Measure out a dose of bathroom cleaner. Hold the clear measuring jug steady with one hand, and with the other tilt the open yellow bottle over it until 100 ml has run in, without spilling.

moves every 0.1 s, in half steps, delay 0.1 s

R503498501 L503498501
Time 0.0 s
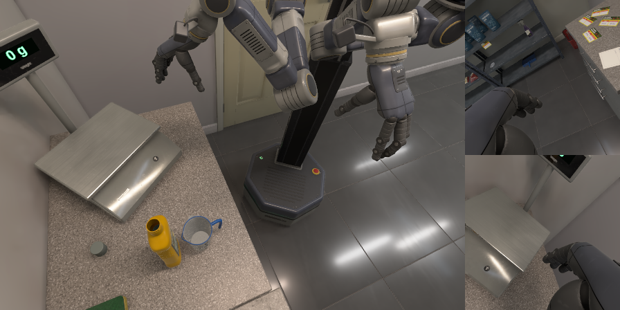C554 R470600377504599490407508536096t515488623i521606624m504606625r487607622l472604602e545604377 L568592333489599503452492587096t515512623i521394624m504394625r487393622l472396602e569590413

R503502501 L503502501
R503510503e500512500 L503512501e499512498
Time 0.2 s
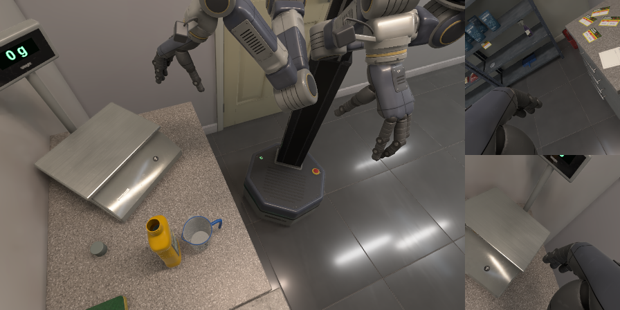C554 R470601377504599490407508536096t515488623i521606624m504606625r487607622l472604602e545604377 L568592332489599503452492587096t515512623i521394624m504394625r487393622l472396602e569590413

R503522503e500524500 L503524503e499524498
R503532501e500536500 L505532503e499534498
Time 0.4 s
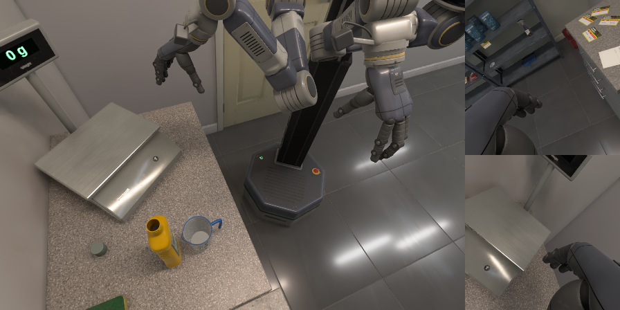C554 R470603377504599490407508536096t515488623i521606624m504606625r487607622l472604602e545607377 L568595333489599503452492587096t515512623i521394624m504394625r487393622l472396602e569593413

R503542501e501544502 L504542501e501542497
R504548501e503548503 L503550501e502548499
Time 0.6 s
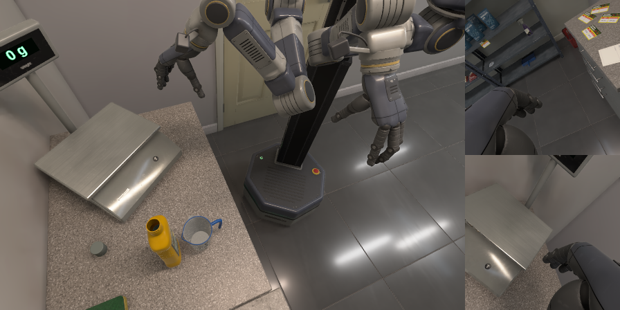C554 R470608377504599490407508536096t515488623i521606624m504606625r487607622l472604602e545612377 L568600333489599503452492587096t515512623i521394624m504394625r487393622l472396602e569597413

R504546501e503546503 L503546501e502546499
R503536501e500540500 L503536501e499538498
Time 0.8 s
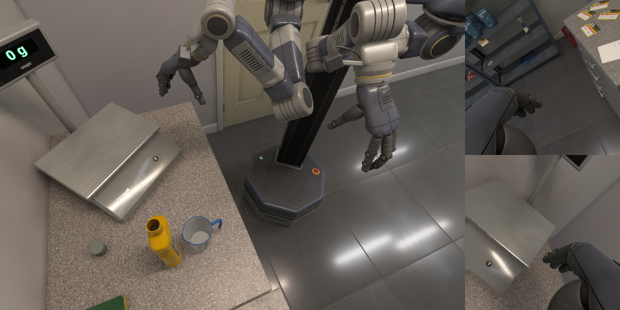C554 R471614377505599490407508536096t515488623i521606624m504606625r487607622l472604602e546617378 L568605333489599503452492588096t515512623i521394624m504394625r487393622l472396602e570603413

R503534503e499538498 L503534501e499536496
R503540503e500542500 L503542503e499542498
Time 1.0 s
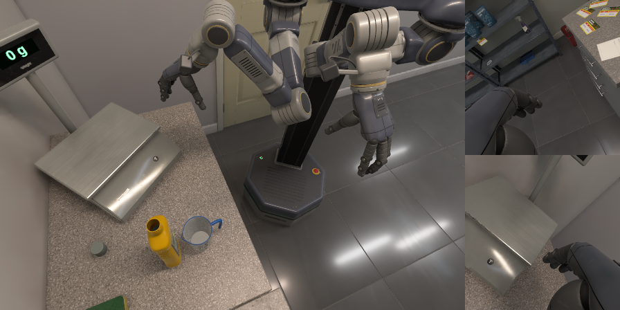C554 R471618377504599490407508536096t515488623i521606624m504606625r487607622l472604602e546621378 L568609332489599503452492587096t515512623i521394624m504394625r487393622l472396602e569607413

R503538501e500542500 L505540503e501542497
R503538501e500540500 L503538501e501540497
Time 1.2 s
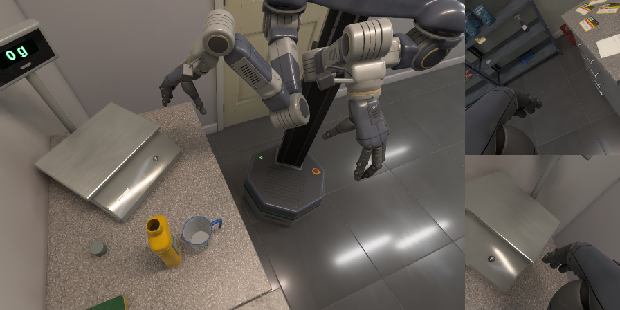C554 R471623377504599490407508536096t515488623i521606624m504606625r487607622l472604602e546626378 L568614333489599503452492587096t515512623i521394624m504394625r487393622l472396602e569612413

R503538501e500540500 L503538501e499540498
R503540501e500542500 L503540501e499540498
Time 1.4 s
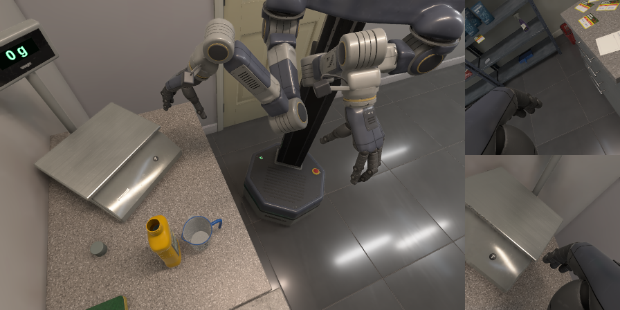C554 R471626377505599490407508536096t515488623i521606624m504606625r487607622l472604602e546628378 L568617333489599503452492587096t515512623i521394624m504394625r487393622l472396602e569614413

R503538501e500540500 L503538501e499540498
R503536501e500538500 L503538501e499538498
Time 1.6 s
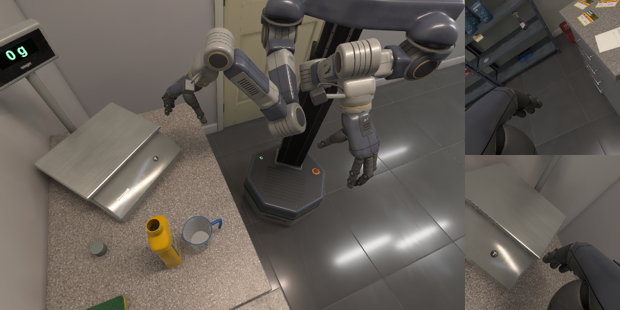C554 R470632377504599490407508536096t515488623i521606624m504606625r487607622l472604602e546635378 L568623333489599503452492587096t515512623i521394624m504394625r487393622l472396602e569620413

R503536501e500538500 L504538501e499540498
R503536501e500540500 L505538503e499540498
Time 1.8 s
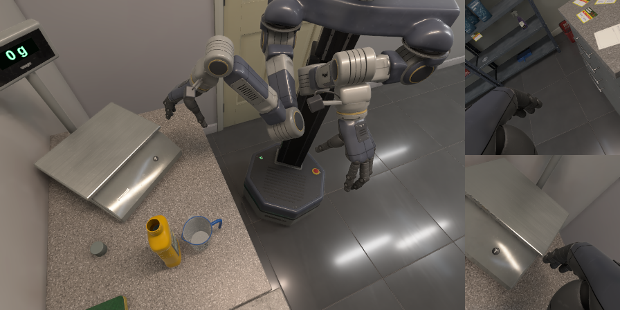C554 R470636377504599490407508536096t515488623i521606624m504606625r487607622l472604602e546639378 L568628332489599503452492587096t515512623i521394624m504394625r487393622l472396602e569625413

R503538501e500540500 L503538503e499540498
R503536501e500540500 L503538501e499538498
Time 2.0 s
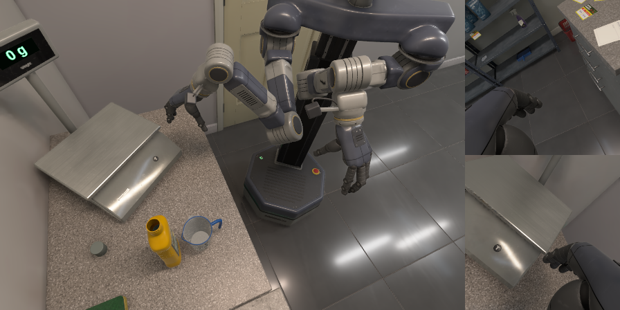C554 R470640377504599490407508536096t515488623i521606624m504606625r487607622l472604602e546643378 L568632333489599503452492587096t515512623i521394624m504394625r487393622l472396602e569629413

R503530501e497536499 L503532501e499534496
R503520503e497526497 L503520501e498526494
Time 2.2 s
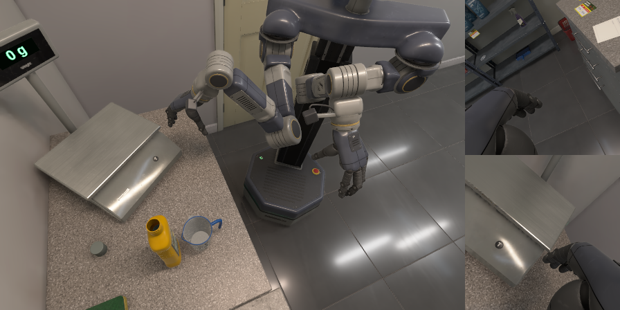C554 R470644377504599490407508536096t515488623i521606624m504606625r487607622l472604602e546647378 L568636333489599503452492587096t515512623i521394624m504394625r487393622l472396602e569633413

R503508503 L503508501
hold
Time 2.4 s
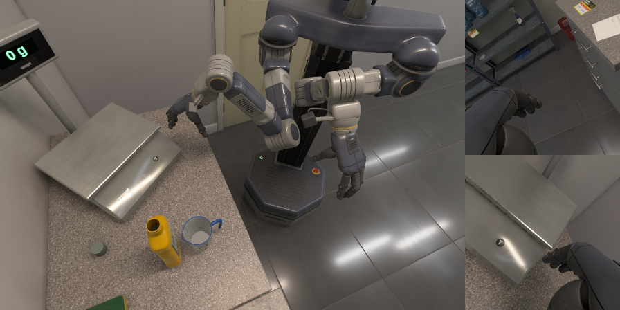C554 R470645377504599490407508536096t515488623i521606624m504606625r487607622l472604602e545649377 L568637332489599503452492587096t515512623i521394624m504394625r487393622l472396602e569635413

hold
hold
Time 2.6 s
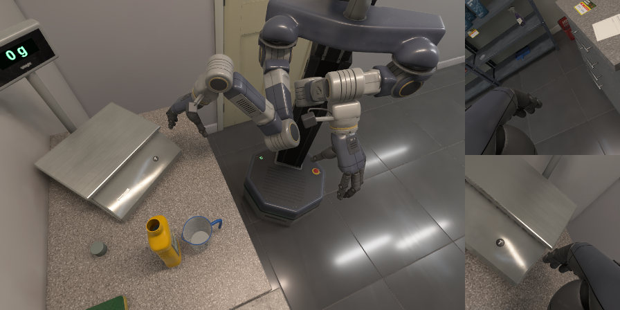C554 R471645377504599490407508536096t515488623i521606624m504606625r487607622l472604602e545649377 L568637332489599503452492587096t515512623i521394624m504394625r487393622l472396602e569635413

hold
R493498485496494499500t500506501i500494501m500493500r500493500l500495503e506486494 L490500495497502505500
R481496468492488501500t500512501i500488501m500488500r500488500l500491505e511464488 L475500489495502510500
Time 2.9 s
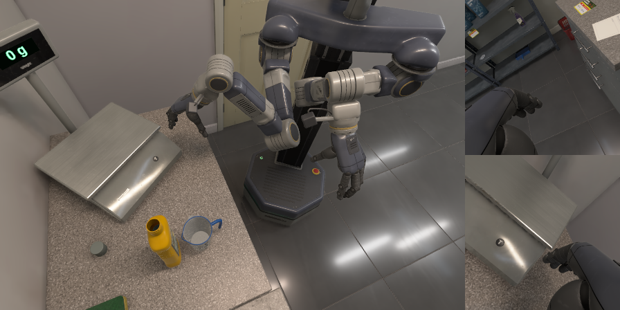C554 R470645377505599490407508536096t515488623i521605624m504606625r487606622l472604602e546647377 L568637332489599503452492588096t515512623i521394624m504394625r487393622l472396602e569635413

R471490448485482500500t500512501i500487501m500488500r500488500l500491504e516444484 L461502483494504514500
R465488436481476500500t500506500i500496500m500499500r500494500l501495502e500442485 L448502476491506519500
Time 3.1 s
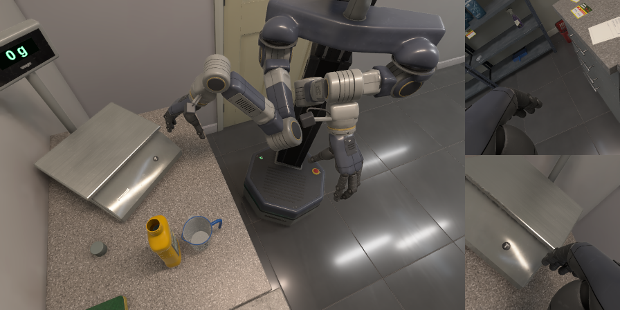C554 R467645372506599486405510530085t515497624i521596626m504597625r487597622l472598606e547641375 L564637331485599501454492588096t515512623i521394624m504394625r487393622l472396602e569634413

R461486430481474500500t500513501i500495501m500497500r500494500l501496502e480456490 L440504471491506524500
R459486429479474500500t500503500i500498500m500496500r500497500e470466493 L436504470489508526500
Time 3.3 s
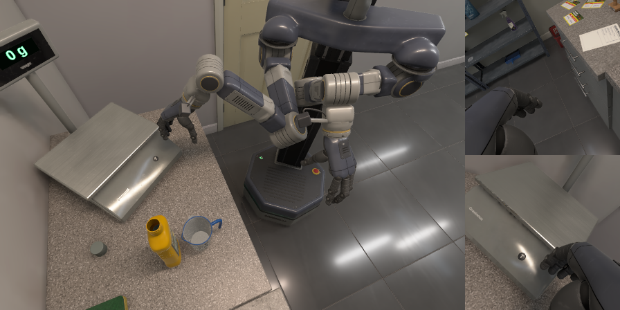C554 R463643364508598480403512520079t515501624i521593626m504596625r488594622l472594607e546636374 L557637327477597498457491590096t515512623i521394624m504394625r487393622l472396602e569634412

R459484429479472500500t500502500i500497500r500497500 L434506471488508527500
R461484430479472500500i500499499m500496500 L437508472488508527500
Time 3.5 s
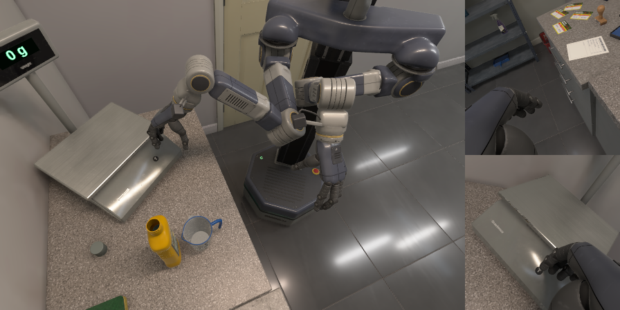C554 R459642356511596473401514509070t515506625i521590626m504592625r488591622l473592608e542632373 L549638324467594495460491591096t515512623i521394624m504394625r487393622l472396602e569634412

R466486433477472499500t501515499i500494500m500496500 L439508473488508527500
R469488434477472499500t500499500i500500499m500499500 L441510473488506527500
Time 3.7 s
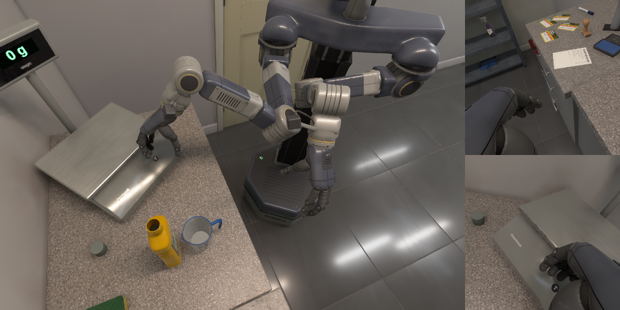C554 R454640348515593467401514497069t515505625i521589626m504590625r488590622l473592608e537629373 L541639320458590493464491593096t515512623i521394624m504394625r487393622l472396602e570636412

R472490438479472500500i500501500 L442514474489506526500
R475492441479472500500 L442516476489508526500e504516499
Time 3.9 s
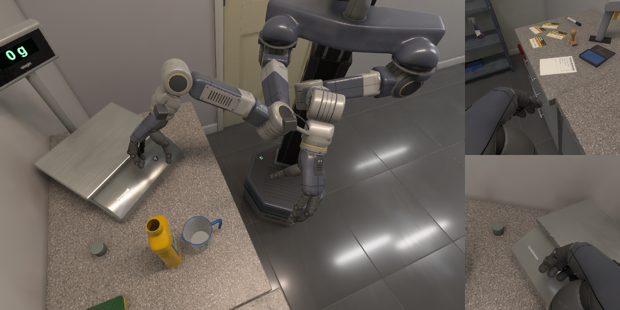C554 R451639340519590462402515485063t515510625i521588625m504589625r488590622l473592608e533627373 L534640317449585490467492594096t515512623i521394624m504394625r487393622l472396602e570637411

R479494442477472499500 L445518478488508527500e504518499
R482498445477474499500 L445518480488508527500e506522498
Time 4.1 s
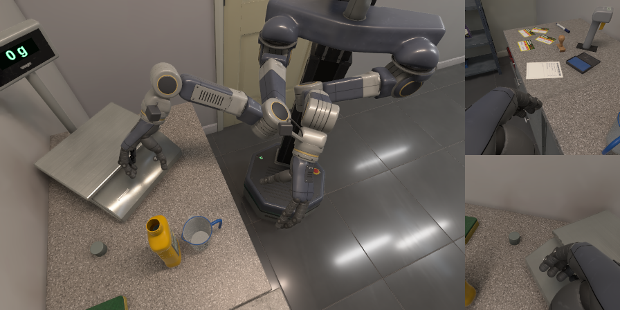C554 R448638333524587457404513473070t515505625i521589625m504589625r488590622l473592608e529624374 L527642314440579488471492595096t515512623i521394624m504394625r487393622l472396602e570639411

R487504447479474500500 L446522482488508527500
R493508450479472500500 L448524481488506527500
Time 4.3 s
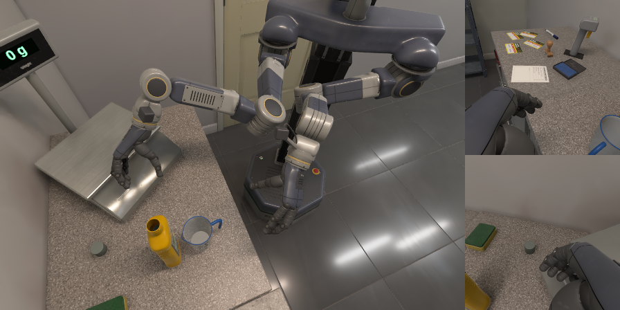C554 R447639327529583453408511463070t515504625i521589625m504590625r488590622l473592608e525623374 L520644311432572487475494597096t515512623i521394624m504394625r487393622l472396602e571642411

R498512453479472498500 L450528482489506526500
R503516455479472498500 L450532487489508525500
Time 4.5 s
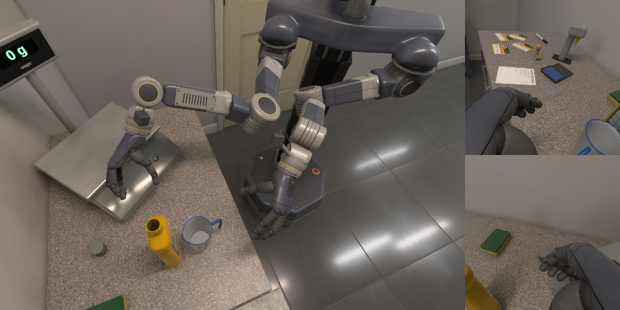C554 R446640321535579450413508452070t515504625i521589625m504590625r488590622l473592608e521623375 L514646309425565486478496597096t515512623i521394624m504394625r487393622l472396602e572645410

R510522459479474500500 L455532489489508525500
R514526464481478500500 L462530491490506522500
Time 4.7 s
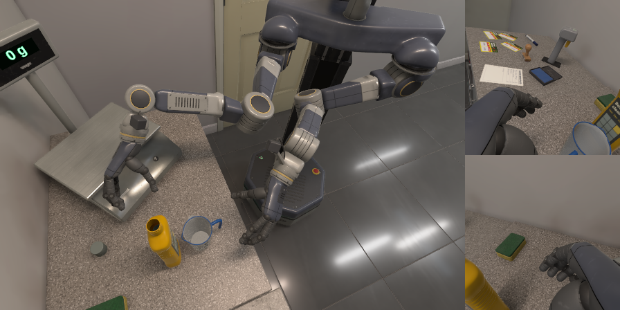C554 R446641317540576449417506445070t515504625i521589625m504590625r488590622l473592608e519623376 L509649308420559486480497598096t515512623i521394624m504394625r487393622l472396602e573647410

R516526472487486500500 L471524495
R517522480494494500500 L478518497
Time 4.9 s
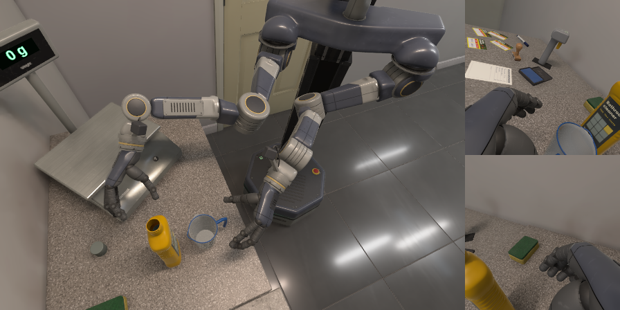C554 R448645311545572447423501436070t515504625i521589625m504590625r488590622l473592608e517626377 L503653306415551486483500599096t515512623i521394624m504394625r487393622l472396602e574651408

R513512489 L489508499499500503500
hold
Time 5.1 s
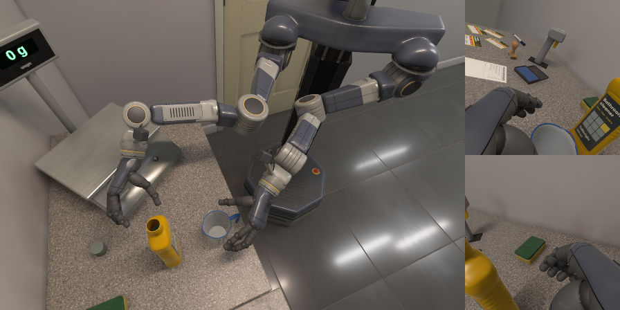C554 R450647309546571446424500435070t515504625i521589625m504590625r488590622l473592608e518627376 L501655306415550486483500599096t515512623i521394624m504394625r487393622l472396602e575651408

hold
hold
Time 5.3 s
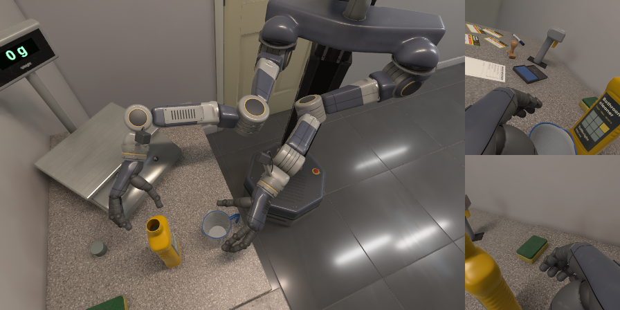C554 R450647309546571446424500435070t515504625i521589625m504590625r488590622l473592608e518627376 L501655306414549485483500599096t515512623i521394624m504394625r487393622l472396602e575651408

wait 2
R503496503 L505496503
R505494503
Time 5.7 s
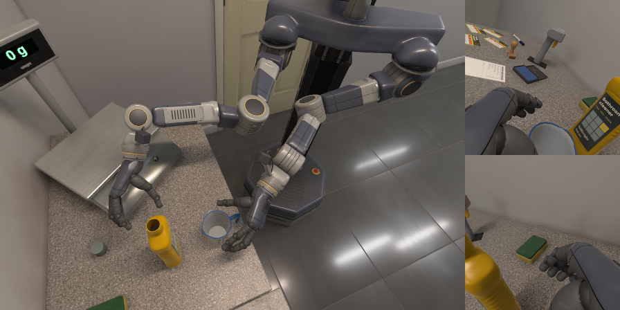C554 R450647309546571446424500435070t515504625i521589625m504590625r488590622l473592608e518627376 L501655306414550485483500599096t515512623i521394624m504394625r487393622l472396602e575651408

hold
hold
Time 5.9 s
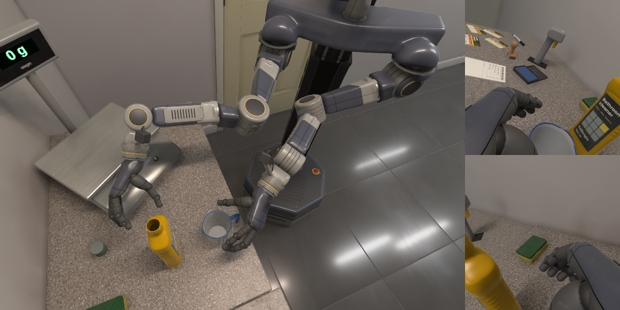C554 R450647309546571446424500435070t515504625i521589625m504590625r488590622l473592608e518627376 L501655306414550485483500599096t515512623i521394624m504394625r487393622l472396602e575651408

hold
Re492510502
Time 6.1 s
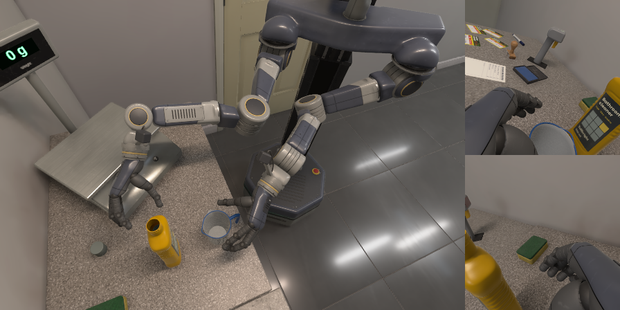C554 R450647309546571446424500435070t515504625i521589625m504590625r488590622l473592608e518626376 L501655306414550485483500599096t515512623i521394624m504394625r487393622l472396602e575651408

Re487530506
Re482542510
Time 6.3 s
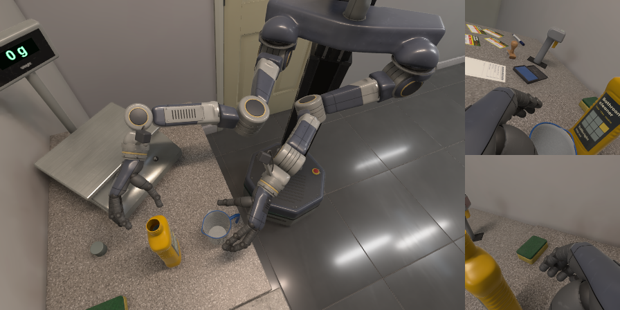C554 R450647309546571446424500435070t515504625i521589625m504590625r488590622l473592608e517629377 L501655306414550486483500599096t515512623i521394624m504394625r487393622l472396602e575651408

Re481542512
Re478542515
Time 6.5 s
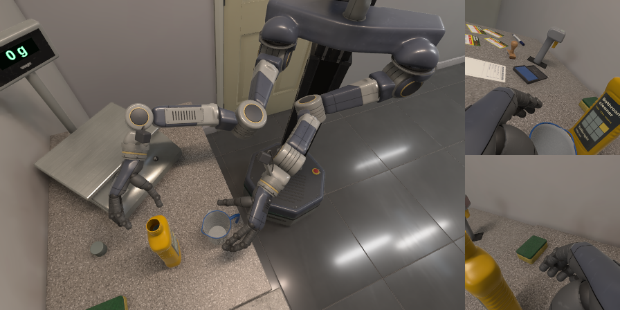C554 R450647309546571446424500435070t515504625i521589625m504590625r488590622l473592608e516634378 L501654306414550485483500599096t515512623i521394624m504394625r487393622l472396602e575651408

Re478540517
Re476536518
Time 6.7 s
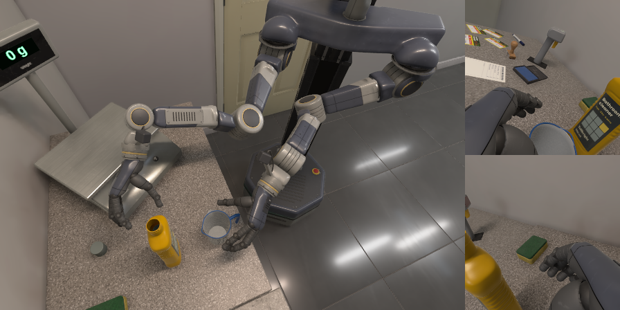C554 R450647309546571447424500435070t515504625i521589625m504590625r488590622l473592608e515637379 L501655306414550485483500599096t515512623i521394624m504394625r487393622l472396602e575651408

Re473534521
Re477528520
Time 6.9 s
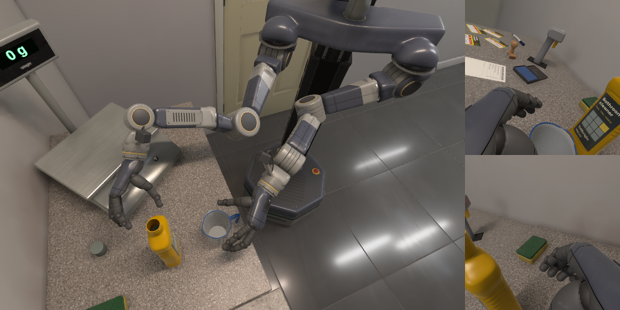C554 R450647309546571446424500435070t515504625i521589625m504590625r488590622l473592608e511643382 L501655306414550485483500599096t515512623i521394624m504394625r487393622l472396602e575651408

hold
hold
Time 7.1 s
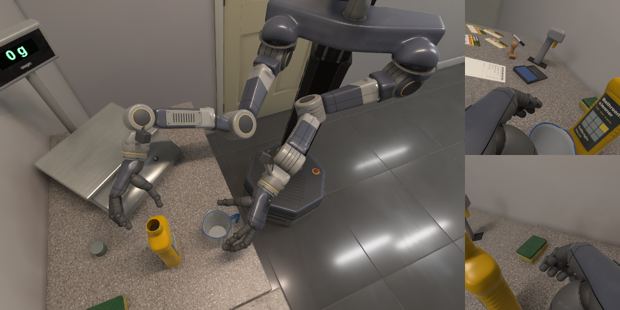C554 R450647309546571446424500435070t515504625i521589625m504590625r488590622l473592608e510644383 L501655306414550485483500599096t515512623i521394624m504394625r487393622l472396602e575651408

hold
R513506496500506500500t500497500i500503500m500503500r500503500l500502499 L506500505502500493500
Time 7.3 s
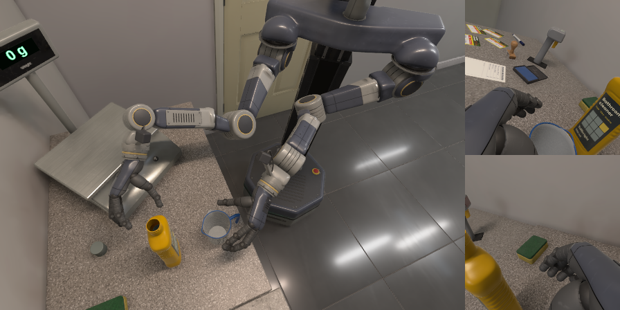C554 R450647309546571446424500435070t515504625i521589625m504590625r488590622l473592608e510644383 L501655306414550485483500599096t515512623i521394624m504394625r487393622l472396602e575651408

R527518485500512500500 L506504506502500487500
R542530472500520500500 L504510507503500478500
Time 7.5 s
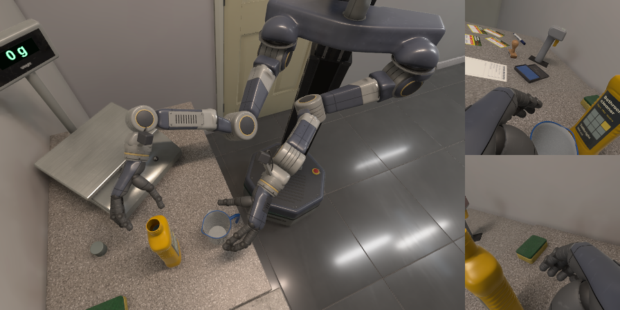C554 R452649308544571444421500438074t515502625i521591626m504592625r488592622l473593608e514647382 L501655307417554486483500599096t515512623i521394624m504394625r487393622l472396602e574650408

R551536461500524500500 L500520506504500473500
R549540455498520501500 L484528503503500478500
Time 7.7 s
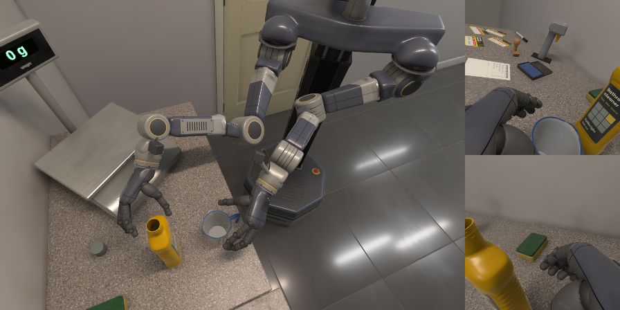C554 R457653303538571441416500446075t515502625i521592625m504592625r488593622l473594607e521652382 L501658307423562487483500599096t515512623i521394624m504394625r487393622l472396602e574648407

R539540456498512501500 L468534500502500487500
R522530470500506500500 L472528498
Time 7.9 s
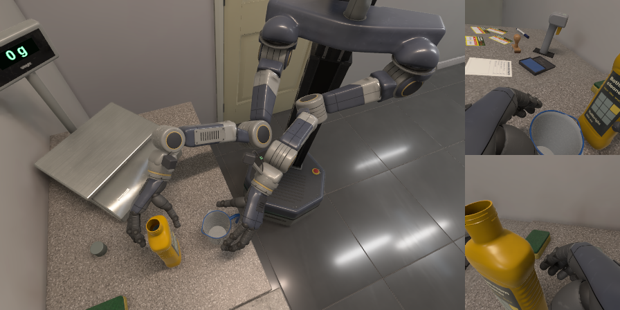C554 R461658298535570438413500450076t515502625i521592625m504592625r488593622l473594607e525655382 L498662307427567488483500599096t515512623i521394624m504394625r487393622l472396602e574647404

R512516484 L483514499
R507506496 L496504499
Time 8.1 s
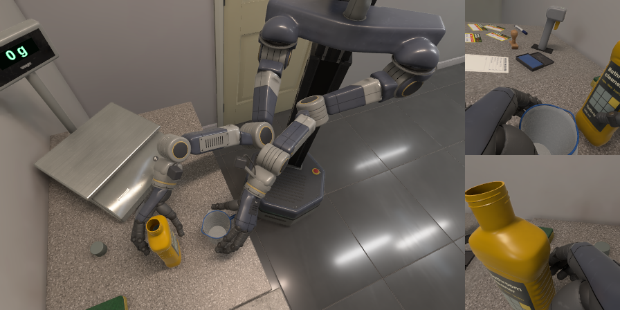C554 R462660296535570438413500451076t515502625i521592625m504592625r488593622l473594607e526656382 L496664307427567488483500599096t515512623i521394624m504394625r487393622l472396602e574647402

hold
L503498503
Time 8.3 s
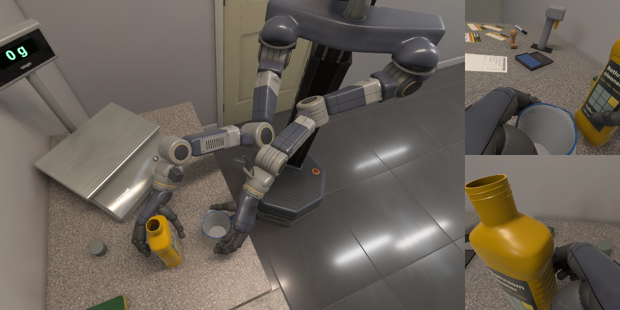C554 R463660296535570438413500451076t515502625i521592625m504592625r488593622l473594607e527656382 L495664306427567488483500599096t515512623i521394624m504394625r487393622l472396602e574647402

hold
hold
hold
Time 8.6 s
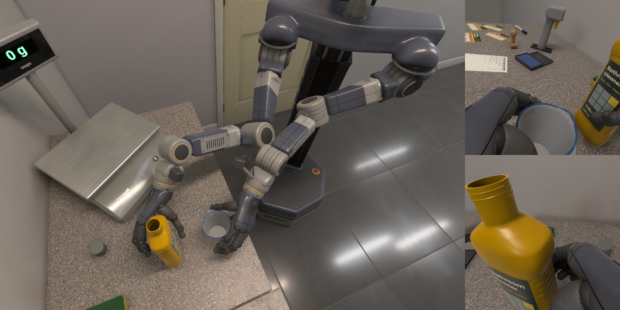C554 R463660296535570438413500451076t515502625i521592625m504592625r488593622l473594607e527656382 L495664307427567488483500599096t515512623i521394624m504394625r487393622l472396602e574647402

Rt500503500i500495500m500495500r500495500l500489502 Lt500496501i500505501m500505500r500505500l500503502
hold
Rt500503500m500495500r500495500 Lt500496501i500506501m500505500r500505500l500503502
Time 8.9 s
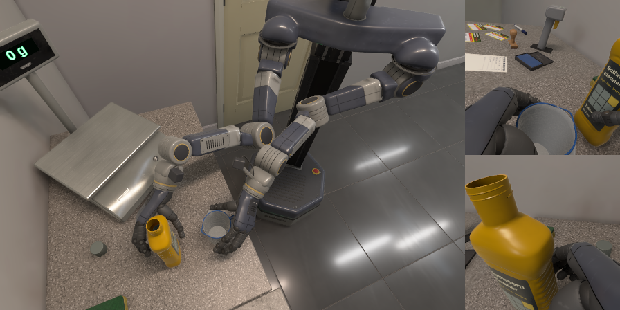C554 R463660296535570438413500451072t515503625i521589625m504590625r488590622l473587609e527656382 L495664307427567488483500599096t515510624i521398625m504397625r488396622l472397603e574647402

Rt500503500i500495500m500495500r500495500l500495500 Lt500494500i500505500m500505500r500505500l500504502
Rt500503500m500495500r500495500l500495500 Lt500494500i500505500m500505500r500505500
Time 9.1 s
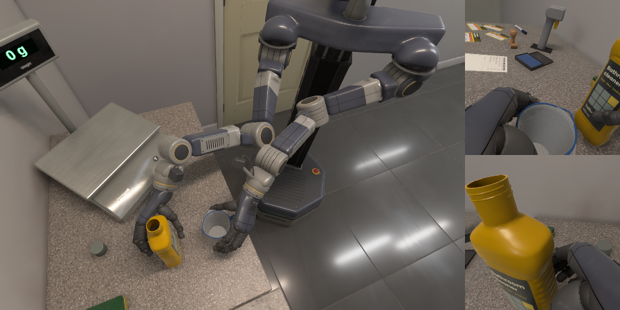C554 R463660296535570438413500451068t515504625i521587625m504587625r488587622l473583609e527656382 L495664307427567488483500599092t515508624i521401626m504399625r488399622l472399604e574647402

Rt500503500i500495500m500495500r500495500l500495500 Lt500495500i500504500m500505500r500505500l500503501
Rt500503500i500495500m500495500r500495500l500495500 Lt500495500i500505500m500505500r500505500
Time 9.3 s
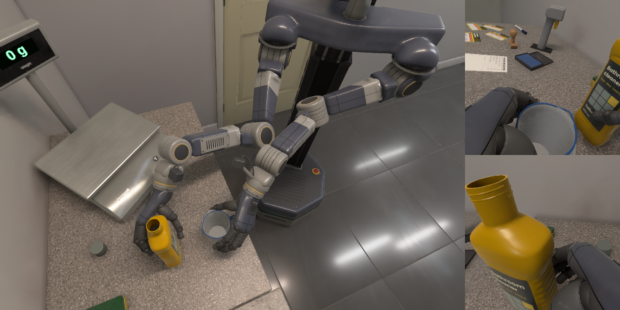C554 R463660296535570438413500451062t515506625i521584625m504584625r488584622l473579609e527656382 L495664307427567488483500599084t515503624i521405625m504403625r488402622l472402605e574647402

Rt500503500i500495500m500495500r500495500l500495500 Lt500494500i500505500m500505500r500505500
Rt500504500i500495500m500495500r500495500l500495500 Li500504500m500505500r500505500l501506503
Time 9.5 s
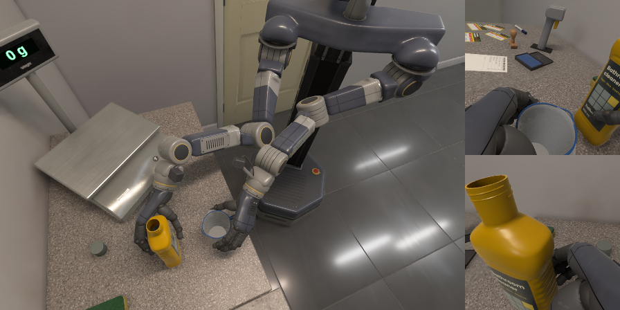C554 R463660296535570438413500451059t515508625i521582625m504581625r488582622l473577609e527656382 L495664307427567488483500599080t515501624i521406626m504405625r488405622l472403606e574647402

Rt500504500i500495500m500495500r500495500l500495500 Lt500495500i500505500m500505500r500505500l501514504
Rt500504500i500495500m500495500r500495500l500495500 Lt500495500i500505500m500505500r500505500
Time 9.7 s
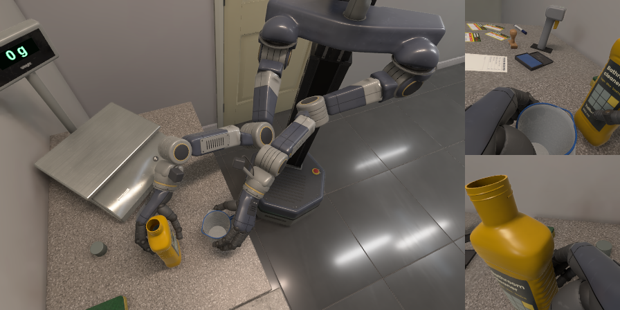C554 R463660296535570438413500451054t515510625i521578626m504578625r488578622l473574609e527656382 L495664307427567488483500599073t515497624i521410625m504408625r488408622l472404606e574647402

Rt500505500i500495500m500495500r500495500l500495500 Lt500495500i500504500m500505500r500505500l500507501
Rt500505500i500495500m500495500r500495500l500495500 Lt500495500i500505500m500505500r500505500l500503500
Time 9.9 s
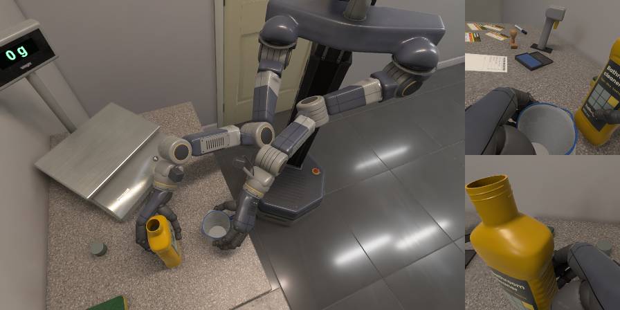C554 R463660296535570438413500451047t515513625i521574626m504574625r488575622l473570609e527656382 L495664307427567488483500599066t515494624i521413625m504412625r488412622l473416610e574647402

Rt500501500i500495500m500495500r500495500l500495500 Lt499500500i500499500m500505500r500505500l500503500
Ri500499500m500495500r500495500l500495500 Lt500496500i500501500m500501500r500504500l500500499
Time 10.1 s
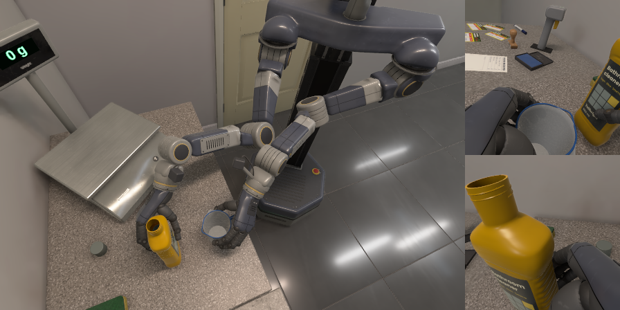C554 R463660296535570438413500451043t515514625i521572626m504571625r488571622l472567609e527656382 L495664307427567488483500599064t515493624i521414625m504414625r488415622l473418610e574647402

Rm500495500r500495500l500495500 Lt500489500i500504500m500501500
Rt500509499i500496499m500499499r500496500l500502500 Lt501482499i500508499m500502499l500498500
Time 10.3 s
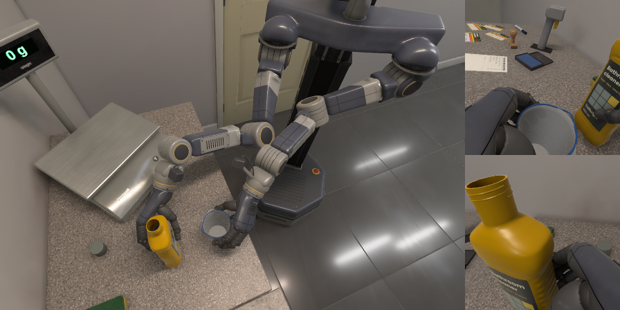C554 R463660296535570438413500451042t515513625i521572626m504569626r488568622l472563609e526656382 L495664307427567488483500599064t515493624i521414625m504414625r488417622l473418609e574647402

Rt501516498i500493499m500499499l500504500 Li500508500m500504499r500502500
Rt501521496i500491498m500498498 Lt500483499i500510500m500506500l500501500
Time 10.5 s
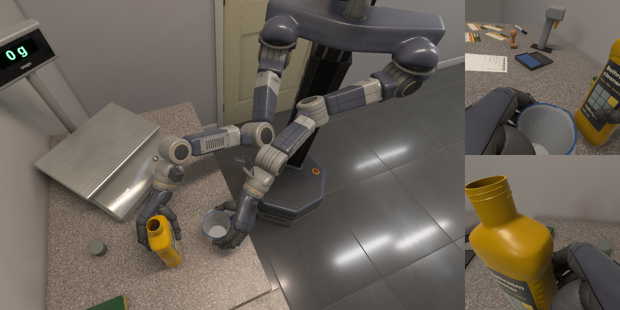C554 R463660296535570438413500451041t515514625i521571625m504569626r488566622l472564609e527656382 L495664307427567488483500599062t516491624i521414625m504414625r488417622l473417609e574647402

Rt501518497m500496498 Lm500507500r500503500l500502500
Rt501518497i499488497m500493498r500498500l500499500
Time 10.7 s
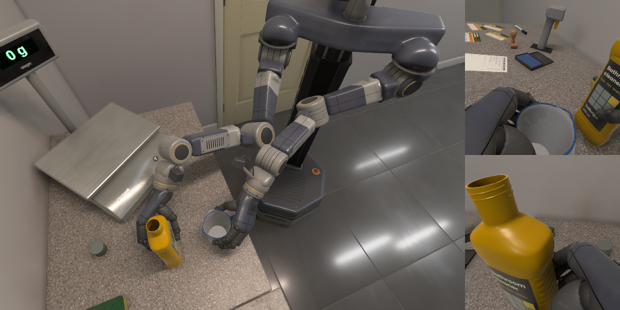C554 R463660296535570438413500451040t515516624i521571626m504570625r488565622l472566609e527656382 L495664307427567488483500599062t516491624i521414625m504414625r488417622l473417609e574647402

Rr500497499 Lm500506499
hold
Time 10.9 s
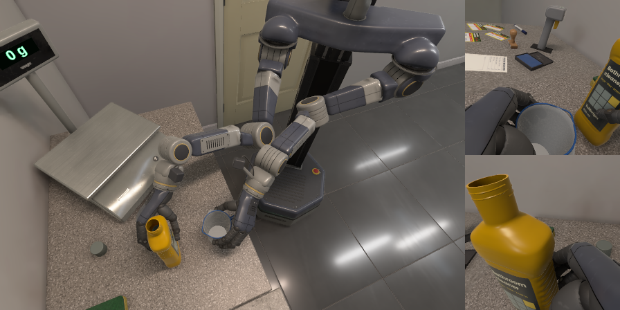C554 R463660296535570438413500451039t515516624i521571625m504570625r488565622l472566609e527656382 L495664307427567488483500599061t515491624i521415626m504414626r488418622l473418609e574647402

hold
R503488501t502526495i500485497m500492498r500497499
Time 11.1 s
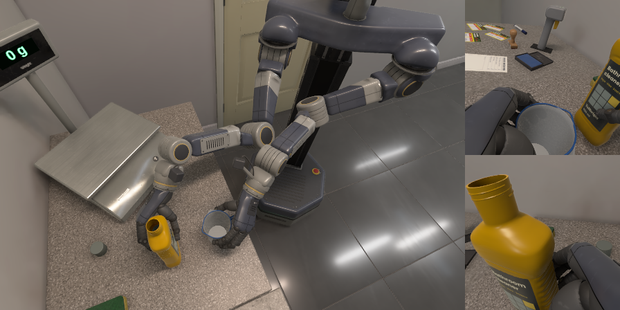C554 R463660296535570438413500451039t515516624i521571625m504569625r488564621l472565609e527656382 L495664307427567488483500599061t515491624i521415626m504415625r488418622l473418609e574647402

R501478502501500502500t503532492i500482495m500491497
R499464504501496508500t504533491i500481495m501490497l500499500
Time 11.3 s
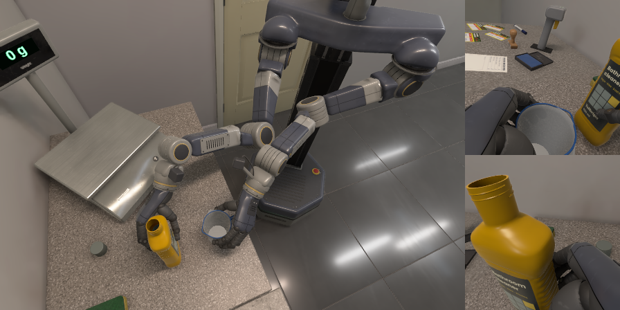C554 R463660295535571438413500451038t514516624i521571626m504569625r487564621l472565609e526655382 L495664307427567488483500599061t515491624i521415626m504415625r488418622l473418609e574647402

R501456510501492516500
R500458513502490525500m501489497
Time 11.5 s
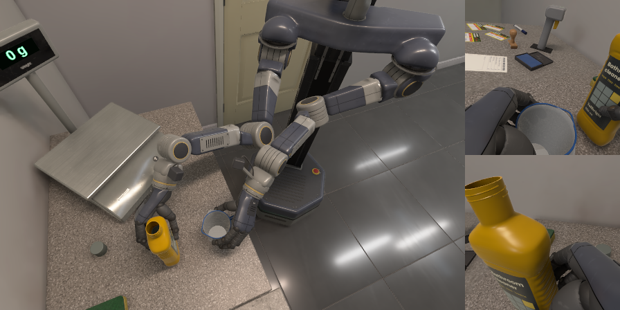C554 R462657296534572439413498450038t514517624i521571626m504569625r487564621l472565609e526655382 L495664306427567488483500599061t515491624i521415626m504415625r488418622l473418609e574647402

R500468513503488530500
R500480513503488530500
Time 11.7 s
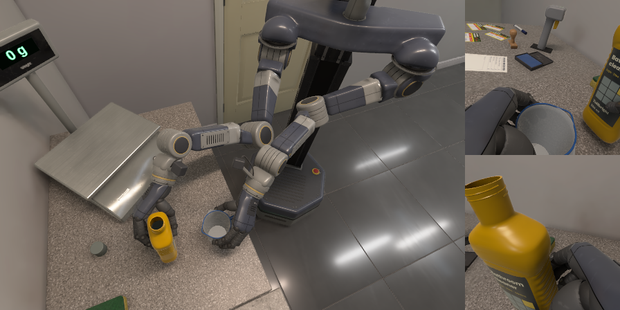C554 R462653297528576442417489446038t515517624i521571626m504569626r487564621l472564609e525655382 L495664307427567488483500599061t515491624i521415626m504415625r488418622l473418609e574647402

R500486513503488530500
R498488513504486532500
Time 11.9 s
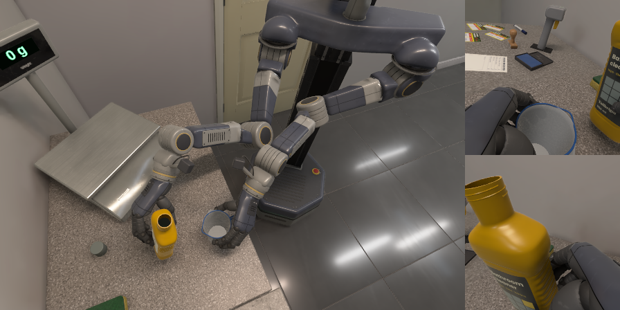C554 R461651298521580444421480442038t515517624i521571626m504569626r487564621l472564609e525656383 L495664307427567488483500599061t515491624i521415626m504415625r488418622l473418609e574647402

R498492513503486530500
R500496513503488530500
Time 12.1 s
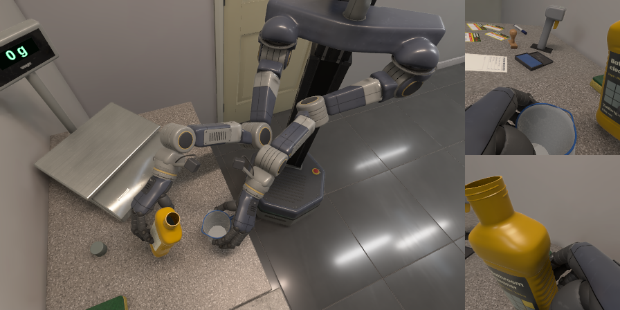C554 R460651300514583447428472437038t515517624i521571626m504569626r487564621l472564609e524658384 L495664307427567488483500599061t515491624i521415626m504415625r488418622l473418609e574647402

R500500513503488530500
R500502513503486530500
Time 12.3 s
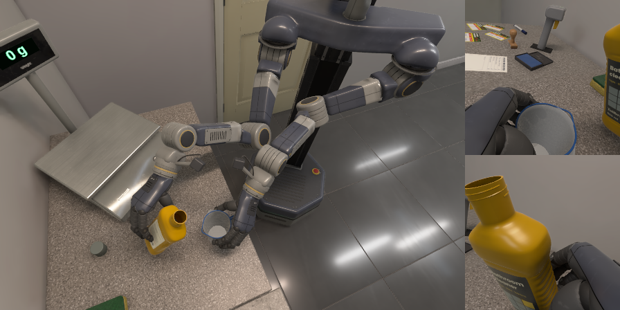C554 R460651300508585448432466434038t515517625i521571626m504569626r487564621l472564609e524659384 L495664307427567488483500599061t515491624i521415626m504415625r488418622l473418609e574647402

R500504513504486532500
R500506513503488530500
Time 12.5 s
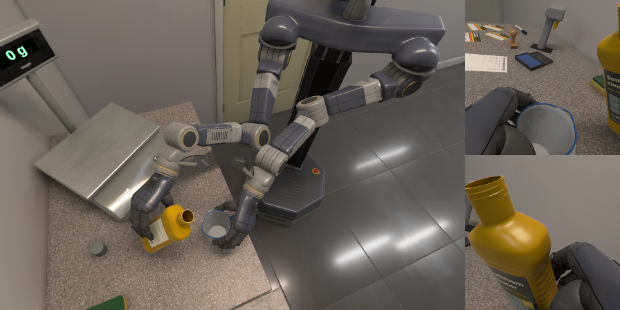C554 R459652302499587450443458429038t515517625i521570626m504569626r487564621l472564609e524663387 L495664307427567488483500599061t515491624i521415626m504415625r488418622l473418609e574647402

R500506513503488530500
R502506512503486530500
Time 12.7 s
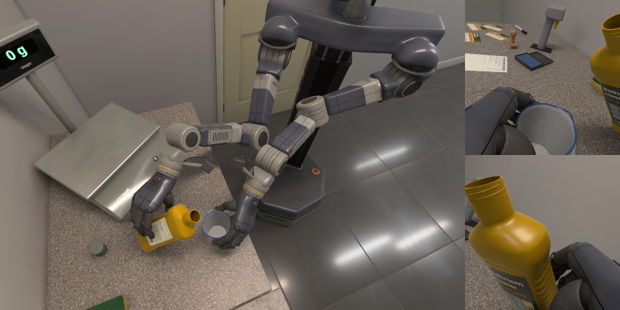C554 R458654303491587451451453426038t515517625i521570626m504569626r487564621l472564609e524666389 L495664307427567488483500599061t515491624i521415626m504415625r488418622l473418609e574647402

R503504510503488529500
R502504508502492520500
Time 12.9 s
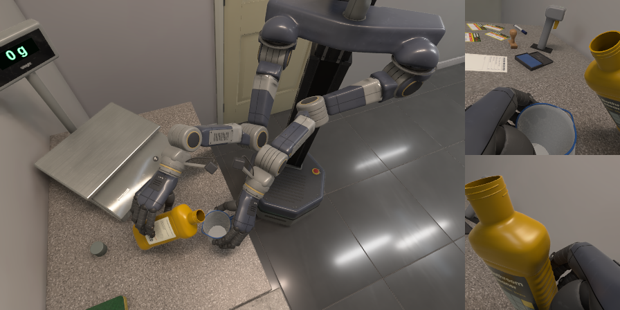C554 R458655304483586452461449423038t515517625i521570626m504569626r487564621l472564609e524669391 L495664307427567488483500599061t515491624i521415626m504415625r488418622l473418609e574647402

R502500506500494515500
R502498506501496508500
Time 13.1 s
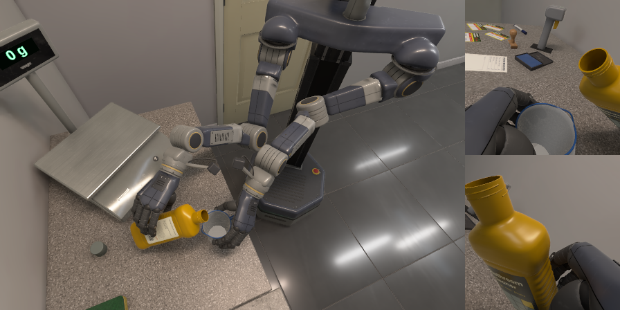C554 R458656304479585452467447422038t515517625i521570626m504569626r487564621l472564609e524670392 L495664307427567488483500599061t515491624i521415626m504415625r488418622l473418609e574647402

R503496503
hold
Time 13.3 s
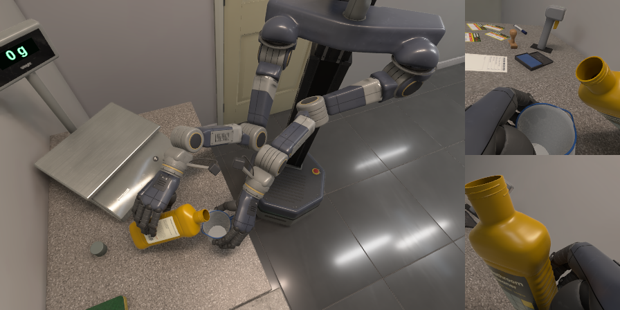C554 R457656305477585452469447421038t516517625i521570626m504569626r487564621l472564609e523670392 L495664307427567488483500599061t515491624i521415626m504415625r488418622l473418609e574647402

hold
R503494503
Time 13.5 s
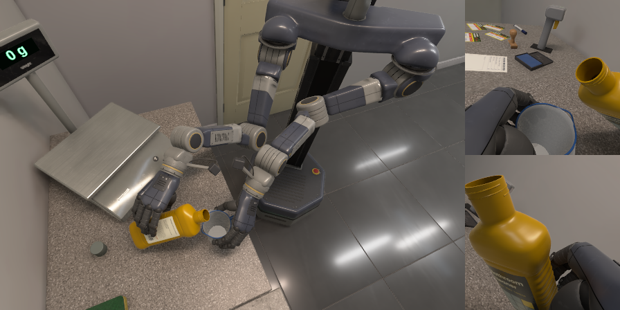C554 R458656305477585452469447421038t516517625i521570626m504569626r487564621l472564609e523670392 L495664307427567488483500599061t515491624i521415626m504415625r488418622l473418609e574647402

hold
R501496504499500504500
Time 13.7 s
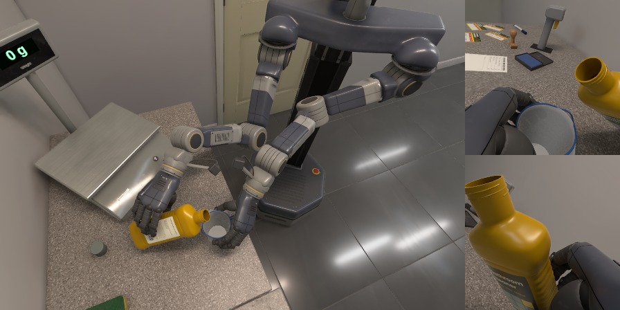C554 R458656305477585452469447421038t516517625i521570626m504569626r487564621l472564609e523670392 L495664307427567488483500599061t515491624i521415626m504415625r488418622l473418609e574647402

R499500503498498513500
R499504503497498518500
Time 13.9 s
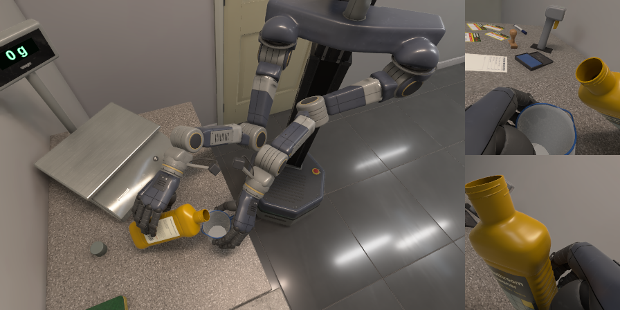C554 R457656305475584452471446421038t516517625i521570626m504569626r487564621l472564609e524671393 L495664307427567488483500599061t515491624i521415626m504415625r488418622l473418609e574647402

R497502503498498520500
R497502503498498521500
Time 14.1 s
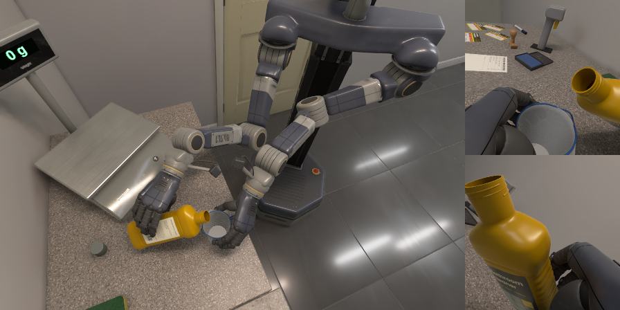C554 R456657305470581451475443422038t516517625i521570626m504569626r487564621l472564609e524673395 L495664307427567488483500599061t515491624i521415626m504415625r488418622l473418609e574647402

R497502503497498524500e506516513
R501500502497496522500
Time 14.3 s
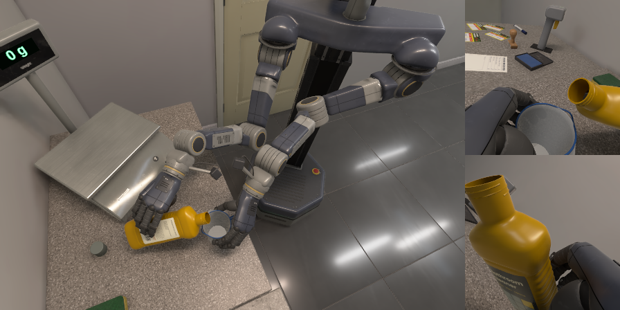C554 R455658305463578450481441422038t516517625i521570626m504568626r487564621l472564609e524675397 L495664307427567488483500599061t515491624i521415626m504415625r488418622l473418609e574647402

R501492502498498520500
R501486504500500519500t502535490i499480494m500489496r500497499l500499500
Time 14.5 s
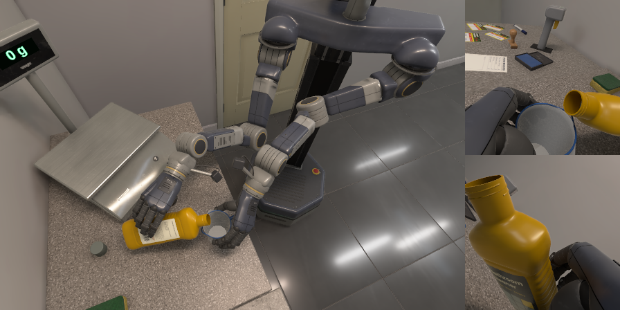C554 R455658305457574449487439422038t516517625i521570626m504568626r487564621l472564609e525676398 L495664307427567488483500599061t515491624i521415626m504415625r488418622l473418609e574647402

R503484503499500515500
R503484503499500509500
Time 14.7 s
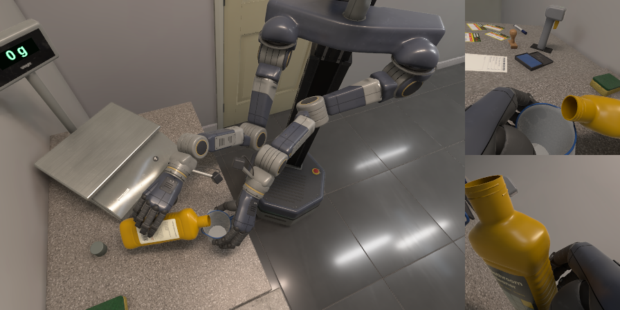C554 R454657305452571449491438422038t516517625i521570626m504568626r487563621l472564609e525677399 L495664307427567488483500599061t515491624i521415626m504415625r488418622l473418609e574647402

R503490503499498504500l500498500
hold
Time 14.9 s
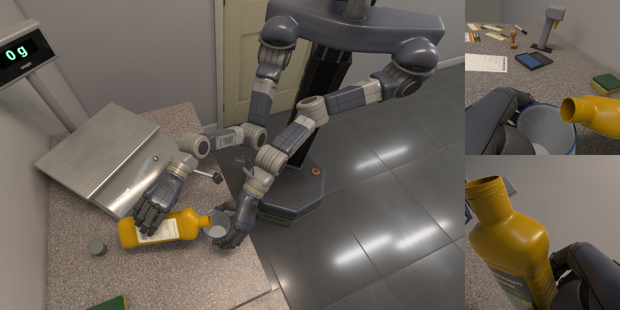C554 R454656305450570448493437422038t516516625i521570626m504568626r487563621l472563609e525677399 L495664307427567488483500599061t515491624i521415626m504415625r488418622l473418609e574647402

hold
hold
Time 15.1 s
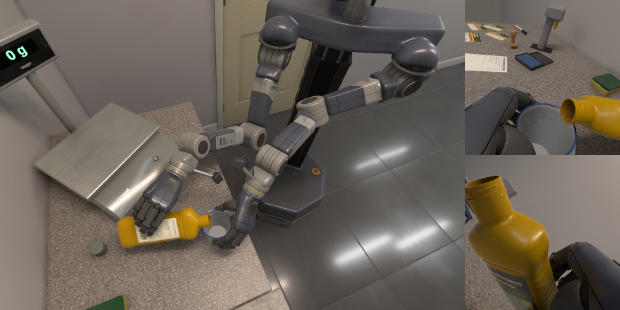C554 R454656305451570448494437422038t516516625i521570626m504568626r487563621l472562609e524677399 L495664307427567488483500599061t515491624i521415626m504415625r488418622l473418609e574647402

hold
R503490503499502503500
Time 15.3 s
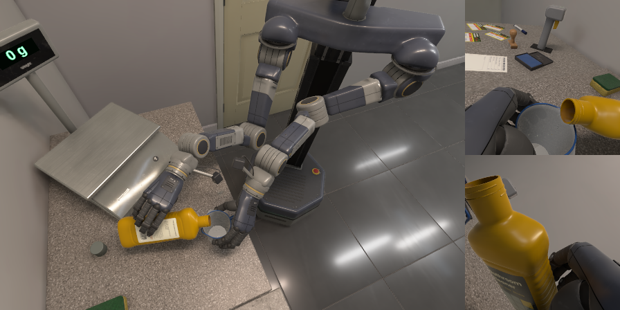C554 R454656305451570448494437422038t516516625i521570626m504568626r487563621l472562609e524677399 L495664307427567488483500599061t515491624i521415626m504415625r488418622l473418609e574647402

R503486503500502506500
R505486503499500509500
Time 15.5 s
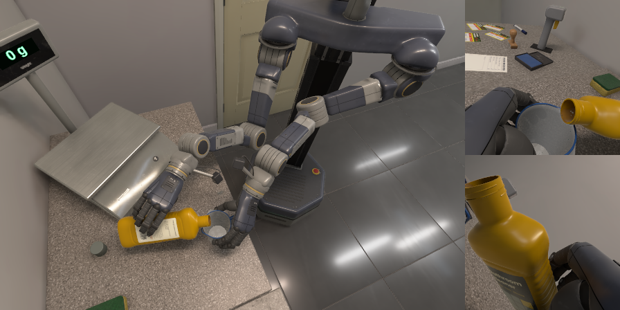C554 R454655305450569448493437423038t516516625i521570626m504568626r487563621l472562609e525677399 L495664307427567488483500599061t515491624i521415626m504415625r488418622l473418609e574647402

R504486501499498509500
R505488503500500506500
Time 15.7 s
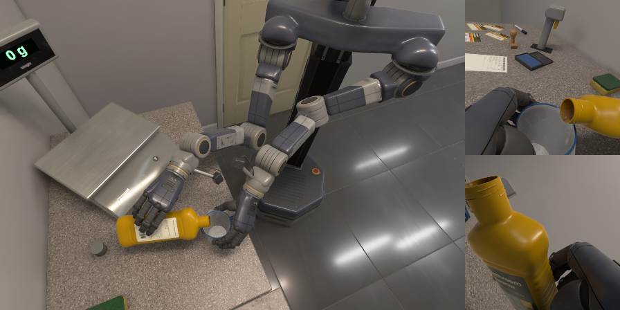C554 R454654305447567448496437423038t516516625i521570626m504568626r487563621l472562609e525678399 L495664307427567488483500599061t515491624i521415626m504415625r488418622l473418609e574647402

R505488503499500504500
R505490503499500503500
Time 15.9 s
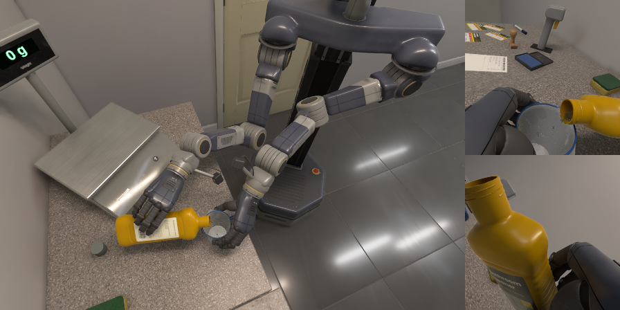C554 R454653305446566448497437423038t516516625i521570626m504568626r487563621l472562609e525678399 L495664307427567488483500599061t515491624i521415626m504415625r488418622l473418609e574647402

hold
hold
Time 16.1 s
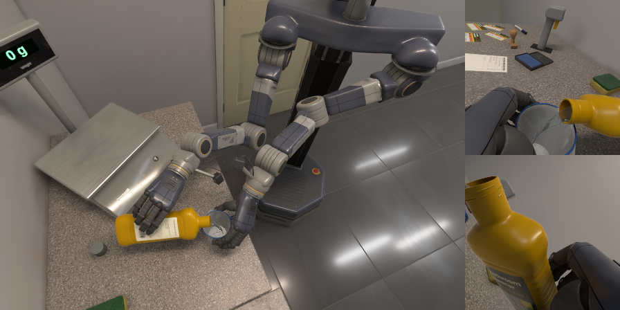C554 R454653305445565448498436423038t516516625i521570626m504568626r487563621l472562609e525678399 L495664307427567488483500599061t515491624i521415626m504415625r488418622l473418609e574647402

hold
hold
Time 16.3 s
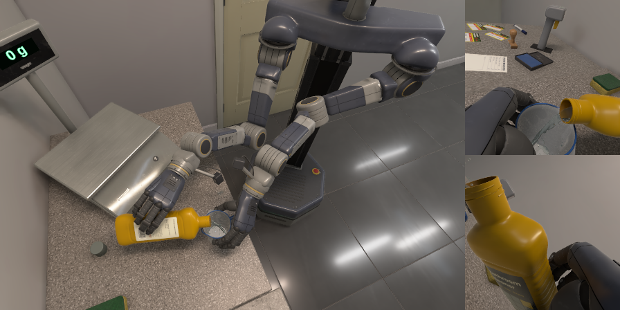C554 R454653305445565448498436423038t516516625i521570626m504568626r487563621l472562609e525678399 L495664307427567488483500599061t515491624i521415626m504415625r488418622l473418609e574647402

hold
hold
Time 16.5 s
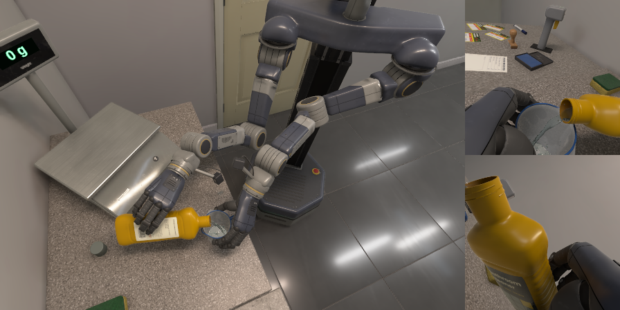C554 R454653305445565448498436423038t516516625i521570626m504568626r487563621l472562609e525678399 L495664307427567488483500599061t515491624i521415626m504415625r488418622l473418609e574647402

R503492501499500503500
hold
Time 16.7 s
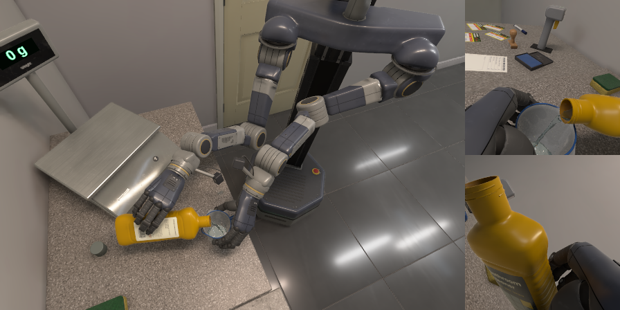C554 R454653305445565448498436423038t516516625i521570626m504568626r487563621l472562609e525678399 L495664307427567488483500599061t515491624i521415626m504415625r488418622l473418609e574647402

hold
R505494503501500502500
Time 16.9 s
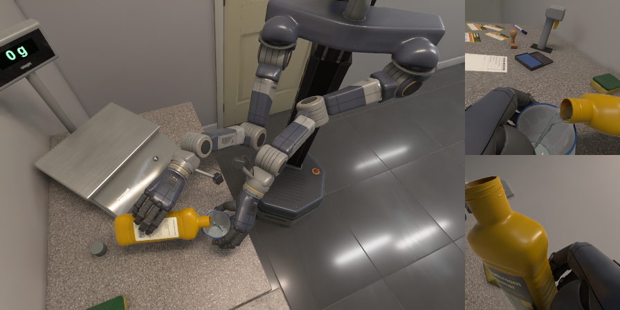C554 R454652305444564448499436423038t516516625i521570626m504568626r487563621l472562609e525678400 L495664307427567488483500599061t515491624i521415626m504415625r488418622l473418609e574647402

hold
hold
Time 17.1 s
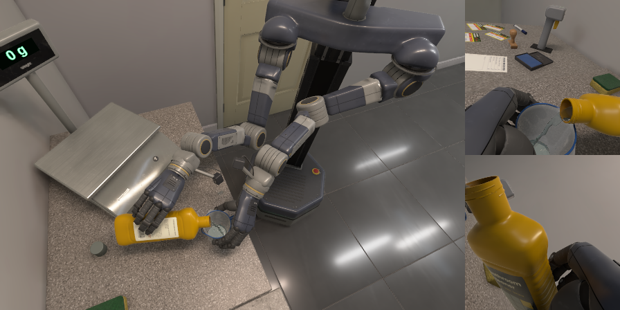C554 R454652305444564448499436423038t516516625i521570626m504568626r487563621l472562609e525678400 L495664307427567488483500599061t515491624i521415626m504415625r488418622l473418609e574647402

R503494503
hold
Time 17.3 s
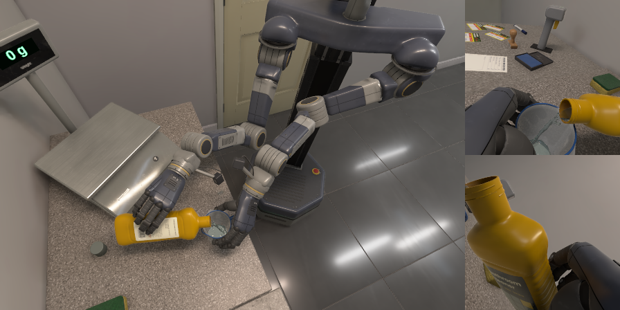C554 R454652305444564448499437423038t516516625i521570626m504568626r487563621l472562609e525678400 L495664307427567488483500599061t515491624i521415626m504415625r488418622l473418609e574647402

hold
hold
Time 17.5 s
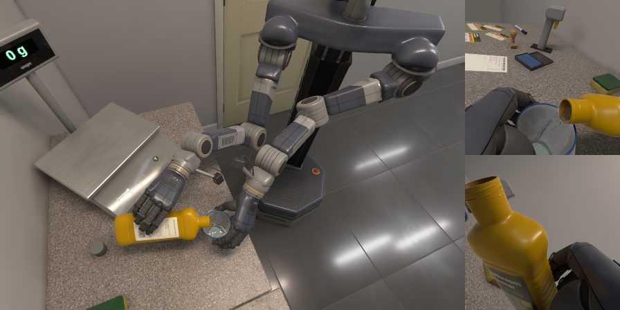C554 R454652305444564448499437423038t516516625i521570626m504568626r487563621l472562609e525678400 L495664307427567488483500599061t515491624i521415626m504415625r488418622l473418609e574647402

hold
hold
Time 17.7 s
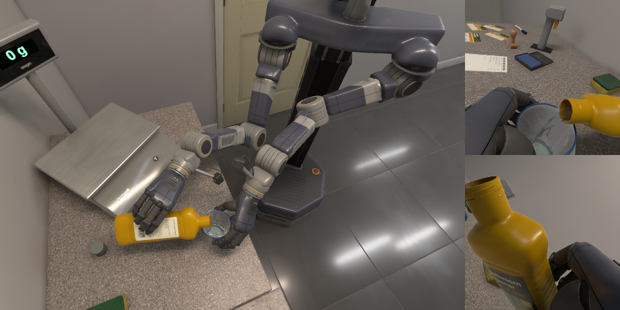C554 R454652305444564448499437423038t516516625i521570626m504568626r487563621l472562609e525678400 L495664307427567488483500599061t515491624i521415626m504415625r488418622l473418609e574647402

R505492503
hold
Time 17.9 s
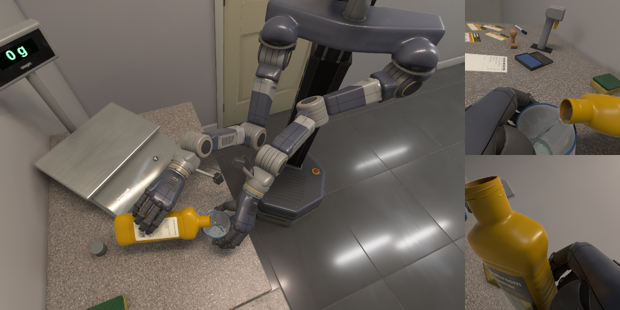C554 R454652305444564448499437423038t516516625i521570626m504568626r487563621l472562609e525678400 L495664307427567488483500599061t515491624i521415626m504415625r488418622l473418609e574647402

hold
R503496501
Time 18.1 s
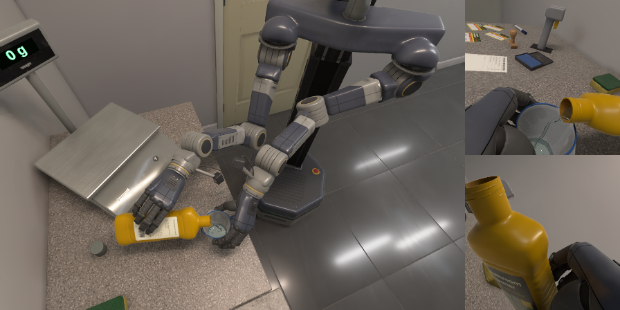C554 R454652305444564448499436423038t516516625i521570626m504568626r487563621l472562609e525678399 L495664307427567488483500599061t515491624i521415626m504415625r488418622l473418609e574647402

hold
hold
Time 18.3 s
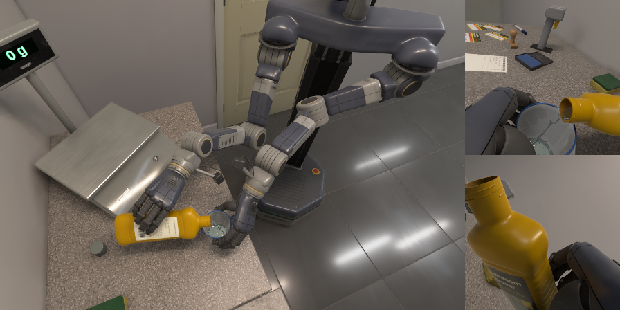C554 R454652305444564448499437423038t516516625i521570626m504568626r487563621l472562609e525678399 L495664307427567488483500599061t515491624i521415626m504415625r488418622l473418609e574647402

R503494503
R503494503499500503500
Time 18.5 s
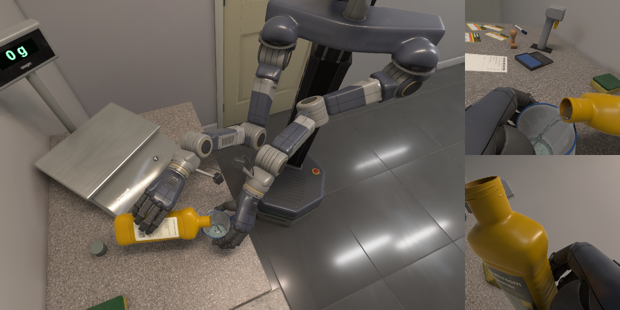C554 R454652305444564448499437423038t516516625i521570626m504568626r487563621l472562609e525678399 L495664307427567488483500599061t515491624i521415626m504415625r488418622l473418609e574647402

R505492503
R505492503
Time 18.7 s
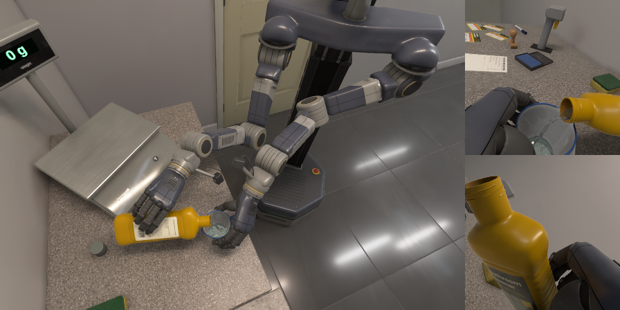C554 R454652305443563448500436423038t516516625i521570626m504568626r487563621l472562609e525678400 L495664307427567488483500599061t515491624i521415626m504415625r488418622l473418609e574647402

R505492503501500502500
hold
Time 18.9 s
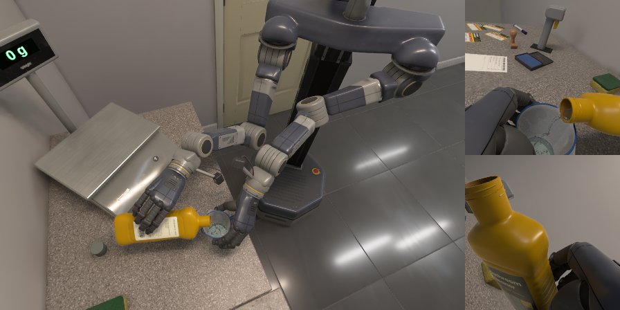C554 R454651305443563448500436423038t516516625i521570626m504568626r487563621l472562609e525678400 L495664307427567488483500599061t515491624i521415626m504415625r488418622l473418609e574647402

hold
R503494503498500501500
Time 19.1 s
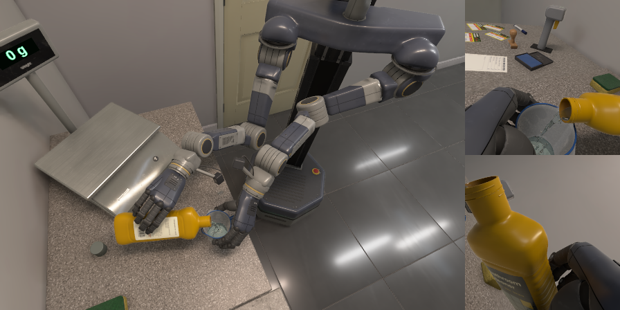C554 R454651305442563448501437423038t516516625i521570626m504568626r487563621l472562609e525678400 L495664307427567488483500599061t515491624i521415626m504415625r488418622l473418609e574647402

hold
hold
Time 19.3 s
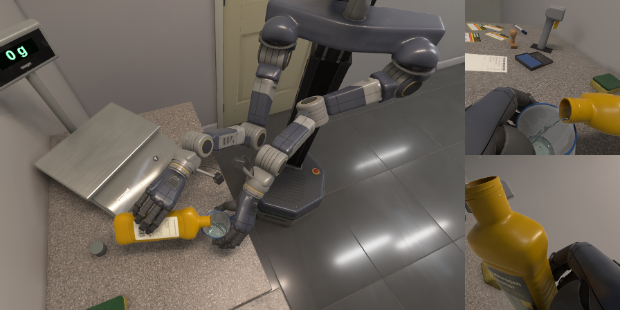C554 R454651305442563448501436423038t516516625i521570626m504568626r487563621l472562609e525678400 L495664307427567488483500599061t515491624i521415626m504415625r488418622l473418609e574647402

R503496501
Lt499483498i499509499r501503500
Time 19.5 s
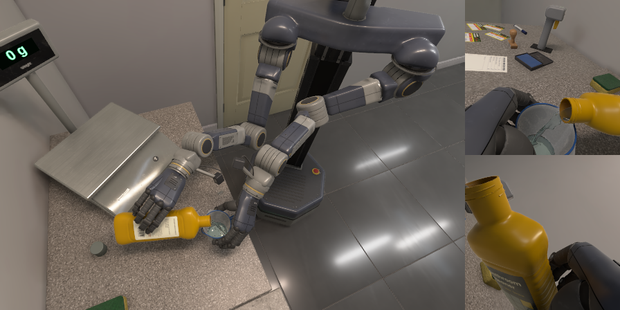C554 R454651305442563447501436423038t516516625i521570626m504568626r487563621l472562609e525678400 L495664307427567488483500599061t515491624i521415626m504415625r488418622l473418609e574647402

hold
hold
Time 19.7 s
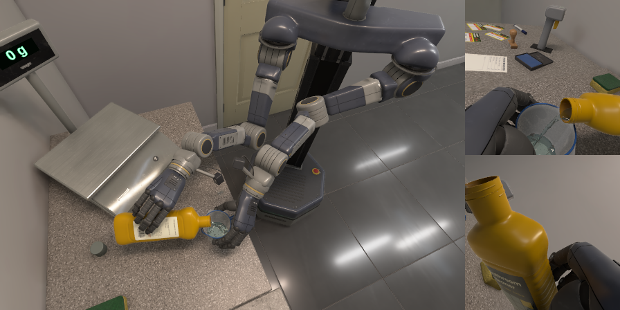C554 R454651305442563447501436423038t516516625i521570626m504568626r487563621l472562609e525678400 L495664307427567488483500599061t515491624i521415625m504415625r488418622l473418609e574647402

hold
hold
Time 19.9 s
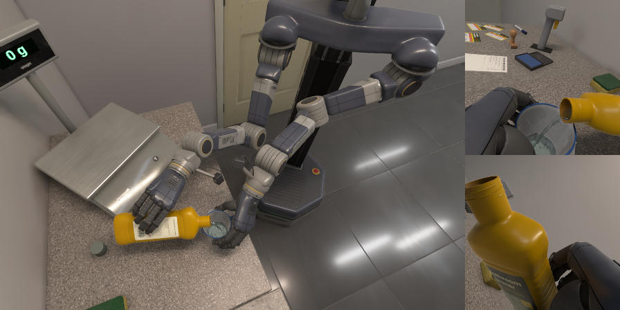C554 R454651305442563447501436423038t516516625i521570626m504568626r487563621l472562609e525678400 L495664307427567488483500599061t515491624i521415625m504415625r488418622l473418609e574647402

hold
hold
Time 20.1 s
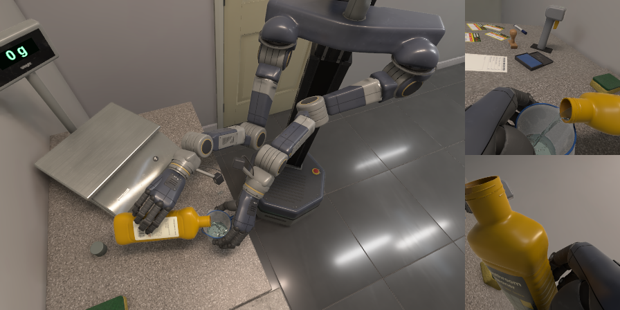C554 R454651305442563447501436423038t516516625i521570626m504568626r487563621l472562609e525678400 L495664307427567488483500599061t515491624i521415625m504415625r488418622l473418609e574647402

hold
hold
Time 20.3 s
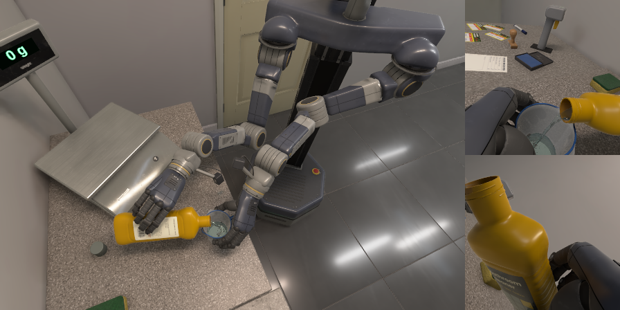C554 R454651305442563447501436423038t516516625i521570626m504568626r487563621l472562609e525678400 L495664307427567488483500599061t515491624i521415625m504415625r488418622l473418609e574647402

hold
hold
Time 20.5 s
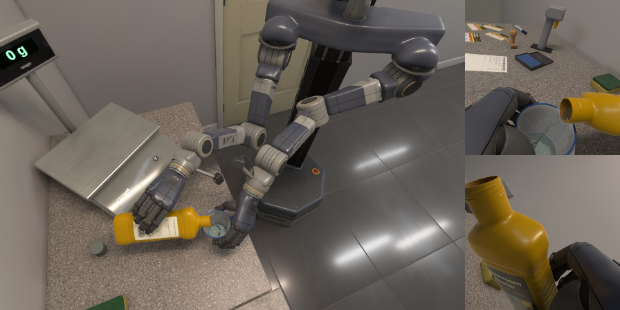C554 R454651305442563447501436423038t516516625i521570626m504568626r487563621l472562609e525678400 L495664307427567488483500599061t515491624i521415625m504415625r488418622l473418609e574647402

hold
hold
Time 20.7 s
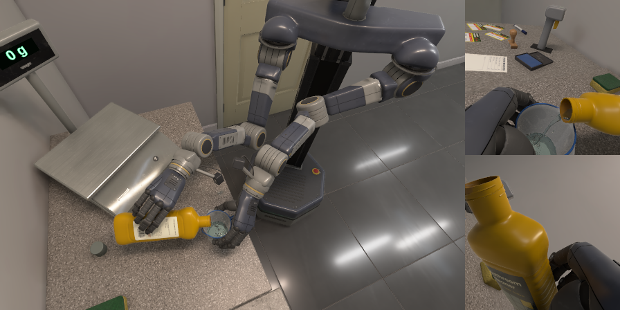C554 R454651305442563447501436423038t516516625i521570626m504568626r487563621l472562609e525678400 L495664307427567488483500599061t515491624i521415625m504415625r488418622l473418609e574647402

Lt501483499i499509500
hold
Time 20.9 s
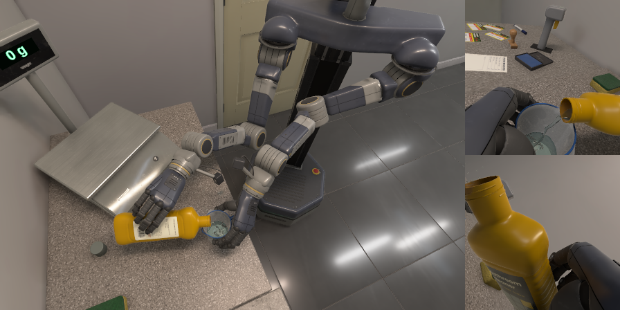C554 R454651305442563447501436423038t516516625i521570626m504568626r487563621l472562609e525678400 L495664307427567488483500599061t515491624i521415625m504415625r488418622l473418609e574647402

hold
hold
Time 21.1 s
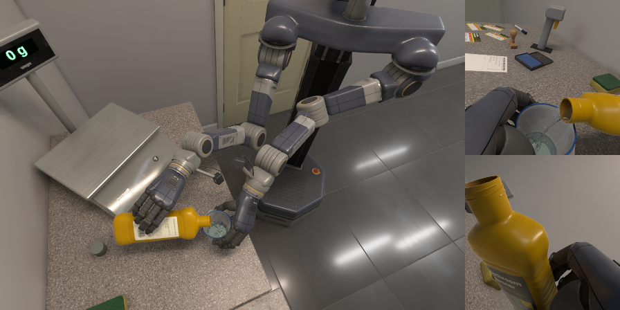C554 R454651305442563447501436423038t516516625i521570626m504568626r487563621l472562609e525678400 L495664307427567488483500599061t515491624i520415625m504415625r488418622l473418609e574647402

hold
hold
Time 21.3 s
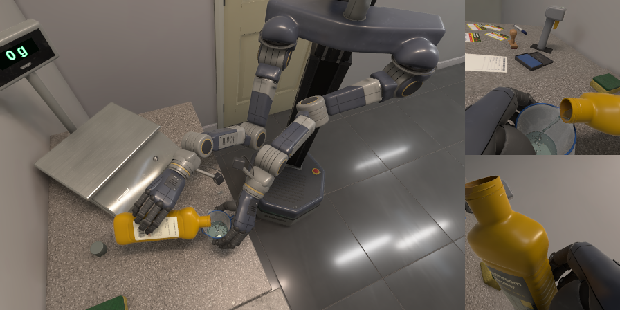C554 R454651305442563447501436423038t516516625i521570626m504568626r487563621l472562609e525678400 L495664307427567488483500599061t515491624i520415625m504415625r488418622l473418609e574647402

hold
hold
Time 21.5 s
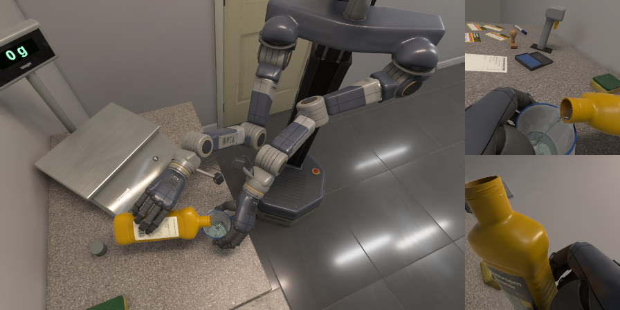C554 R454651305442563447501436423038t516516625i521570626m504568626r487563621l472562609e525678400 L495664307427567488483500599061t515491624i520415625m504415625r488418622l473418609e574647402

hold
hold
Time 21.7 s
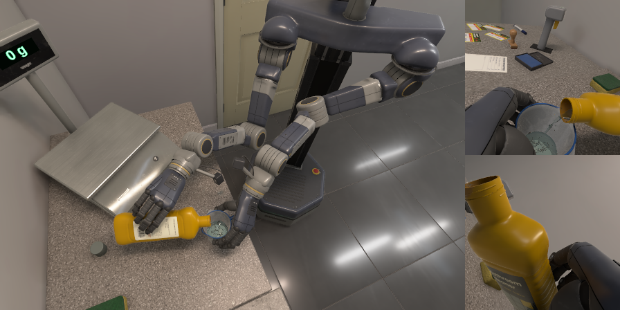C554 R454651305442563447501436423038t516516625i521570626m504568626r487563621l472562609e525678400 L495664307427567488483500599061t515491624i520415625m504415625r488418622l473418609e574647402

hold
hold
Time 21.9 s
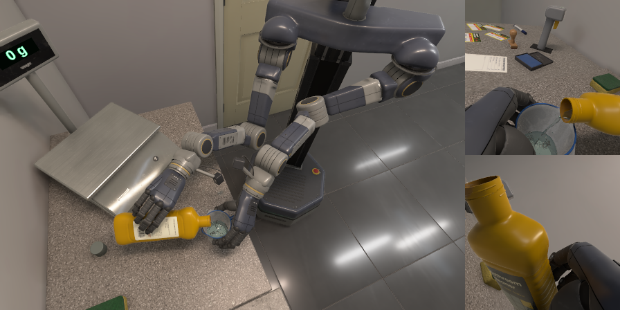C554 R454651305442563447501436423038t516516625i521570626m504568626r487563621l472562609e525678400 L495664307427567488483500599061t515491624i520415625m504415625r488418622l473418609e574647402

hold
hold
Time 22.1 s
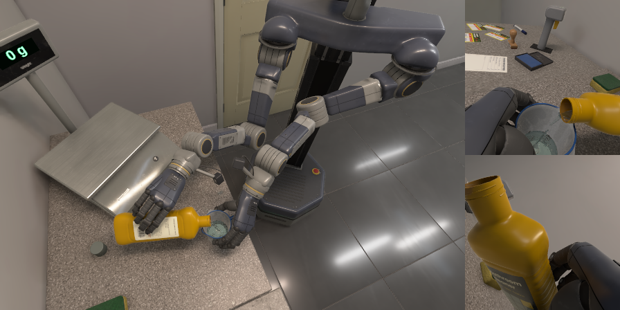C554 R454651305442563447501436423038t516516625i521570626m504568626r487563621l472562609e525678400 L495664307427567488483500599061t515491624i520415625m504415625r488418622l473418609e574647402

hold
R503504503501500491500
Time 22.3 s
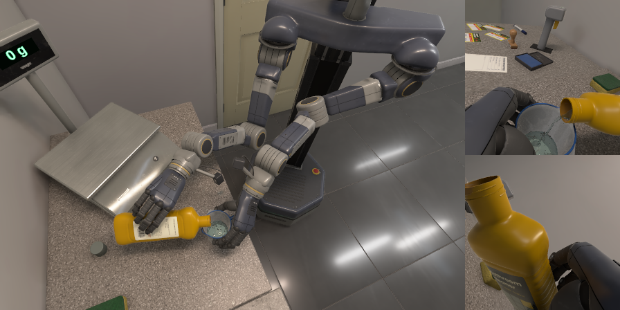C554 R454651305442563447501436423038t516516625i521570626m504568626r487563621l472562609e525678400 L495664307427567488483500599061t515491624i520415625m504415625r488418622l473418609e574647402

R501516504501500483500
R501524502501500477500
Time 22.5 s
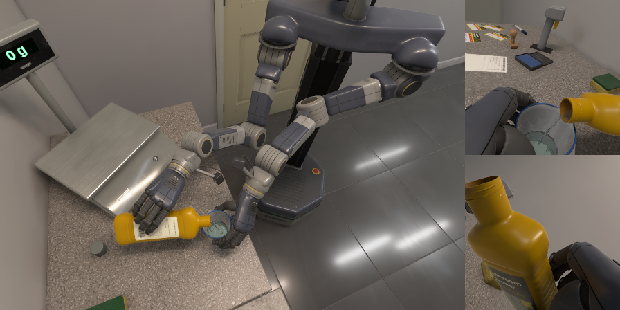C554 R454653305445565448498437423038t516516625i521570626m504568626r487563621l472562609e525678399 L495664307427567488483500599061t515491624i520415625m504415625r488418622l473418609e574647402

R503526501503500470500
R505518503502500468500
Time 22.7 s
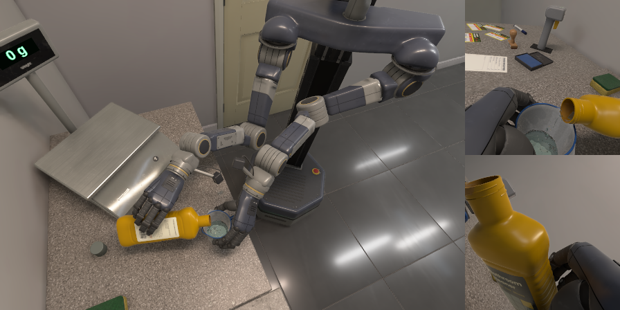C554 R454656305452571448492438422038t516516625i521570626m504568626r487563621l472562609e524677398 L495664307427567488483500599061t515491624i520415625m504415625r488418622l473418609e574647402

R507508502501500470500
R507500502502500479500
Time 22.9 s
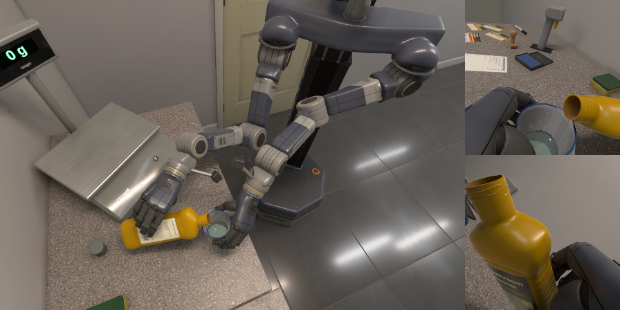C554 R455658305459576449486439422038t516516625i521570626m504568626r487563621l472562609e524676398 L495664307427567488483500599061t515491624i520415625m504415625r488418622l473418609e574647402

R508494504501500485500
hold
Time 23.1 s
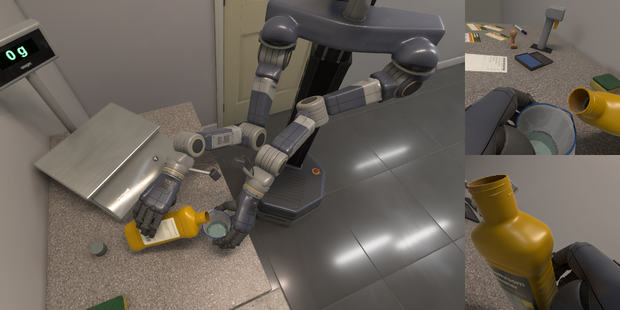C554 R456659305467580450480442421038t516516625i521570626m504568626r487563621l472562609e524674396 L495664307427567488483500599061t515491624i520415625m504415625r488418622l473418609e574647402

hold
hold
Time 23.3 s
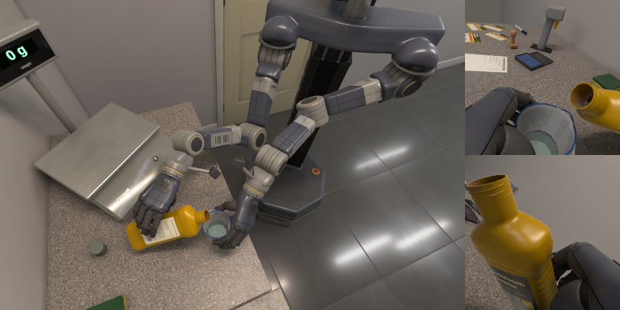C554 R456659305469581450478443421038t516516625i521570626m504568626r487563621l472562609e524674396 L495664307427567488483500599061t515491624i520415625m504415625r488418622l473418609e574647402

hold
R503496501
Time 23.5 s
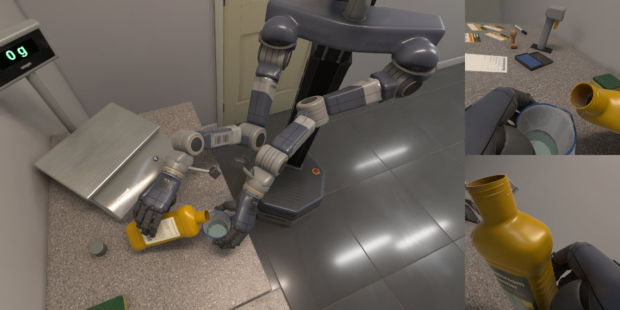C554 R456659305469581450478442421038t516516625i521570626m504568626r487563621l472562609e523674396 L495664307427567488483500599061t515491624i520415625m504415625r488418622l473418609e574647402

hold
R503496501
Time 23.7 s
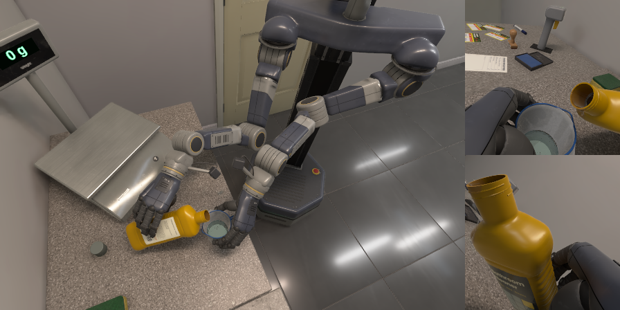C554 R456659305469581450478443421038t516516625i521570626m504568626r487563621l472562609e523674396 L495664307427567488483500599061t515491624i520415625m504415625r488418622l473418609e574647402

hold
hold
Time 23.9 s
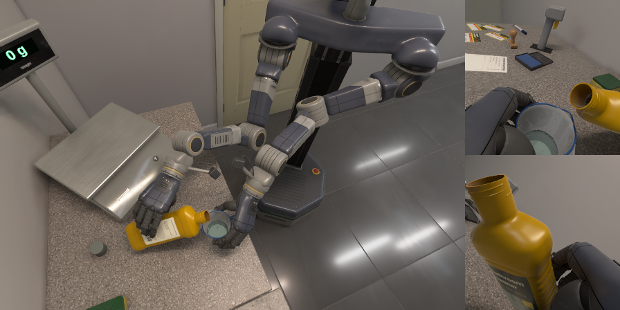C554 R456659305469581450478442421038t516516625i521570626m504568626r487563621l472562609e523674396 L495664307427567488483500599061t515491624i520415625m504415625r488418622l473418609e574647402

hold
hold
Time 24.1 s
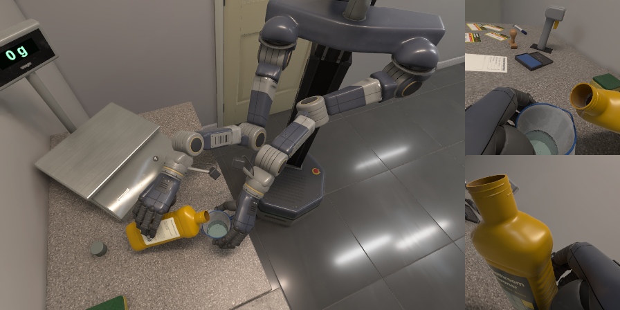C554 R456659305469581450478442421038t516516625i521570626m504568626r487563621l472562609e523674396 L495664307427567488483500599061t515491624i520415625m504415625r488418622l473418609e574647402

R503490501500502494500 Li500509500r499503499
R504482501498506486500
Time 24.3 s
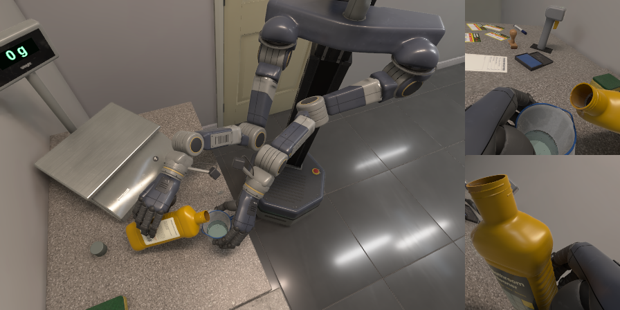C554 R456659305469581450478443421038t516516625i521570626m504568626r487563621l472562609e523673395 L495664307427567488483500599061t515491624i520415625m504415625r488418622l473418609e574647402

R506472498495508478500
R507466496495510472500
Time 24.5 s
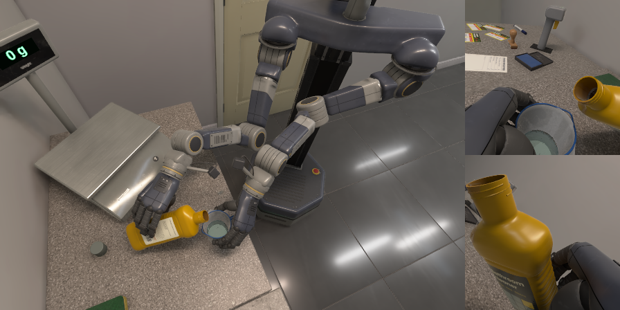C554 R456658305474582450472444422038t516516625i521570626m504568626r487563621l472562609e523671393 L495664307427567488483500599061t515491624i520415626m504415625r487418621l473418609e574647402

R506464494497512470500e504462467
R506464494496514468500
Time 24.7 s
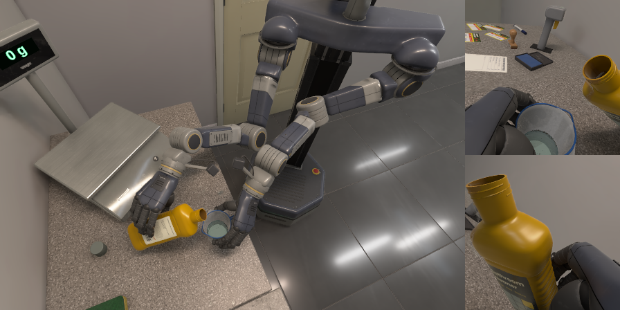C554 R457654304481584449462446425038t516516625i521570626m504568626r487563621l472562609e524667390 L495664307427567488483500599061t515491624i520415626m504415625r487418621l473418609e574647402

R508466493496514468500
R508468493496512468500
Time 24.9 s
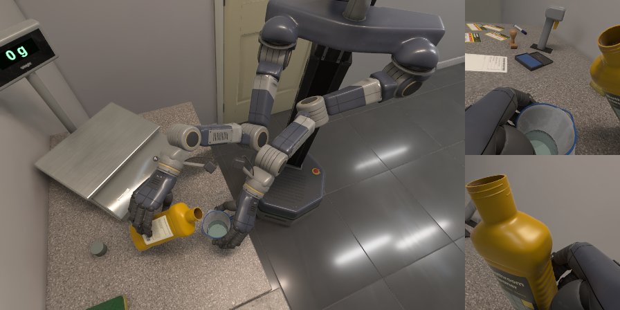C554 R457651303489585449452451428038t516516625i521570626m504568626r487563621l472562609e524663387 L495664307427567488483500599061t515491624i520415626m504415625r487418621l473418609e574647402

R506472494496512468500
R506476494494512468500
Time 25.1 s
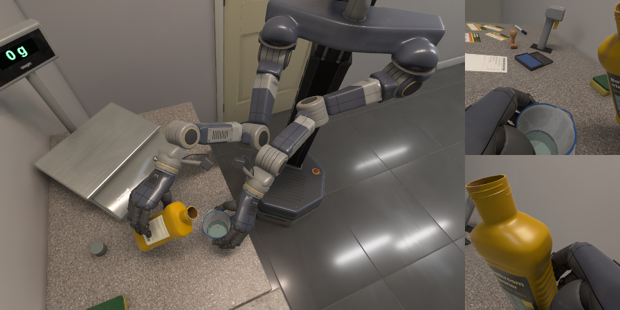C554 R458648302498585448443457431038t516516625i521570626m504568626r487563621l472562609e524660385 L495664307427567488483500599061t515491624i520415626m504415625r487418621l473418609e574647402

R508484493494512468500
R508488493496514468500
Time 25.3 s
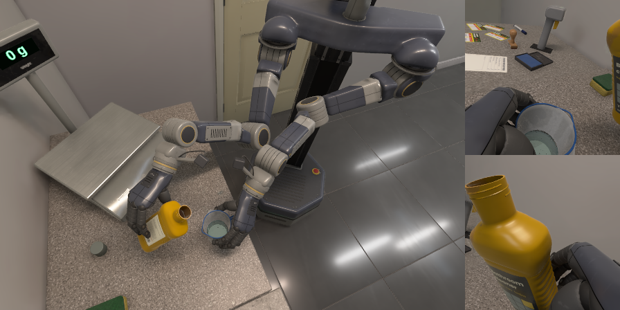C554 R459646300506584446434463434038t516516625i521570626m504568626r487563621l472562609e524657383 L495664307427567488483500599061t515491624i520415626m504415625r487418621l473418609e574647402

R508494493496514468500
R508500493496512468500
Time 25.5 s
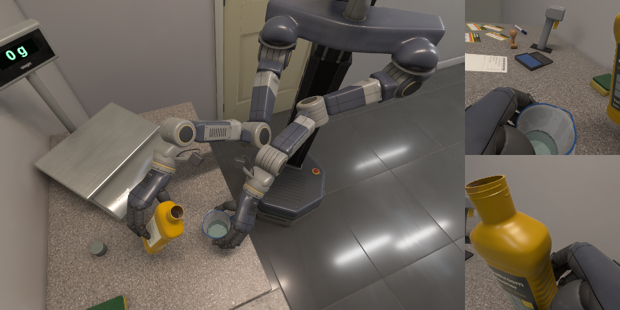C554 R460646300512583445428469438038t515516625i521570626m504568626r487563621l472562609e524655382 L495664307427567488483500599061t515491624i520415626m504415625r487418621l473418609e574647402

R508508493496512468500
R506514494494512468500
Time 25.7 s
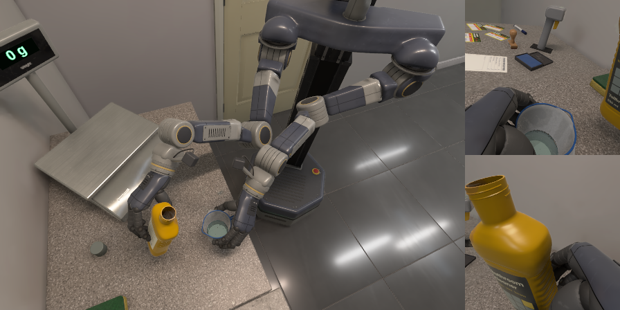C554 R461646298522579443421480443038t515516625i521570626m504568626r487563621l472562609e525653381 L495664307427567488483500599061t515491624i520415626m504415625r487418621l473418609e574647402

R507522496494512468500
R506528498497512470500
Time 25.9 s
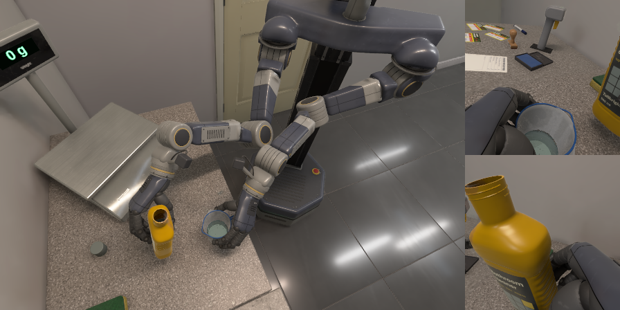C554 R461648297527576441417487446038t515516625i521570626m504568626r487563621l472562609e525653381 L495664307427567488483500599061t515491624i520415626m504415625r487418621l473418609e574647402

R506540498498508482500
R506544498498504494500
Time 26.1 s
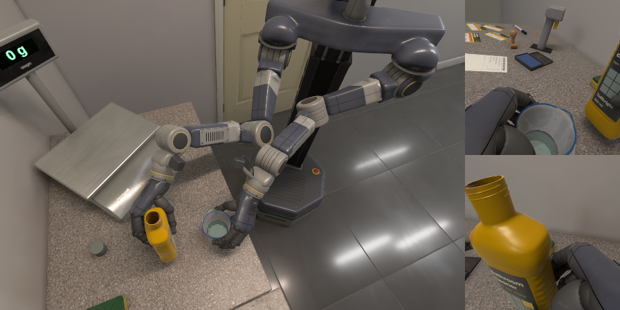C554 R462653297534571438413498450038t515516625i521570626m504568626r487563621l472562609e526654381 L495664307427567488483500599061t515491624i520415626m504415625r487418621l473418609e574647402

R506536498499500498500
R503518501
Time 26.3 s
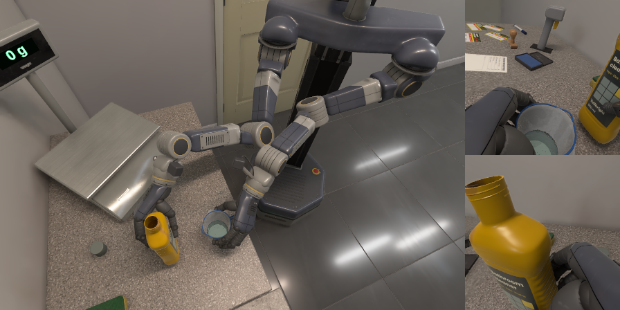C554 R462658296534570437413499451038t515516625i521570626m504568626r487563621l472562609e527656382 L495664307427567488483500599061t515491624i520415626m504415625r487418621l473418609e574647402

hold
R503496503 Lt499483499
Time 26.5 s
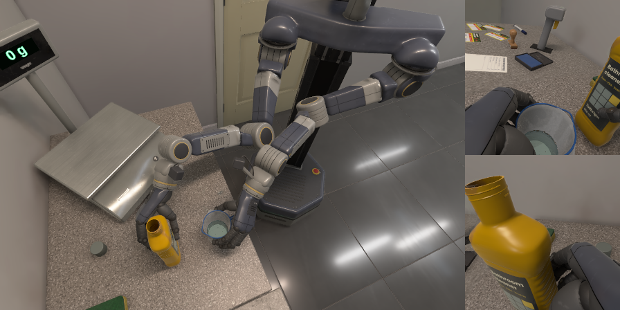C554 R462660296535570437413499451038t515516625i521570626m504568626r487563621l472562609e526657382 L495664307427567488483500599061t515491624i520415626m504415625r487418621l473418609e574647402

hold
hold
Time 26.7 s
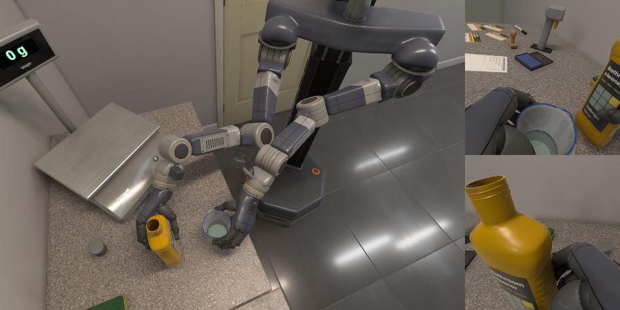C554 R462660296534570437413499451038t515516625i521570626m504568626r487563621l472562609e527657382 L495664307427567488483500599061t515491624i520415626m504415625r487418621l473418609e574647402

R503498501t503527494i499484497m500491498 Lt500487500i500507500m500504500r501502500
Rt501509499i500495499m500497499r500499500 Lt500496500i500502500m500501500r500501500
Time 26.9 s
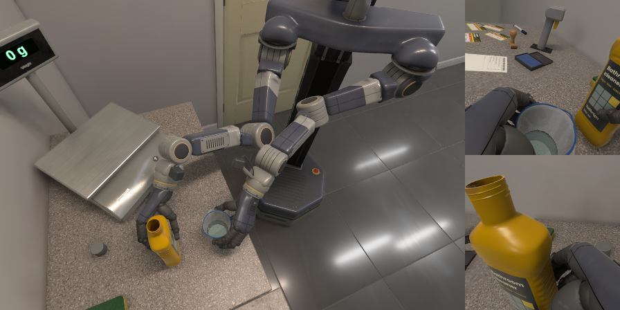C554 R462660296534570437413499451038t515516625i521570626m504568626r487563621l472562609e527657382 L495664307427567488483500599062t515492624i520415626m504415625r487418621l473418609e574647402

Rt500499500i500501500m500501500r500501500l500501500 Lt500501500i500499500m500499500r500499500l500499500
Rt500498500i500502500m500502500r500502500l500503500 Lt500502500i500498500m500498500r500498500l500497500
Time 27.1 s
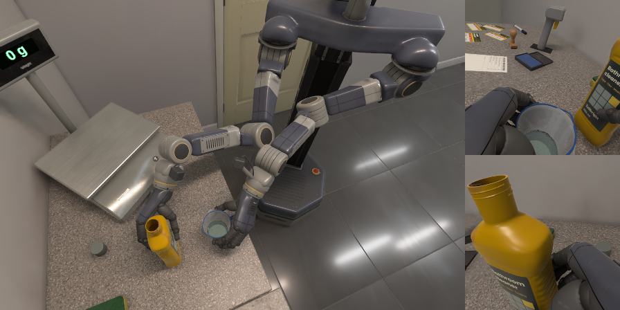C554 R462660296534570437413499451039t515515625i521571626m504569626r487563621l472562609e527657382 L495664307427567488483500599063t515493624i521415626m504414625r487418621l473418609e574647402

Rt500498500i500503500m500503500r500504500l500504500 Lt500502500i500496500m500496500r500496500l500496500
Rt500497499i500504499m500504499r500505500l500505500 Lt500503500i500495500m500495500r500495500
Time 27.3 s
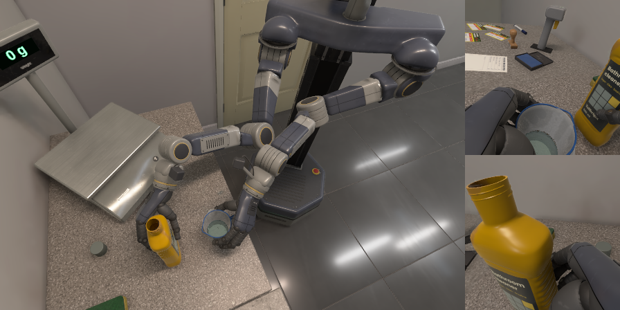C554 R462660296534570437413499451043t515513625i521573626m504570626r487565621l472564609e526657382 L495664307427567488483500599066t515494624i521414626m504413625r487416621l473416609e574647402

Rt500492499i500510499m500512499r500513501l499516501 Lt500511500i500488500m500489500r500486500l500488497
Rt500487500i500517500m500519500r501519501l499525499 Lt500518499i500487500m500483500r500483500l500483494
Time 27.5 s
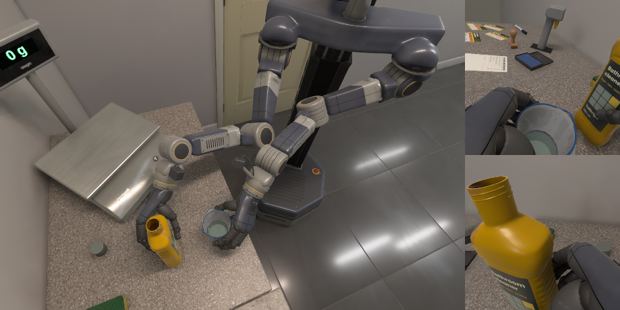C554 R462660296534570437413499451047t515512624i521575626m504573626r487568621l472567609e526657382 L495665307427567488483500599072t515496624i521410626m504409625r487413621l472414609e574647402

Ri500517500m500518500r500523500l500524498
Ri500510500l501514497 Li500493498r500493500l500492496
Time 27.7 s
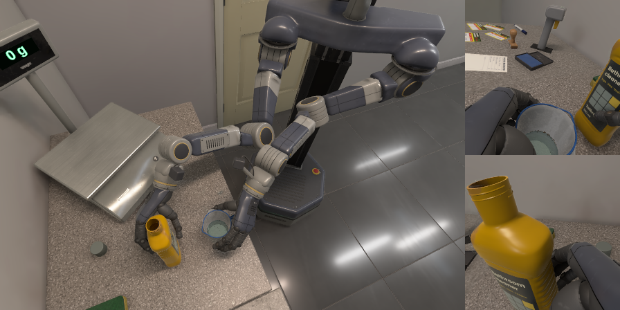C554 R462660296534570437413499451068t515503624i521587626m504586626r487582622l471585610e526657382 L495665307427567488483500599096t514509624i521399626m504398626r487400621l472401605e574647402

Rr500508499 Lr500495500l500496498
Rl501502499
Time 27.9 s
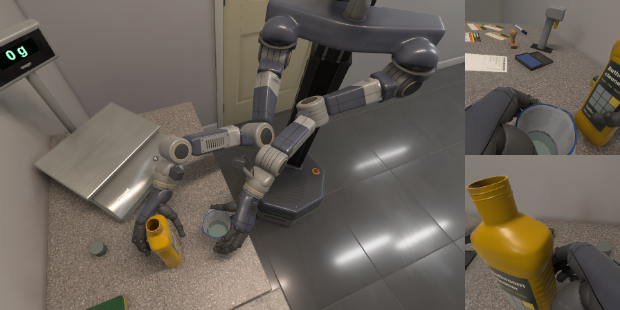C554 R462660296534570437413499451078t515500625i521593626m504593625r487592622l472594608e526657382 L495664307427567488483500599096t515513623i521397625m504394626r487396621l472397603e574647402

Rt500501500 Lt501500501
hold
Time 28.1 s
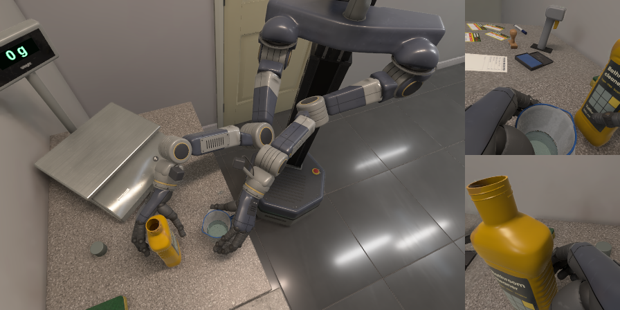C554 R462660296534570437413499451079t515499625i521593626m504593625r487593621l472594607e526657382 L495664307427567488483500599096t515513623i521398625m504394625r487394621l472395602e574647402

hold
Rl500499501
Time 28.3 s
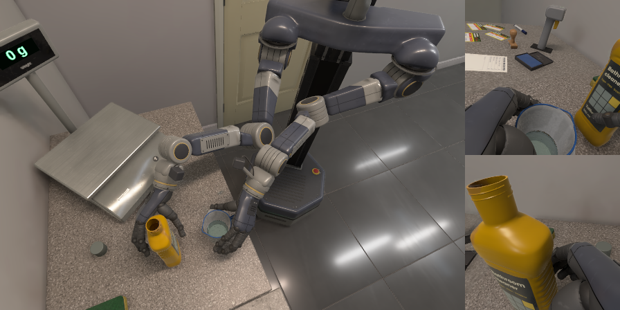C554 R462660296534570437413499451078t515500625i521593626m504593625r487593621l472595607e526657382 L495664307427567488483500599096t516512623i521398625m504394625r487393621l472395602e574647402

R503496503 L505496503t499500500
R499490511l500500501 L511490503e497494503
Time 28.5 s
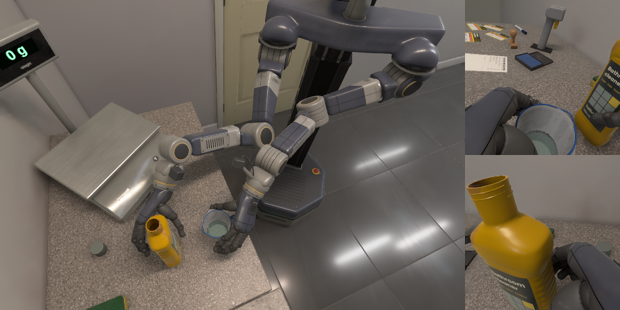C554 R462660296534570437413499451078t515500625i521593626m504593625r487593621l472595607e526657382 L495664307427567488483500599096t516512623i521398625m504394625r487393621l472395602e574647402

R493480519 L521482506e495494510
R482464537 L538464507e493494519
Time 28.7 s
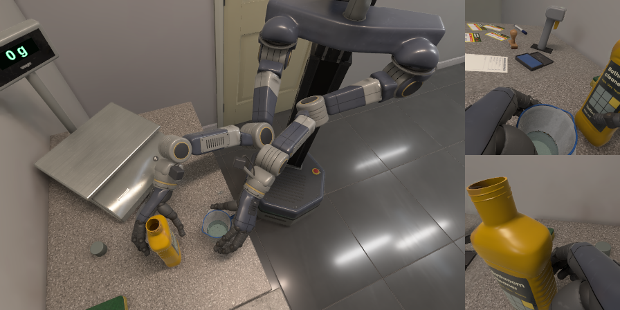C554 R462659297534570437413499451078t515500625i521593626m504593625r487593621l472594607e526657382 L497663307427567488483500599096t515512623i521398625m504394625r487393621l472395602e574646404

R475450552 L556450510
R473442559e479476494 L560438510
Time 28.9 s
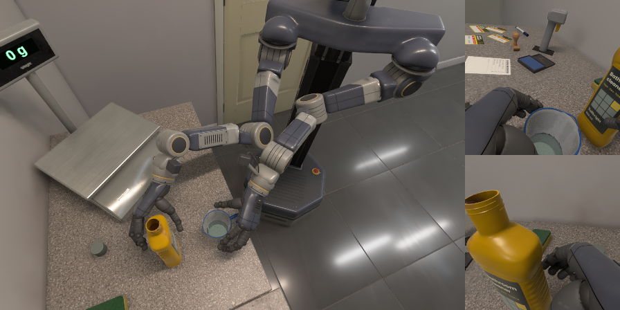C554 R460656300534570437413499451078t515500625i521593626m504593625r487593621l473593608e525656382 L500660307427567488483500599096t515512623i521398625m504394625r487393621l472395602e573646406

R473438559500500500500 L558434511
R473436555 L554432510
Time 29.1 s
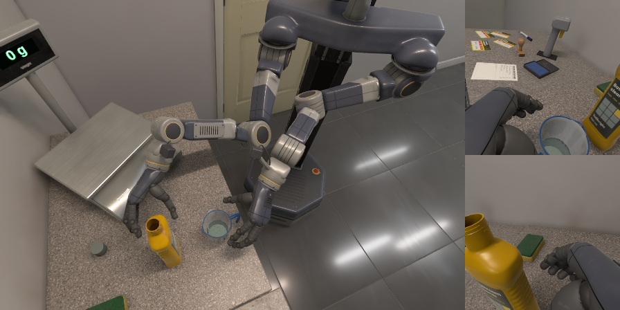C554 R456648308534570437413498451078t515500625i521593626m504593625r487593621l473593608e522652381 L508652309427567487483500599096t515512623i521398625m504394625r487393621l472395602e572645410

R477438547 L547434508
R484446535 L535446506
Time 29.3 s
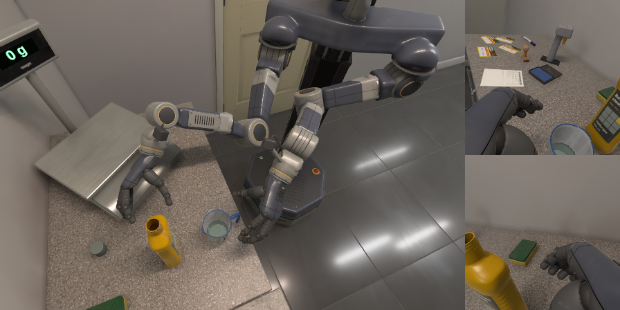C554 R453641314534570437413499451078t515500625i521593626m504593625r487593621l473593608e518649381 L513645310427567487483500599096t515512623i521398625m504394625r487393621l472395602e571642410

R490460522 L525460505
R497478511 L513478502
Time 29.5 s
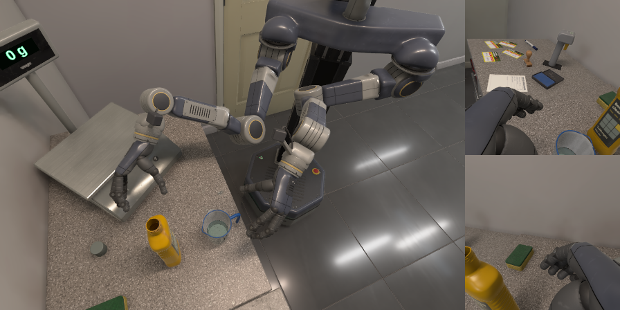C554 R451636317534570437413498451078t515500625i521593626m504593625r487593621l473593608e516646381 L516639310427567488483500599096t515512623i521398625m504394625r487393621l472395602e571641410

hold
hold
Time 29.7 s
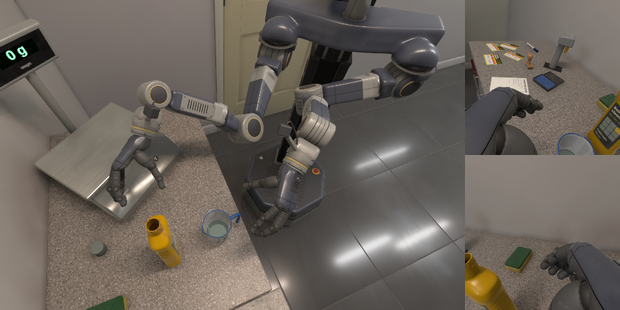C554 R451635318534570437413499451078t515500625i521593626m504593625r487593621l473593608e516646381 L517638310427567488483500599096t515512623i521398625m504394625r487393621l472395602e571640410

hold
hold
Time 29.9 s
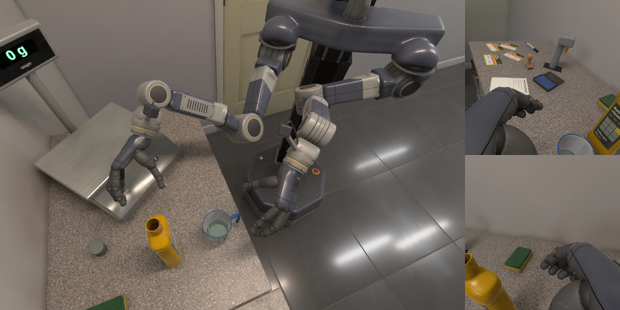C554 R451635318534570437413499451078t515500625i521593626m504593625r487593621l473593608e516646381 L517638310427567488483500599096t515512623i521398625m504394625r487393621l472395602e571640410

L503498503
hold
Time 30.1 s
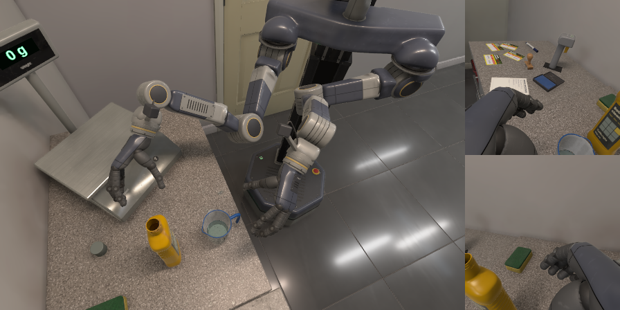C554 R451635318534570437413499451078t515500625i521593626m504593625r487593621l473593608e516646381 L517638310427567488483500599096t515512623i521398625m504394625r487393621l472395602e571640410

hold
hold
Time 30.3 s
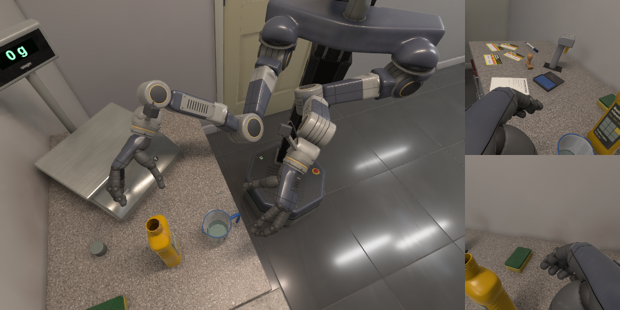C554 R451635318534570437413499451078t515500625i521593626m504593625r487593621l473593608e516646381 L517638310427567488483500599096t515512623i521398625m504394625r487393621l472395602e571640410

hold
hold
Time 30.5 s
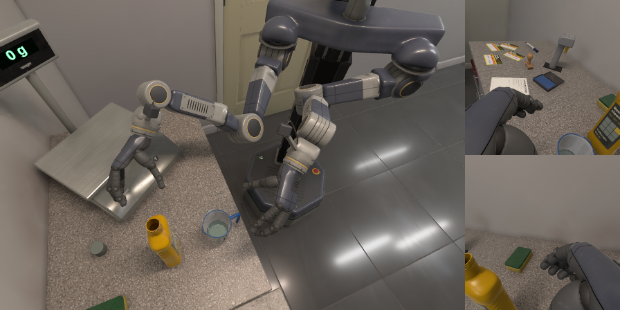C554 R451635318534570437413499451078t515500625i521593626m504593625r487593621l473593608e516646381 L517638310427567488483500599096t515512623i521398625m504394625r487393621l472395602e571640410

hold
hold
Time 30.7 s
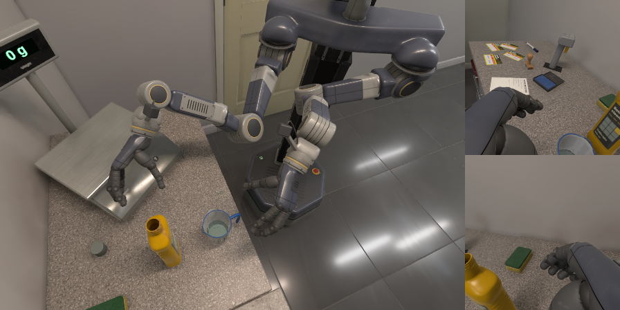C554 R451635318534570437413499451078t515500625i521593626m504593625r487593621l473593608e516646381 L517638310427567488483500599096t515512623i521398625m504394625r487393621l472395602e571640410

hold
hold
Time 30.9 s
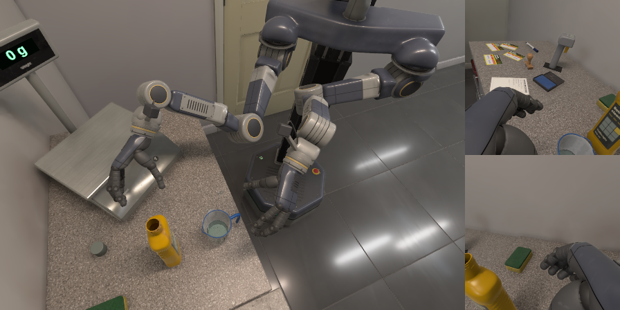C554 R451635318534570437413499451078t515500625i521593626m504593625r487593621l473593608e516646381 L517638310427567488483500599096t515512623i521398625m504394625r487393621l472395602e571640410

hold
hold
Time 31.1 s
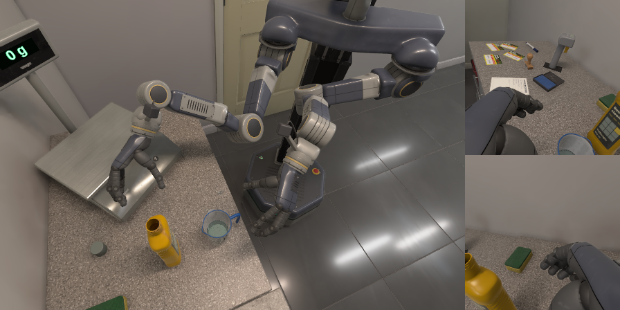C554 R451635318534570437413499451078t515500625i521593626m504593625r487593621l473593608e516646381 L517638310427567488483500599096t515512623i521398625m504394625r487393621l472395602e571640410

done
